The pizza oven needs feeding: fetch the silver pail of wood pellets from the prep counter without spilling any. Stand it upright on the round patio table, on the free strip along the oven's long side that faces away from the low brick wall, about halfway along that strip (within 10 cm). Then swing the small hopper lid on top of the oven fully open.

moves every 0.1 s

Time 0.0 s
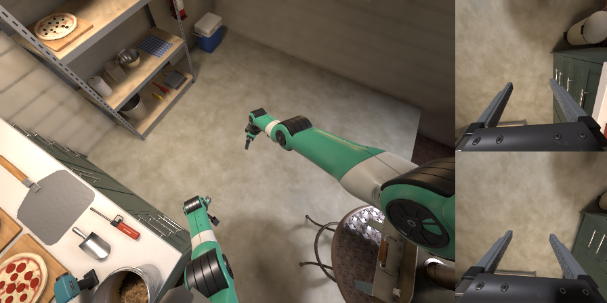C568 R532710348500600500448500414080e548606308 L473710258500600500448500414080e491603222 E441569

hold
E507500
E526500
E555500
E587500
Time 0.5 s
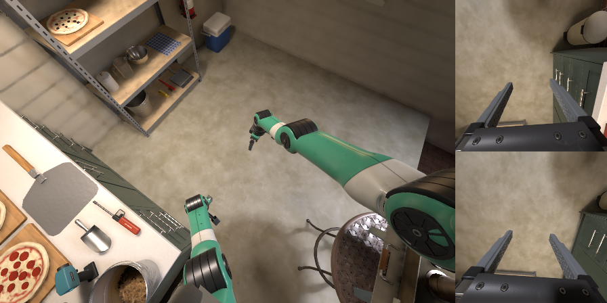C568 R540710345500600500442500419080e553606304 L474710260500600500442500419080e490603223 E446569

E617500
E642500
E661500
E671500
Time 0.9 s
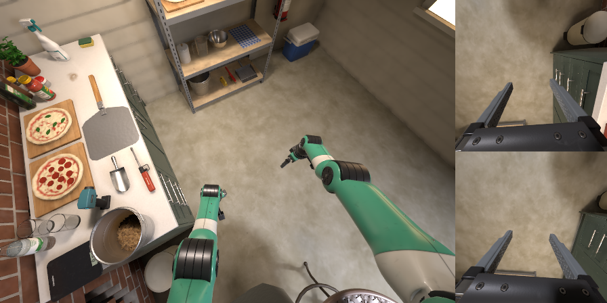C568 R589710311500600500409500459080e579606268 L489710271500600500409500459080e483603230 E476569

E672500
E664500
E647500
E623500
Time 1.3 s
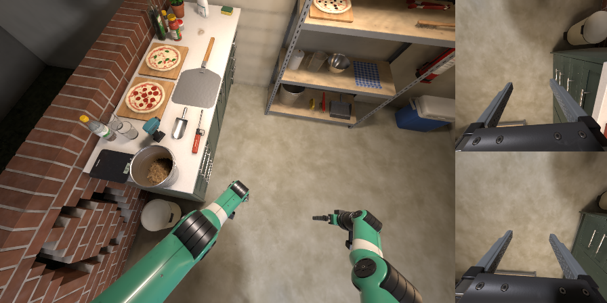C568 R614710247500600500402500518080e582606218 L509710271500600500402500519080e482603241 E511569

E593500
E559500
hold
hold
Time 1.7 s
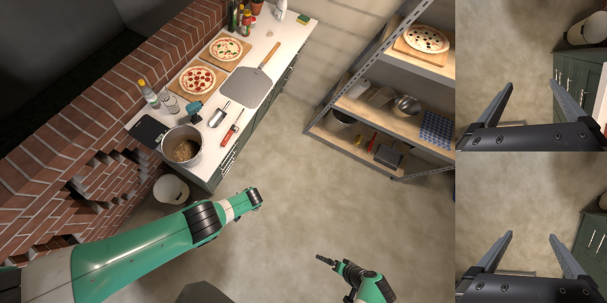C568 R609710204500600500416500554080e568606189 L521710266500600500416500554080e484603248 E533569

hold
hold
hold
hold
R502500512500500497470e501496507 L503502509502499497470
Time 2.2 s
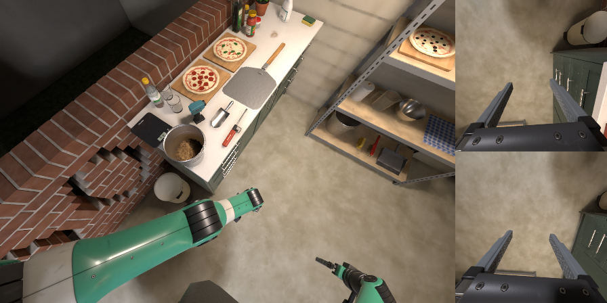C568 R608710201500600500417500556080e567606187 L522710265500600500417500556080e485603249 E534569

R504499524501499495500e492504511 L505503519503498494500
R505498534502499493500e484511512 L507504528505497492500e476523501
R504498536502499492500e479516511 L506502531506497491500e469529499
R502497534502499492500e480515510 L505501531506497490500e469528498
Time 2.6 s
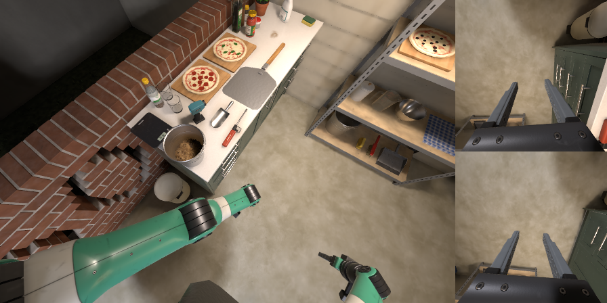C568 R609709209506600501417504556050e564608190 L524711272507600504416504554051e480608249 E534569

R502497534503499492500e483510511 L504499531507497490500e476519501
R500495543504499491500e481510513 L503496539508496488500e473520500
R498493556506498489500 L500491548512495486500
R493489568508498487500 L494484557514494483500
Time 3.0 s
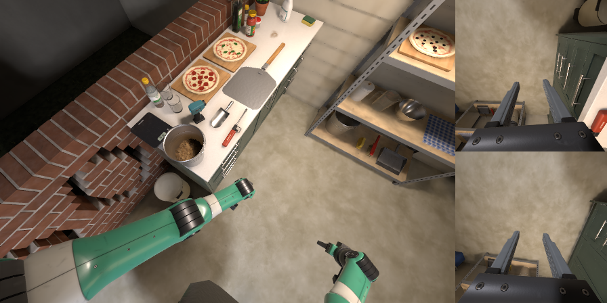C568 R609708222515599505417510555050e558611194 L525710283518598512415509551050e471614249 E534569

R488486574510498487500 L488477560517493483500
R482484574512498488500 L481469558518493483500
R477482573513497489500 L475462555519492484500
R472480571514497490500 L469455550520492485500
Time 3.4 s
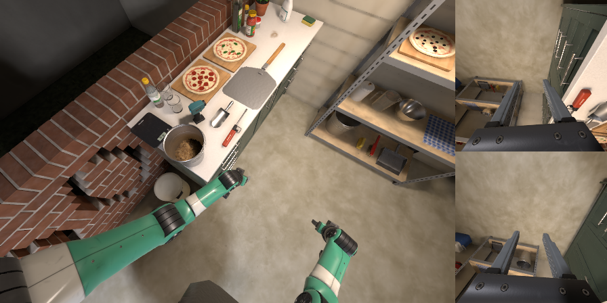C568 R605703244528595516418516554050e548615199 L520702301534589531413516547050e456623246 E534569

R467478569515497491500 L464450545520492486500
R463476566516497492500 L461445539521492487500
R458475563516496493500 L458442533520492489500
R454474559516496495500 L457442526520492490500
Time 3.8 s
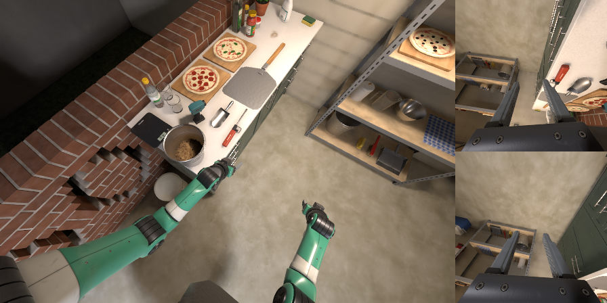C568 R594696265536588531417515554050e538619201 L508686314542575552412519544050e442629237 E534569

R450472556517496496500 L457442520518493492500
R447471552517496497500 L461448514516494493500
R444470548518496499500 L467455510514494495500
R442468545518495500500 L477468506510496497500
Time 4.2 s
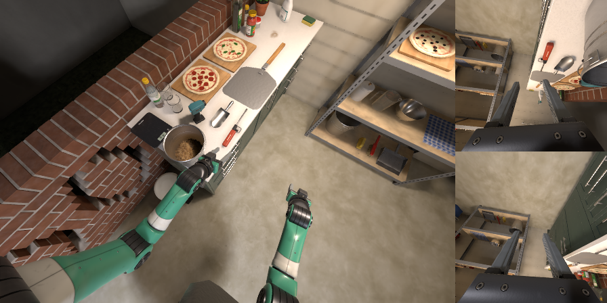C568 R578687282538579548416509553050e529622200 L495669319543561567411519541050e434630228 E534569

R440467541518495501500
R437466536518494502500
R435465532518494503500
R437466526517494504500
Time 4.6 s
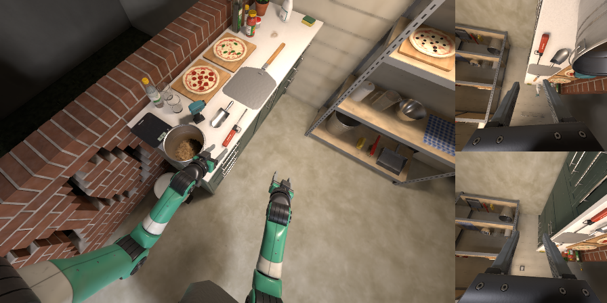C568 R559677294534569564413498549050e521625197 L492664320542557571410517540050e432630226 E534569

R439467522516494505500
R446470517514494505500 L500500500
R452474512512495505500
R465480508509496504500
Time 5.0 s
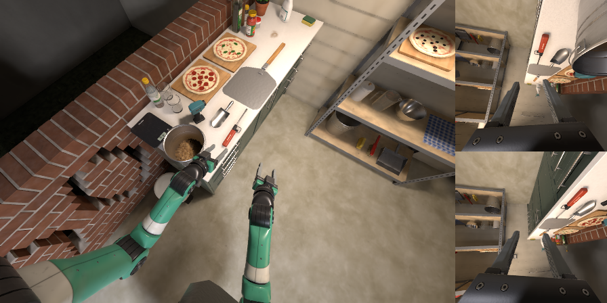C568 R543668300527560575411487543050e517627193 L492664320542557571410517540050e432630226 E534569

R479488504
R491495502
R497499501
hold
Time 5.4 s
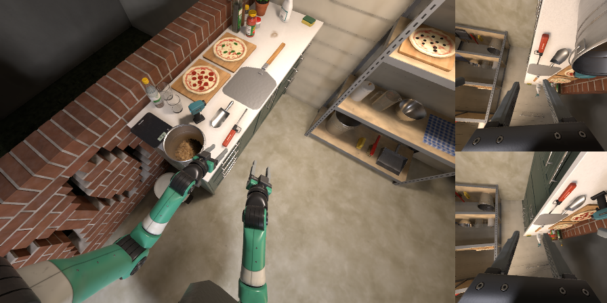C568 R536664301524556579410482540050e515627192 L492664320542557571410517540050e432630226 E534569

hold
B500501502
B500505511
B501511527
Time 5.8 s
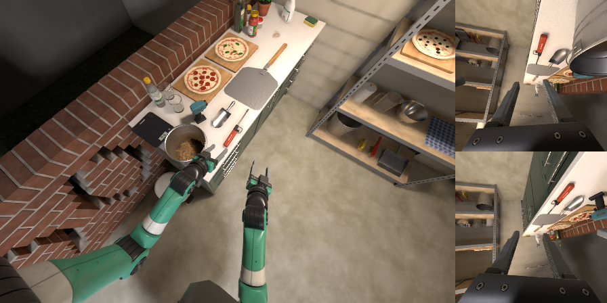C568 R536664301524556579410482540050e516627191 L492664320542557571410518540050e432630226 E534569

B501518544
B501524558
B501528568
B501530573
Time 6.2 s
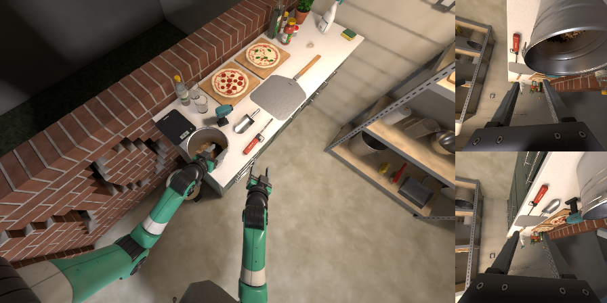C568 R536664301524556579410482540050e516627189 L492664320542557571410518540050e434630226 E534569

B501530573
B501528568
B501524558
B501519544
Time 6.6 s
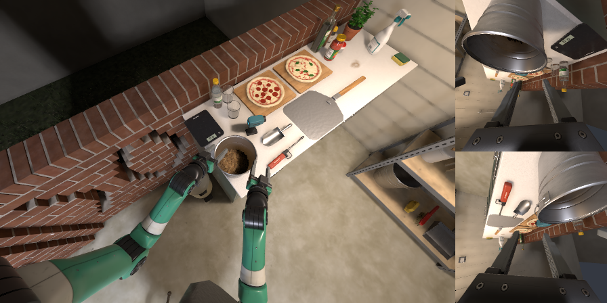C568 R535664301524556579410482540050e516627190 L492664320543557571410518540050e433630226 E534569

B501512528
hold
hold
hold
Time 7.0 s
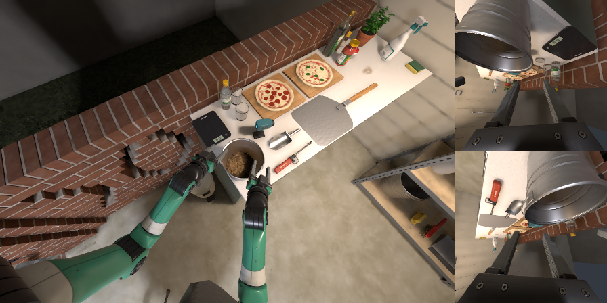C568 R536664301524556579410482540050e515627192 L492664320542557571410518540050e432630226 E534569

hold
hold
R506508504 L506508504
R512516508 L512516509
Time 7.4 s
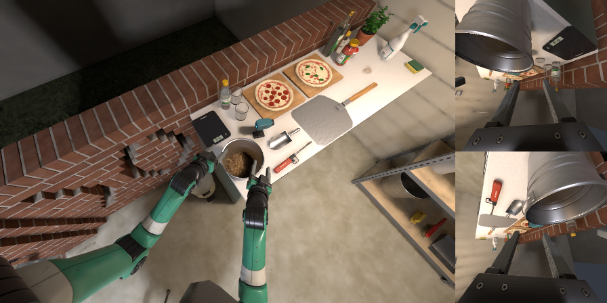C568 R536665302524557579410482540050e516627192 L493665321542557571410517540050e432630226 E534569

R515526512498500501500 L515526512498501501500
R513532513497500501500 L514532513497501501500
R509537512495499502500 L510536512495501502500
R506538511494499502500 L507538511494501502500
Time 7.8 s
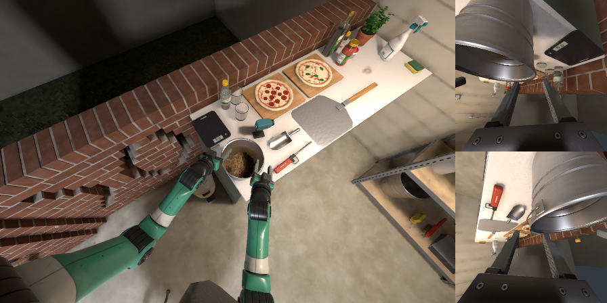C568 R540675306523559577410482540050e517625198 L497675325542559568410518540050e436630232 E534569

R505536510494499503500 L505536510494501503500
R504532508495499503500 L503533508495501503500
R502523505 L502523505496501502500
hold
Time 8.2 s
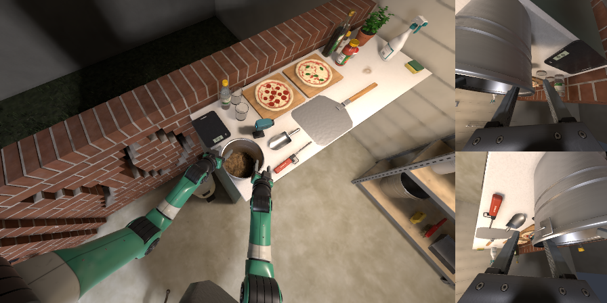C568 R541685308520563575410482540050e520620207 L498685327541564565410517540050e440629238 E534569

R500505501
R500501501499500500460 L500502500500500500460
R500500500499500500460 L500501500500500500460
R500500500499500500460 L500500500500500500460
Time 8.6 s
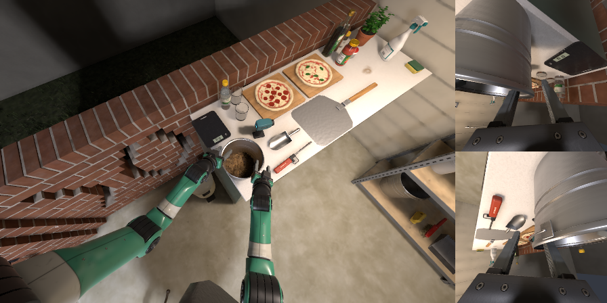C568 R541685308520564574410482540040e520619208 L498685327541564564410517540037e440629238 E534569

R500500500500500500460 L500500500500500500460
R500500500500500500467 L500499500500500500470
hold
hold
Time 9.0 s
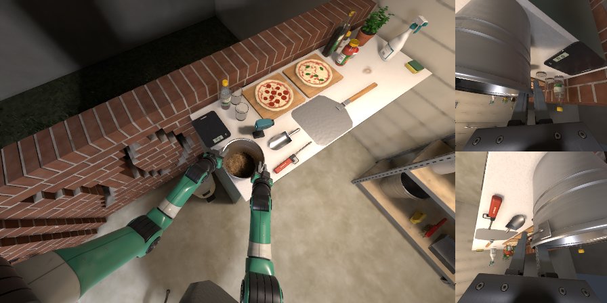C568 R541685308520564574410482540016e520619208 L498685328541565565410517539009e440629239 E534569

hold
hold
R501496500 L501495499
R501490500 L501490499
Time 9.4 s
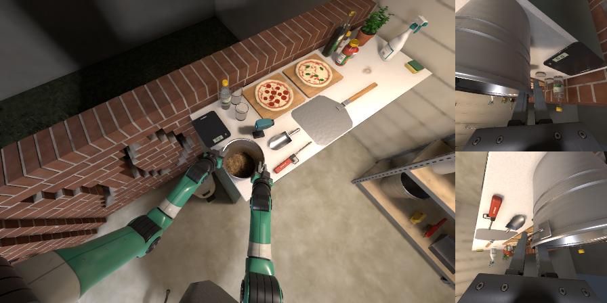C568 R541685308520565574410482540016e520619208 L498685328540565565409517539009e440629239 E534569

R501484500 L501483499
R502478502 L501478500
R502475503 L501477500
R502477503 L501479499
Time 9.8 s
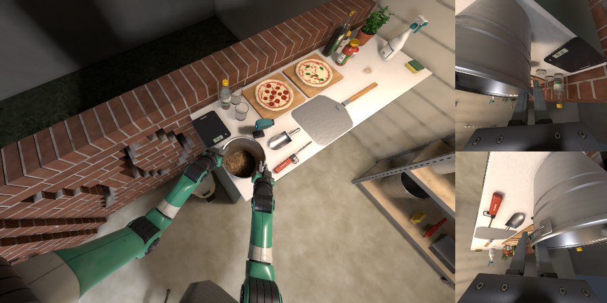C568 R541680308519565573410482539015e520621205 L498680327540565565410517539008e440629238 E534569

R502483503 L501485499
L501490500
R502493503
hold
hold
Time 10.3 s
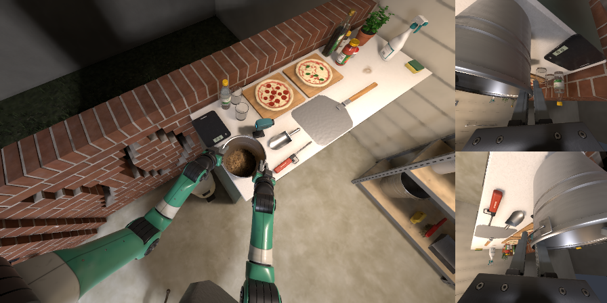C568 R541678308519565574410482539015e519622204 L498677327541565565410517539008e439629237 E534569

hold
B499499501
R502496503 B494495503
B488490507
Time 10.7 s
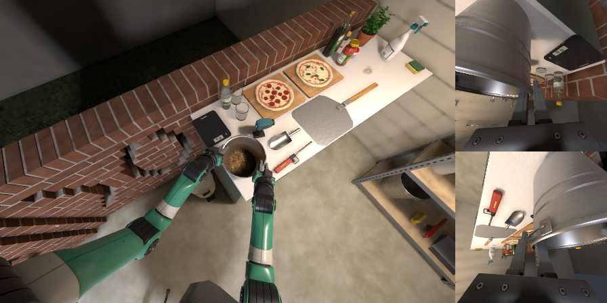C568 R541677308519565574410482539015e519622205 L498677328541564565410517540008e439629238 E534569

B481484511
B475478515
L501497499 B468473518
B463468522
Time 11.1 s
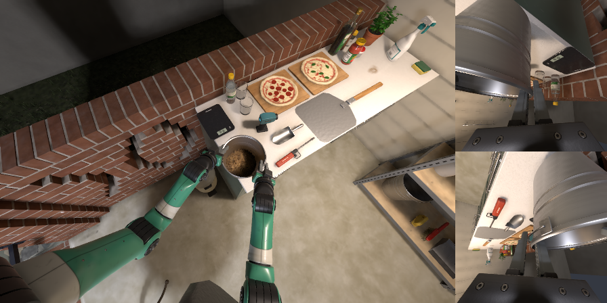C568 R541678308519565574410482539015e519622204 L498677328541565565410517540008e439629237 E534569

B458464525
B454460527
B450457529
B447454531
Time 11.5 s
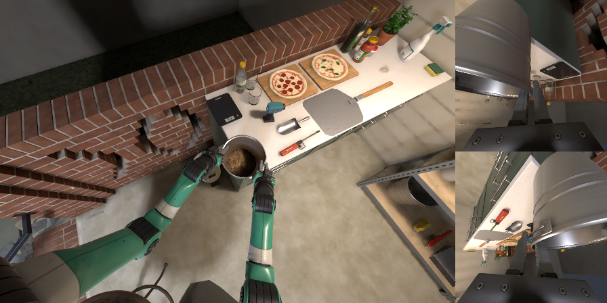C568 R541678308519565574410482539015e519622207 L498677328541565565410517539008e440629241 E534569

B445452533
B444450534
B443450535
B443450535
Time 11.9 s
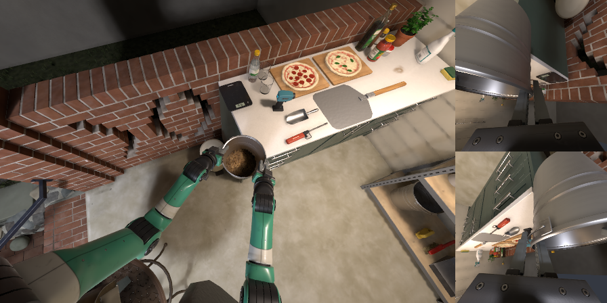C568 R541678308519565574410482539015e519622207 L498677327541565565410517539008e440629242 E534569

B443450534
B445451533
B447454531
B450457530
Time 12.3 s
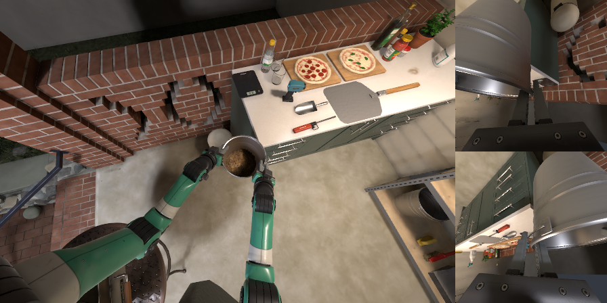C568 R541678307519565574410482539015e519622207 L498677327541565564410517539008e440629241 E534569

B454460528
B458463525
B463468522
B468473519
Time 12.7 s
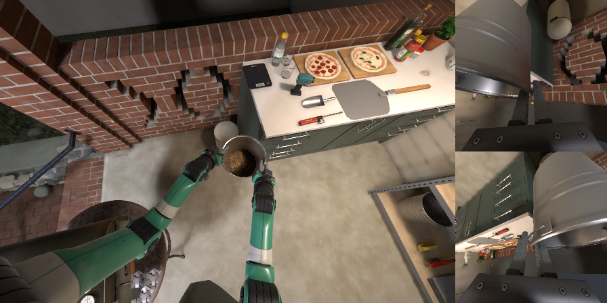C568 R541678307519565574410482539015e519622204 L498677327541565564410517539008e439629238 E534569

B474478516
B480483512
B486488508
hold
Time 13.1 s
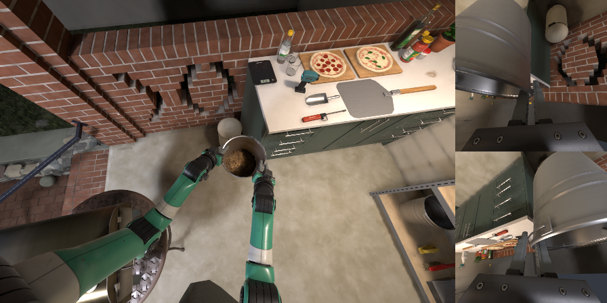C568 R541678307519565574410482539015e519622204 L498677327541565564410517539008e439629238 E534569

B496498502
B492498504
B483495508
B474492512
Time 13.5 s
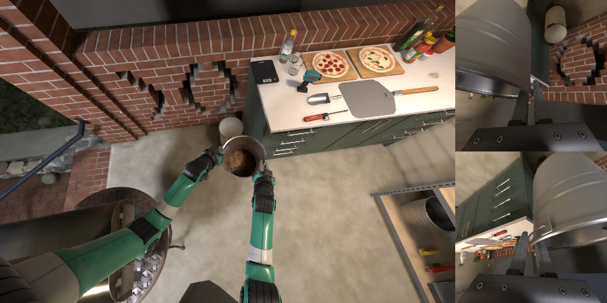C568 R541678308519565574410482539015e520622205 L498677328541565565410517539008e440629239 E534569

B466490515
B458488519
B451485522
B446483525
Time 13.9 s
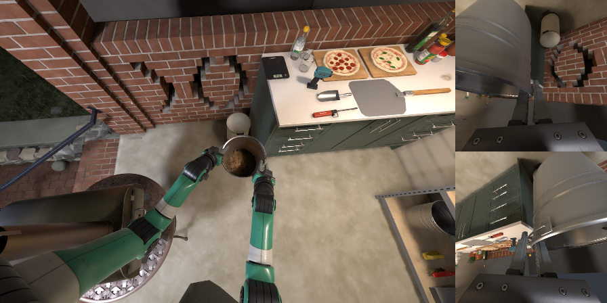C568 R541678308519565574410482539015e520622206 L498677328541565565410517539008e441629241 E534569

B441481528
B436480530
B432479532
B430478532
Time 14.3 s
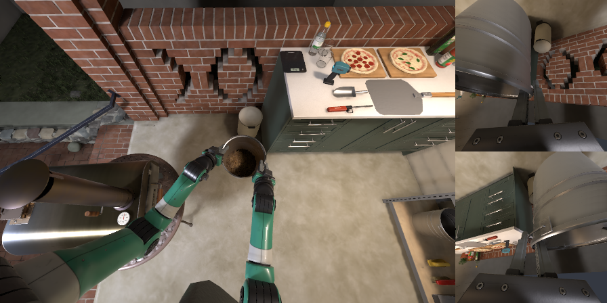C568 R541678308519565574410482539015e521622207 L498677328541565565410517539008e441629241 E534569

B428478533
B427477534
B427477534
B428477534
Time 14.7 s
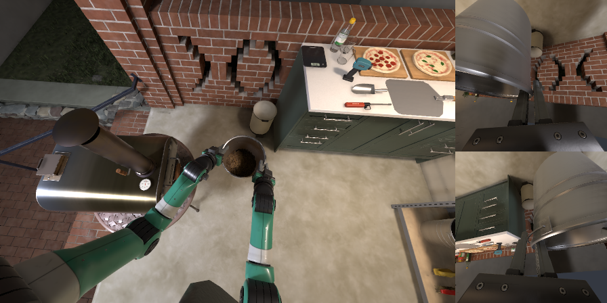C568 R541678307519565574410482539015e521622207 L498677327541565565410517539008e441629242 E534569

B431478533
B434479531
B438481529
B442483526
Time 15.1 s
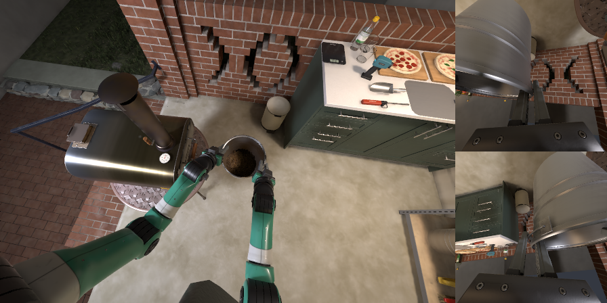C568 R541678307519565574410482539015e521622206 L498677327541565564410517539008e441629241 E534569

B448484524
B455486521
B462488518
B469491514
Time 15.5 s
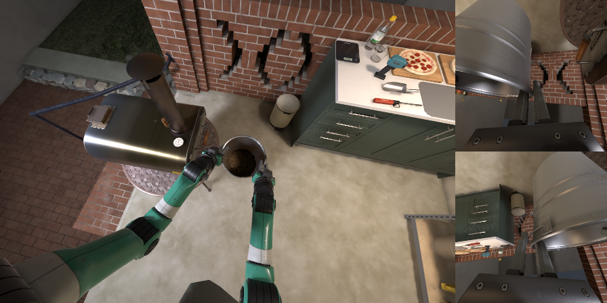C568 R541678307519565574410482539015e520622205 L498677327541565564410517539008e440629239 E534569

B477494511
B486496507
hold
hold
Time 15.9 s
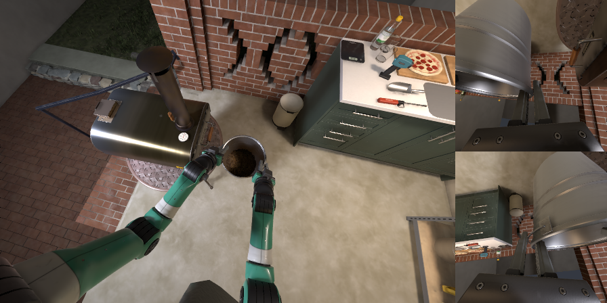C568 R541678307519565574410482539015e519622204 L498677327541565564410517539008e439629238 E534569

hold
hold
hold
R500500497 L499501493
R498505489 L497506486
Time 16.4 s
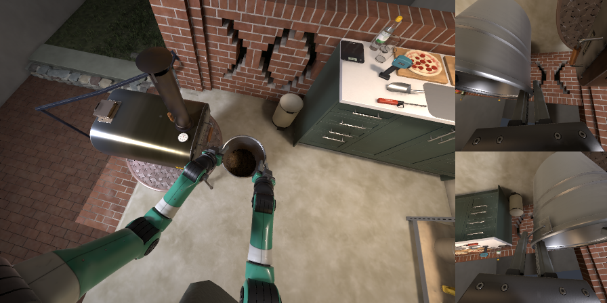C568 R541678307519565574410482539015e519622204 L498677327541565565410517539008e439629237 E534569

R495513477 L494513474
R492519468 L491520465500502500500
R490524459 L489525457
R488528453500503500500 L487529451499502500500
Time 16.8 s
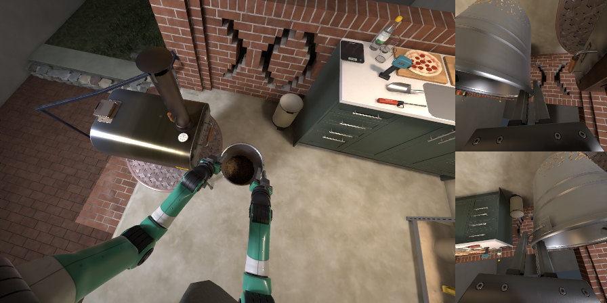C568 R539682300519565574410482539015e518626195 L496682320541564565410517540008e435630231 E534569

R487529449 L486530447499502500500
R487530447500503500500 L486530445
R486528446500503500500 L485529444499502500500
R486527444500503500500 L485528442499503500500
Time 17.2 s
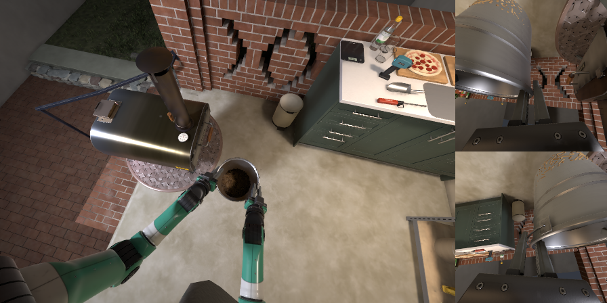C568 R534694282520565573410482540015e515629181 L491693302541565564410517540008e427630221 E534569

R486524442500504500500 L485525442498503500500
R486522441500504500500 L485523440498504500500
R485520440499504500500 L485521439498504501500
R485517440499504501500 L485520439498504501500
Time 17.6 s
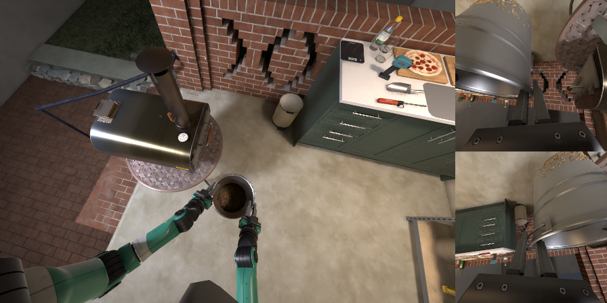C568 R529701265521566572411482542015e514630166 L487700287542566562411517542008e418629216 E534569

R485515442499505501500 L485517441498504501500
R487512447 L487514447498504500500
R490509457500504500500 L489510457
R493506468500503500500 L492507467499504499500
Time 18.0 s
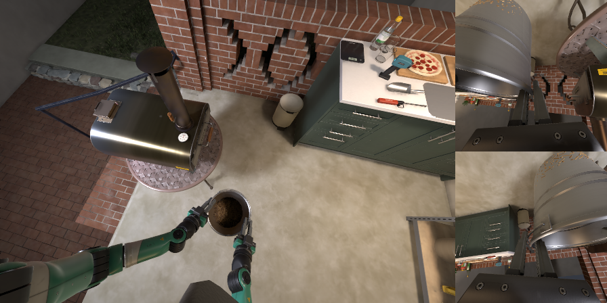C568 R524707245523567570413482545015e516629153 L483707268543568560412517544008e409627221 E534569

R496503481 L495503480
R499501491 L497501489
hold
hold
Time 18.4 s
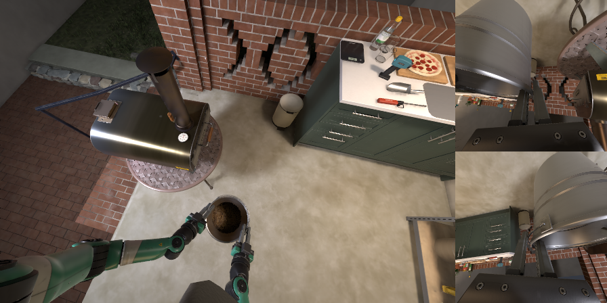C568 R522708240523568570413482546014e518628150 L481708263544568559413517545008e408627225 E534569

hold
hold
B500502501
B499508503
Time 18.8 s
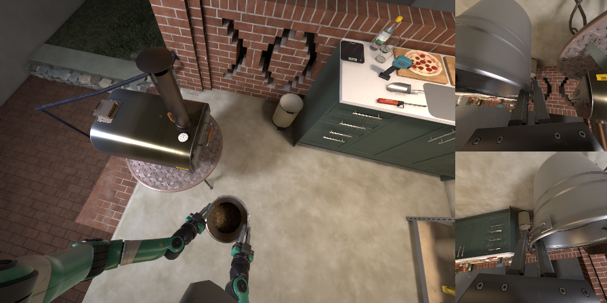C568 R522708240523568570413482546014e518628150 L482708263544568559413517545008e408627225 E534569

B498518507
B496529512
B495538516
B493547519
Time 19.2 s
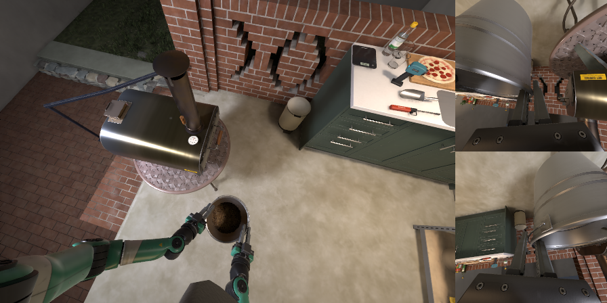C568 R522708240523568570413482546014e519628148 L482708263544568559413517545008e410627224 E534569

B492554522
B491561525
B490566528
B489570529
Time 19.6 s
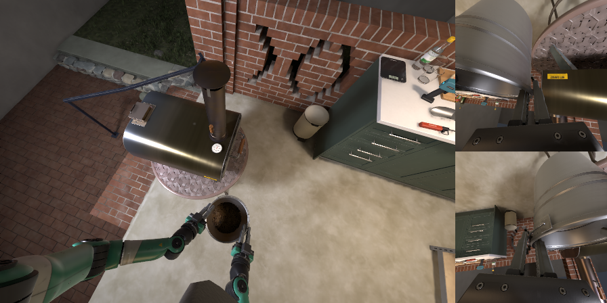C568 R522708240523568570413482546014e520628148 L482708263544568559413517545008e411627224 E534569

B489572530
B489573530
B488573530
B488571530
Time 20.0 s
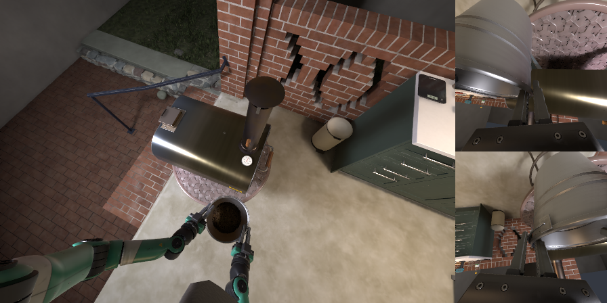C568 R522708240523568570413482546014e521628148 L481708263544567559413517545008e411627224 E534569

B489568529
B491564527
B492558524
B492551521
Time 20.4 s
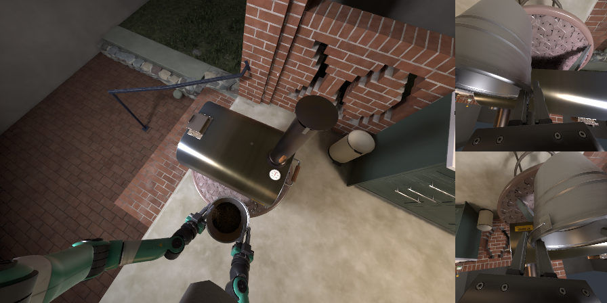C568 R522708240522568570413482546014e520628148 L481708263544568559413517545008e410627224 E534569

B493543518
B495535514
B497525510
B498515506
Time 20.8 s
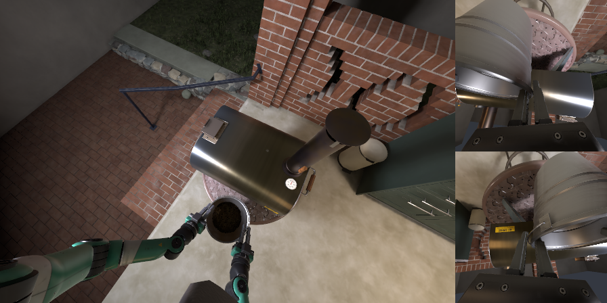C568 R522708240523568570413482546014e518628149 L481708263544568559413517546008e409627224 E534569

hold
hold
hold
L500498499500501500500
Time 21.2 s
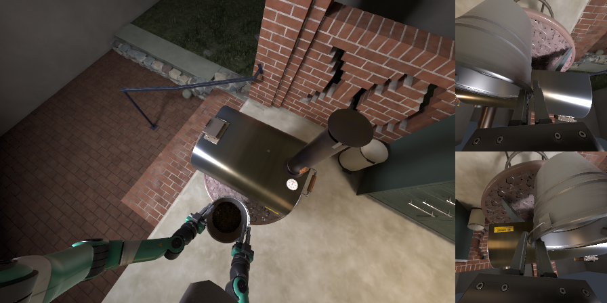C568 R522708240523568570413482546014e518628150 L481708263544568559413518546008e408627225 E534569

hold
hold
hold
R500500500500500500500 L500500500500500500500
R500503500 L500503500
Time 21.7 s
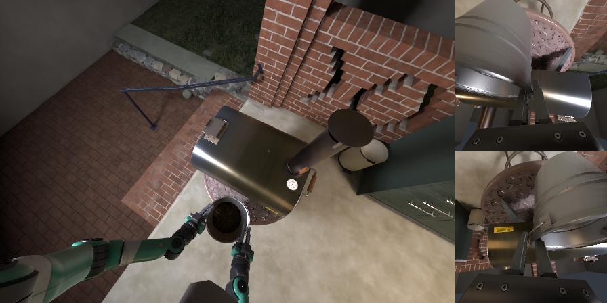C568 R522709239522568570413482545014e518628150 L481708263544568559413517545008e408627225 E534569

R500509500e500509500 L500509500e500509500
R501517502e500518501 L501517501e500518500
R502526503e500527503 L501527501e501526500
R502531503e500530505 L501532500e503530500
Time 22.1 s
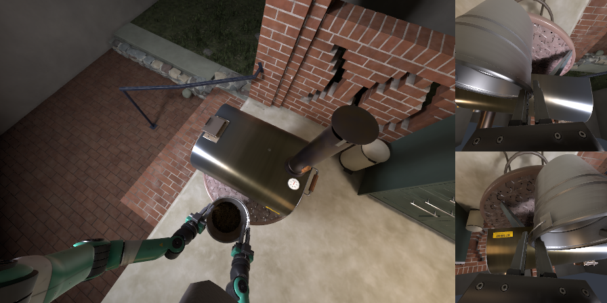C568 R522710239521568570412482544014e517627150 L481709263544568559413517546008e408626225 E534569

R502531502e500530504 L500530500e501529501
R501528501e501529501 L500528499e499528501
R501525501e502529500 L500526499e498528501
R501525501e502529499 L500526500e497528500
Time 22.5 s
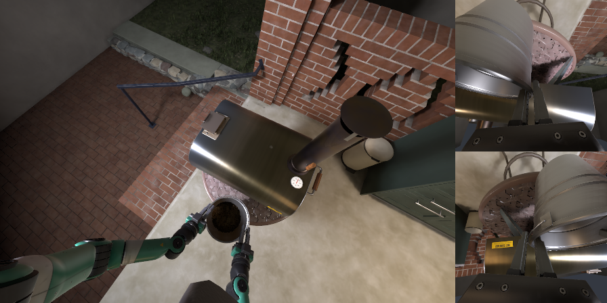C568 R522711239521568570412482544013e517627151 L481710263544568559413517545008e409626225 E534569

R501521502e502528497 L500522500e495528500
R502514502e502523496 L500514500e493522500
R500507503
hold
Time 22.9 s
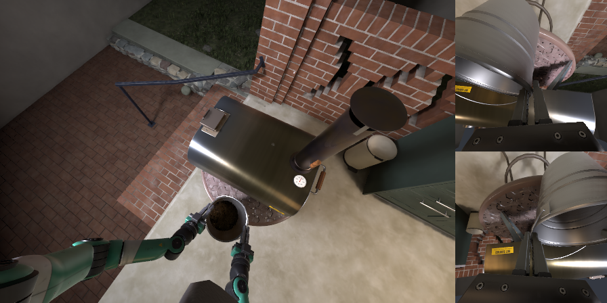C568 R522708239522568570412483545004e518628150 L481708263543568559412517545008e408627225 E534569

L502500499
hold
hold
hold
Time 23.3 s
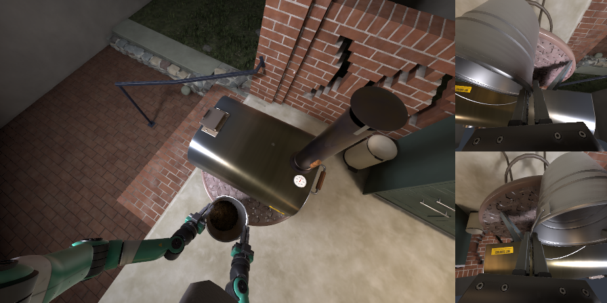C568 R522708239522568570412483545004e518628149 L481708263543568559412517545008e407627225 E534569

R501499500500500500500
hold
hold
hold
R500499500
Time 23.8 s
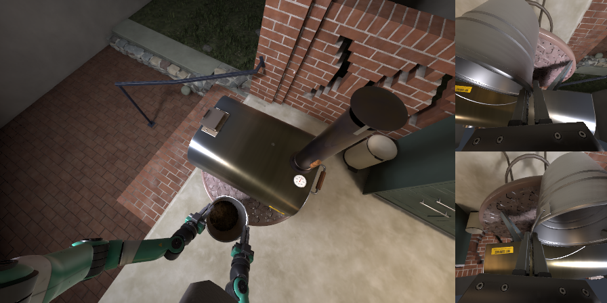C568 R522708239522568569412484545004e518628149 L481708263543568559412517545008e408627225 E534569

R500499500500500500500
hold
R500499500
hold
R500499500500500500500
hold
R500499500
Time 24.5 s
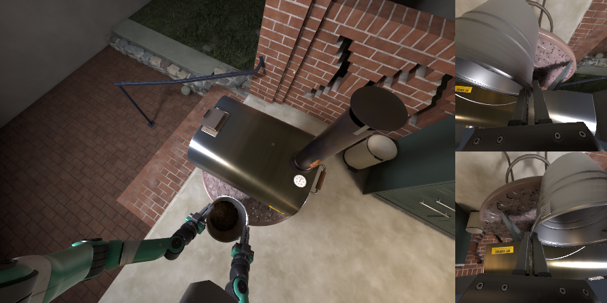C568 R522708239523568569412484544004e518628149 L481708263544568559412517545008e408627225 E534569

hold
hold
R500500501500500500530
hold
hold
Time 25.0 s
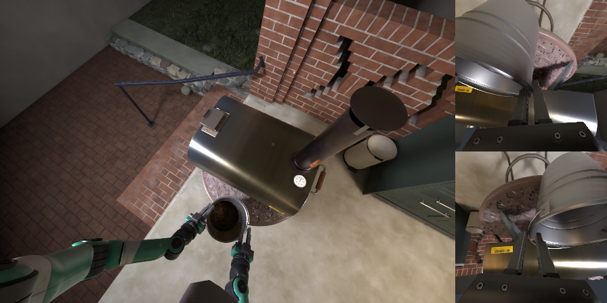C568 R522708239523568569412484544026e518628149 L481708263544568559413517545008e408627225 E534569

hold
hold
hold
R500503500501501501500
R500508501
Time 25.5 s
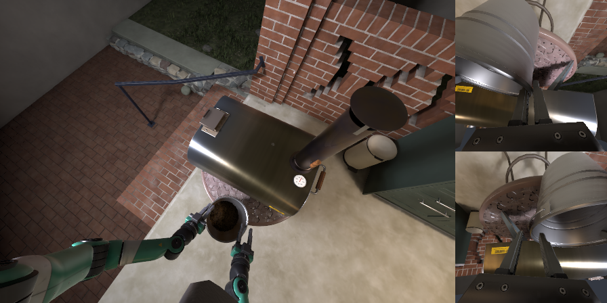C568 R522708239523568569412484545034e518628150 L481708263544568559413517545008e407627225 E534569

R499514502502502502500
R498517502
R497519501
R497518500
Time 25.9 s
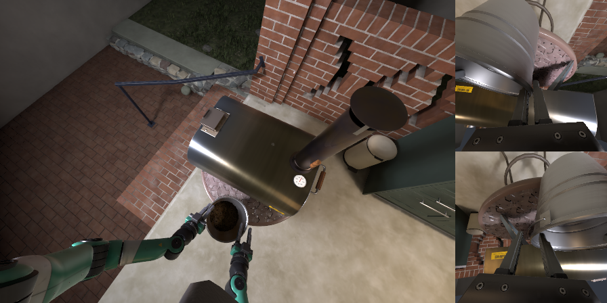C568 R522713240523568570413482546034e517629153 L481708263544568559413517545008e407627225 E534569

R497516500
hold
hold
hold
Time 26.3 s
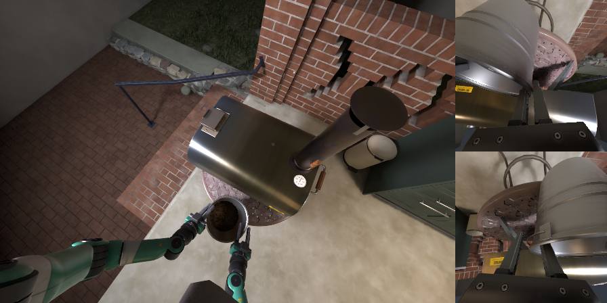C568 R521717240523567570413482546034e517629157 L481708263544568559413517545008e407627225 E534569

hold
hold
R501501499
R502502498500500500466
hold
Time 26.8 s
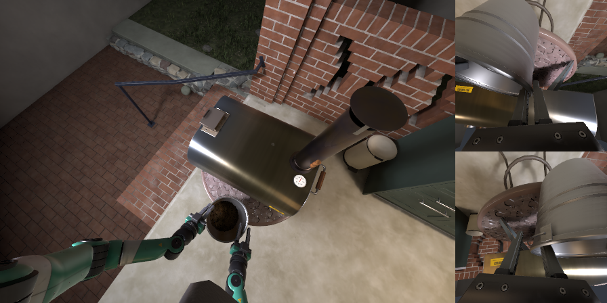C568 R521717239523568570413482546031e517629157 L481708263544568559413517545008e407627225 E534569

R502502499
hold
hold
hold
R502501498
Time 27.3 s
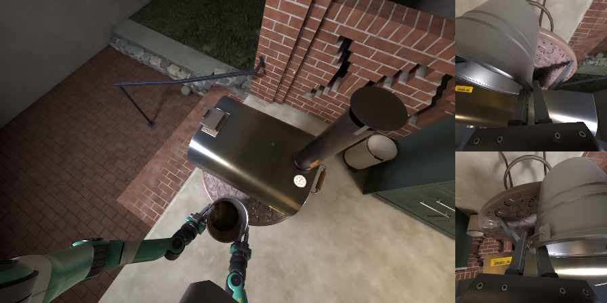C568 R521717240523568570413482546016e517629157 L482708262544568559412517545008e408627225 E534569

R502498498
R502494498
R504489498 L499500502
R504484500 L500500503
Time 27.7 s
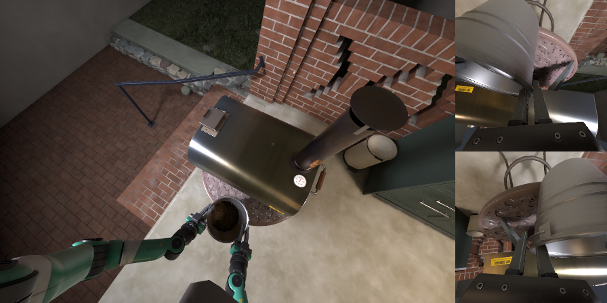C568 R522716239522568570413482546016e517629156 L482708262545568559413518546008e408627225 E534569

R505483504 L500500506
R507483507 L502500509
R508487509 L504499511
R508490510 L505499513
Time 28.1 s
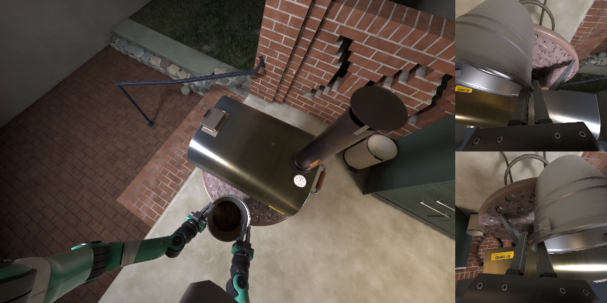C568 R523712241523568569413482546015e516629153 L483708264545568558413518547008e408627223 E534569

R506493509 L504499512
R504495507 L502499510
R503497504
hold
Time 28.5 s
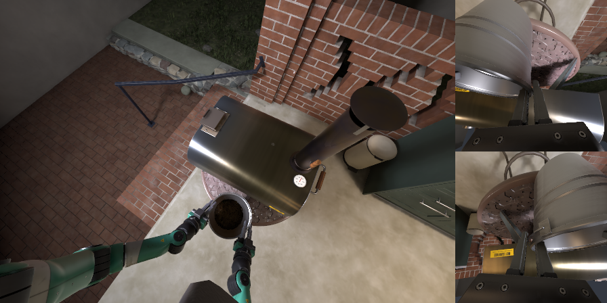C568 R525710244523568570413482546014e515629154 L484708267545568558413518547008e410627221 E534569

L499499503
hold
hold
hold
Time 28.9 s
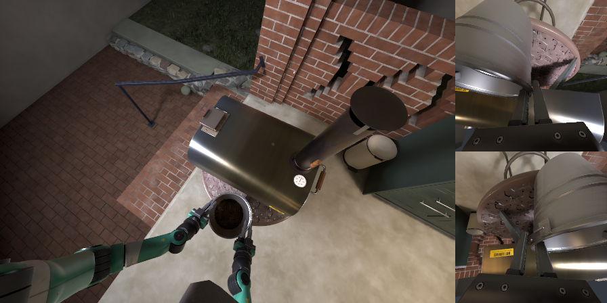C568 R525710244523568570413482546014e515629154 L484708267545568558413518547008e410627221 E534569

R502499504498499500500 L502501507499499500500
R503500509497498499500 L505502512497500500500
R505502512496498499500 L506504515497500499500
R504503511 L506504514498499499500
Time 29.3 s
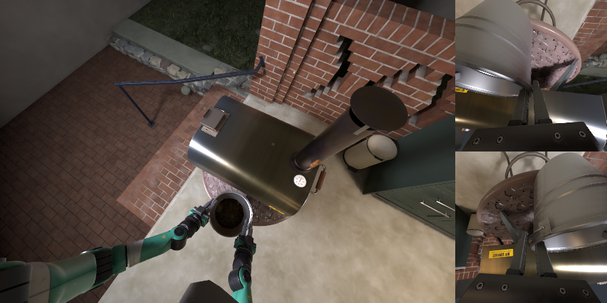C568 R526711245523570568413483547014e515629156 L485709269545569556413518547008e412628219 E534569

R502505507 L504506510499499499500
R500507503 L502507506
R499508501 L501508504
R498508500 L500507502
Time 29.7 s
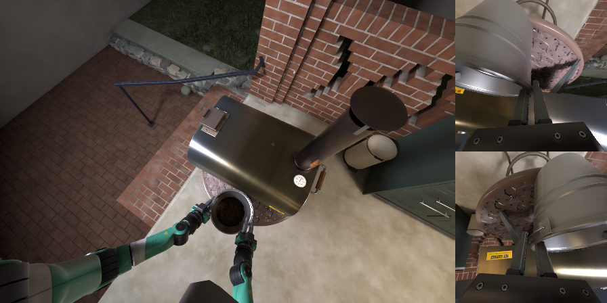C568 R527713248524570567413485547014e514630160 L486712271546570555414520547008e416629218 E534569

R498506499 L500505501
L500502501
R498501499499498500500
hold
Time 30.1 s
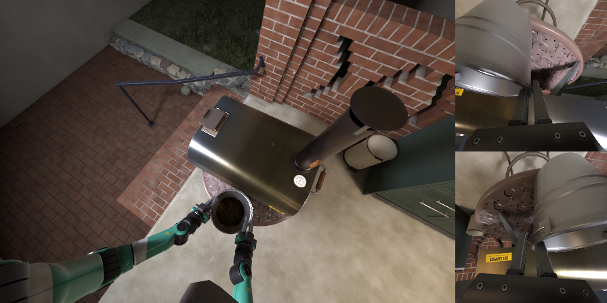C568 R527714248523570567413485547014e514630161 L486713271546570556414520546008e416629219 E534569

hold
R499501498
hold
hold
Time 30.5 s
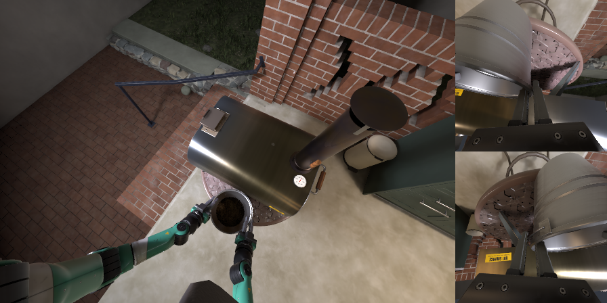C568 R527714248523571567413485546014e514630161 L486713271545570555413520546008e416629219 E534569

hold
hold
hold
R499502498 L501500501
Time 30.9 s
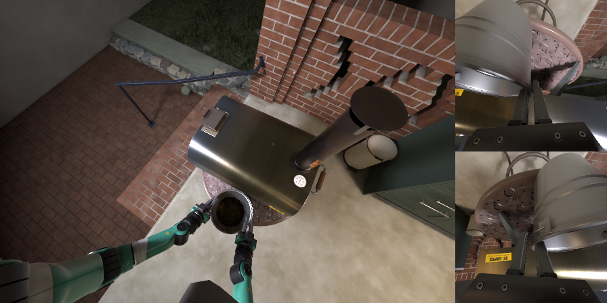C568 R527714248523571567413485546014e514630161 L486713271545570555413519546008e417629219 E534569

R499503498 L501502501
R499505498 L501504502
R499507498 L501505502
R501500499500499500500 L501498500
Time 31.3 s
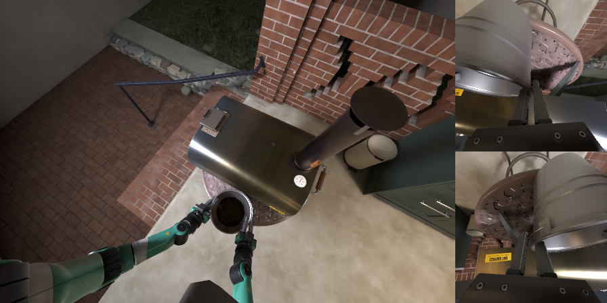C568 R526714248523571567413485546014e514630161 L486714271546569556414520546008e417629219 E534569

hold
hold
L502498501
hold
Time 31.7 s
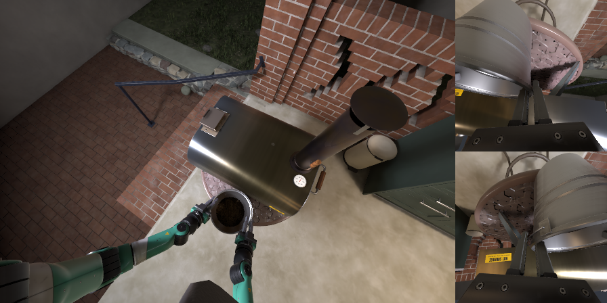C568 R527714248523571567413485546014e514630161 L486713271545570556413519546008e416629219 E534569

hold
R500500499500499500522 L502500502500499499528
hold
R499499499
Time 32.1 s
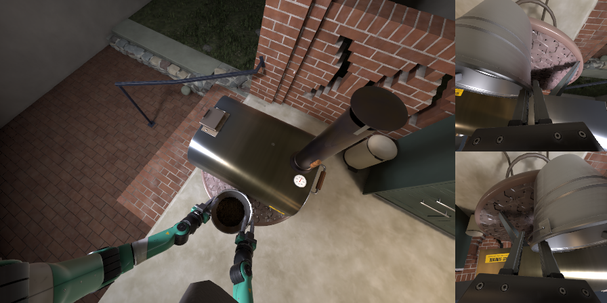C568 R527714248523571567413485546034e514630160 L486713271545570556414520546008e417629219 E534569

hold
hold
hold
L499500501
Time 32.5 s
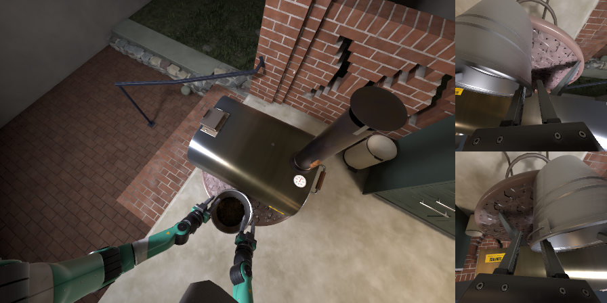C568 R526714248522571567412485546036e514630160 L486713272546569556413520546030e417629219 E534569

hold
R501496501 L499495502
R503487502501501499500 L499484504501499500500
R505475502501501498500 L499469505501498500500
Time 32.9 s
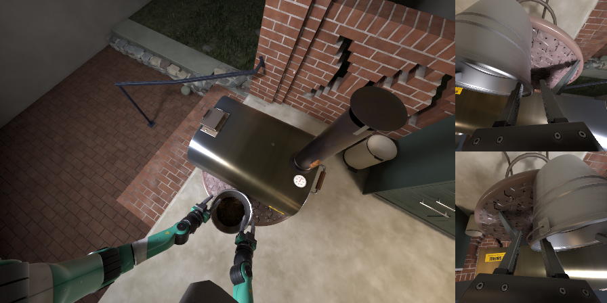C568 R527713248523571567412485546036e514630159 L486712272545569556413520545036e416629218 E534569

R504462501 L499455505499497500500
R500453498 L497449508496495499500
R494448492499499501500 L495453516491490496500
R490450488 L494460527489486492500
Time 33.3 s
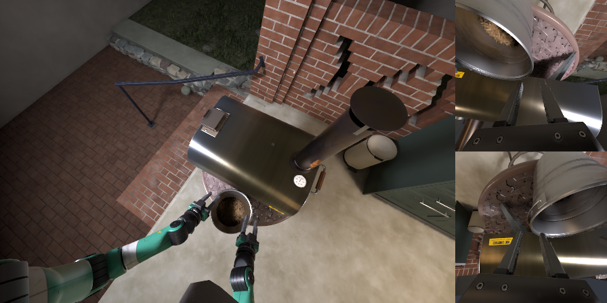C568 R527700247524570567413486546036e515628152 L485698275543571556411522540036e410627214 E534569

R490456486 L494464536488484488500
R492468488 L495462544489484484500
R496481492 L494455549493486480500
L493448553497489478500
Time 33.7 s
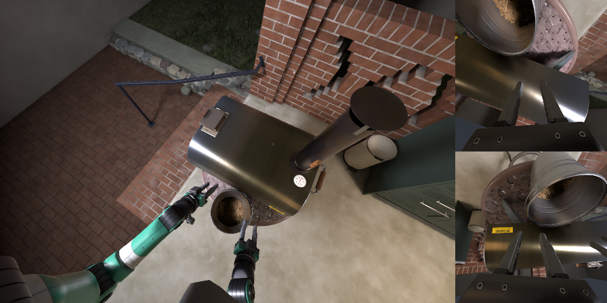C568 R524689243523571567412485546036e516626144 L483686287544571554411539521036e417627209 E534569

L491443554502492478500
L489441556507494478500
L487442557511496479500
L483445559514497480500
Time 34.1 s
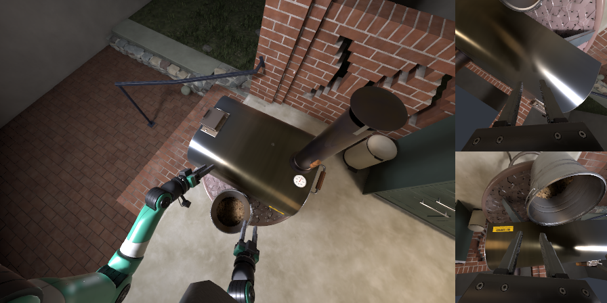C568 R524688243523571567412485546036e517626144 L480669304555557560421559516036e426629209 E534569

L480451563516497481500
L477463567516497483500
L476480570514496485500
L476497572510495488500
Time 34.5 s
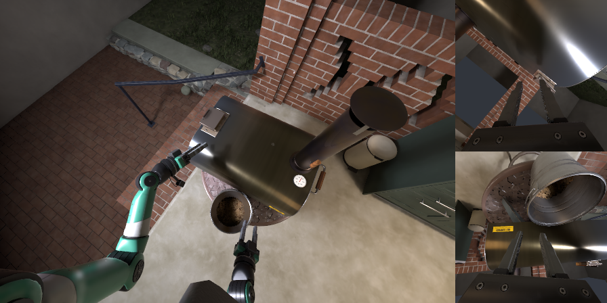C568 R524688243523571567412485546036e517626144 L474656324563535569433570525036e431630220 E534569

L477511571506494490500
L478518566503493492500
L480518555501493494500
L483515540499494496500
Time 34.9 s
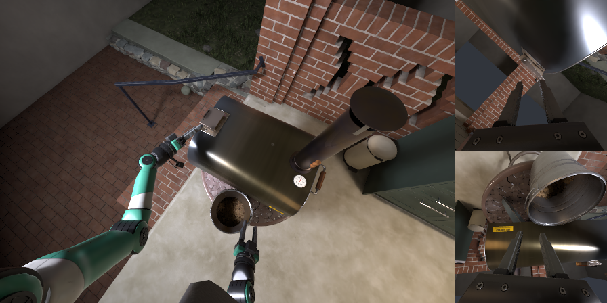C568 R524688243523571567412485546036e517626144 L467659345561525575439575525036e430629240 E534569

L490509523499496498500
L495505510
hold
hold
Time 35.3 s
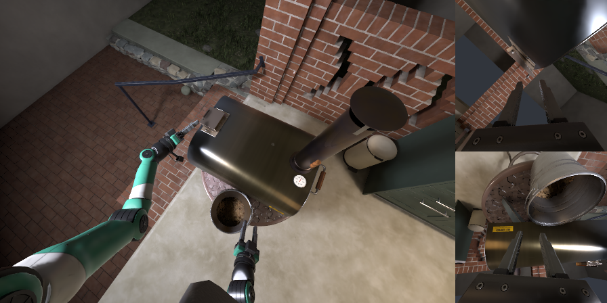C568 R524688243523571567412485546036e517626144 L464662351559524577440576523036e430628245 E534569

hold
hold
hold
hold
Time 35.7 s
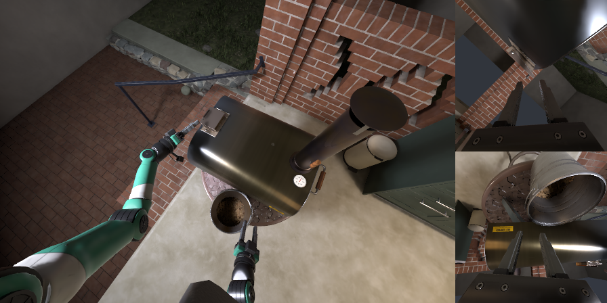C568 R524688243523571567412485546036e517626144 L464662351559524577439576523036e430628245 E534569

hold
L505502507
L511505514
L516506521
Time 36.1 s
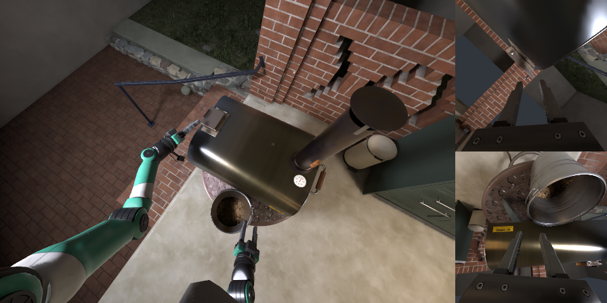C568 R524688243523571567412485546036e517626144 L465662352559524577439576523036e430627247 E534569

L519507524500500500492
L519508524
L518507522
L512504516500500501500
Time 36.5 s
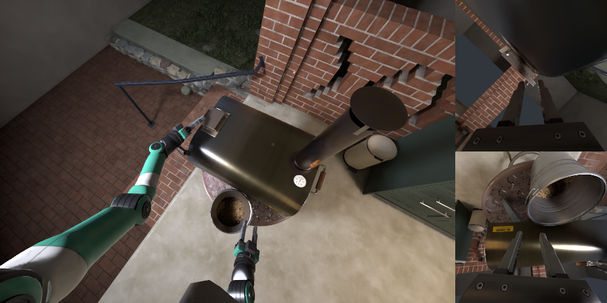C568 R524688243523571567412485546036e517626144 L470664359559524577440576523028e432623257 E534569

L507501509500500503500
L504497504501501506500
L503493500503501508500
L504489498505502512500
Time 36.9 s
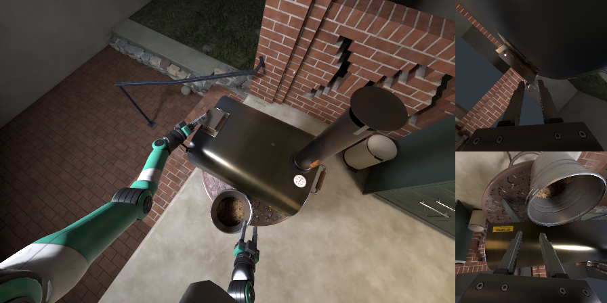C568 R524688243523571567412485546036e517626144 L473664362559526577436573524028e433622259 E534569

L505487497506502515500
L507484496507502518500
L508483495508502520500
L510483494509502521500
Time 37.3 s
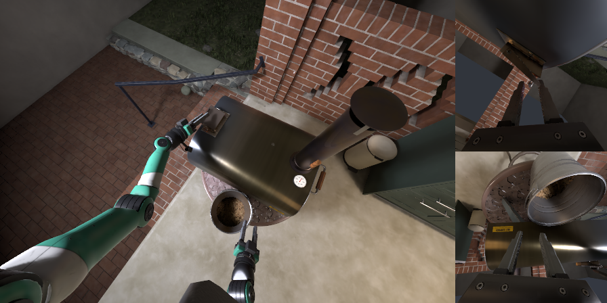C568 R524688243523571567412485546036e517626144 L475660361555531577425559530028e434625254 E534569

L511484493510503522500
L513485493510503522500
L514486492510503522500
L515488492510503521500
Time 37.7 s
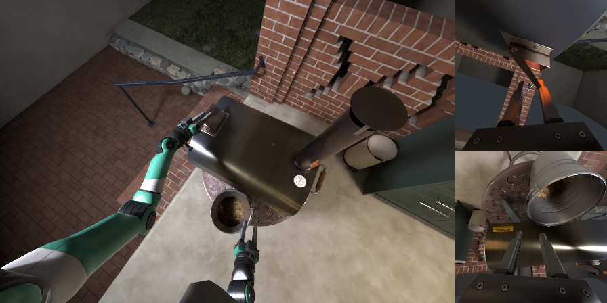C568 R524688243523571567412485546036e517626144 L478655358550535579415536537028e436626250 E534569

L516489491510503521500
L516491491510503521500
L517492490510502521500
L518495490510502521500
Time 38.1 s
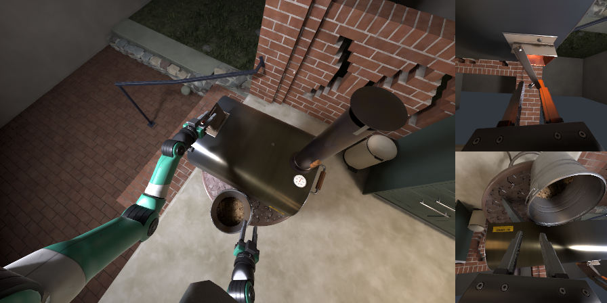C568 R524688243523571567412485546036e517626144 L483652356544537582410512543028e438627247 E534569

L518496490511503521500
L518498490511503520500
L517500491510503519500
L515502491509502517500
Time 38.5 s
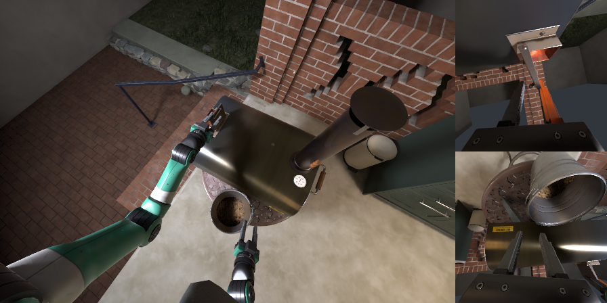C568 R524688243523571567412485546036e517626144 L489651352538537585412487545028e440627244 E534569

L513503493507502515500
L511503494506502512500
L508503495505501510512
L506502497
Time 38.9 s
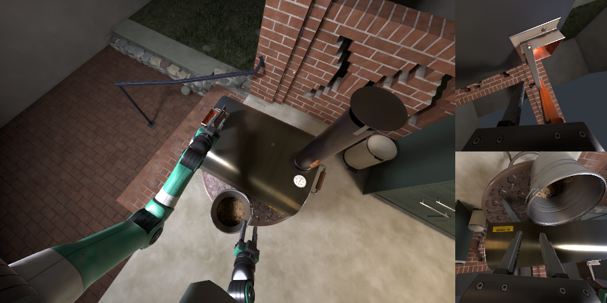C568 R524688243523571567412485546036e517626144 L492652351534536587415472545028e442627243 E534569

L503501498
hold
L500499499
L496497492
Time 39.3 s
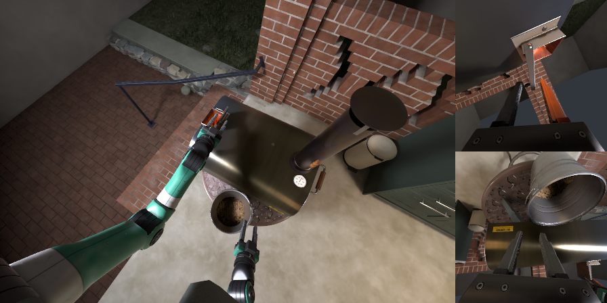C568 R524688243523571567412485546036e517626144 L493652350533536588416468545040e442627243 E534569

L493493483
L488486469
L484479458
L482472452
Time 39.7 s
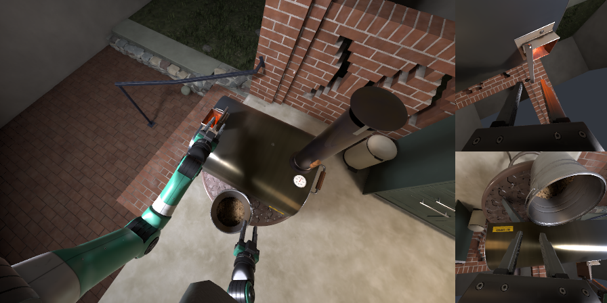C568 R524688243523571567412485546036e517626144 L491649342533536587416468544040e438629236 E534569

L481468452
L484470458
L487475467
L492484479
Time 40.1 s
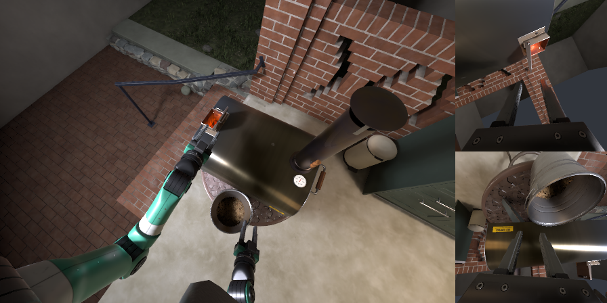C568 R524688243523571567412485546036e517626144 L485639329533536587416468545040e431630225 E534569

hold
hold
hold
hold
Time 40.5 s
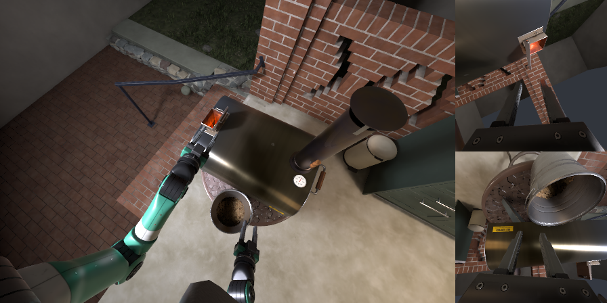C568 R524688243523571567412485546036e517626144 L484637326533536587416468545040e430630223 E534569

hold
hold
hold
hold
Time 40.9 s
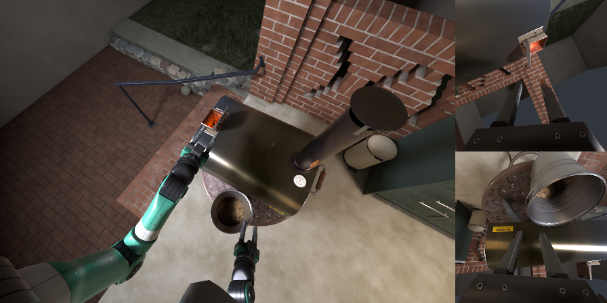C568 R524688243523571567412485546036e517626144 L484637326533536587416468545040e430630223 E534569

hold
hold
hold
hold
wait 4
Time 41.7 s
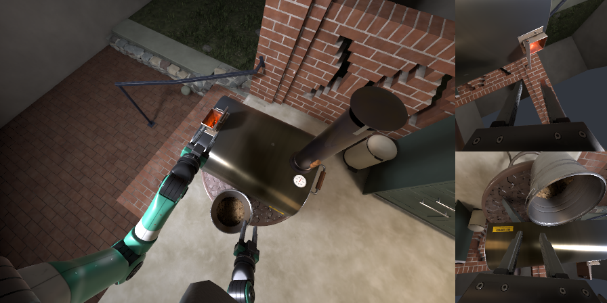C568 R524688243523571567412485546036e517626144 L484637326533536587416468545040e430630223 E534569

done
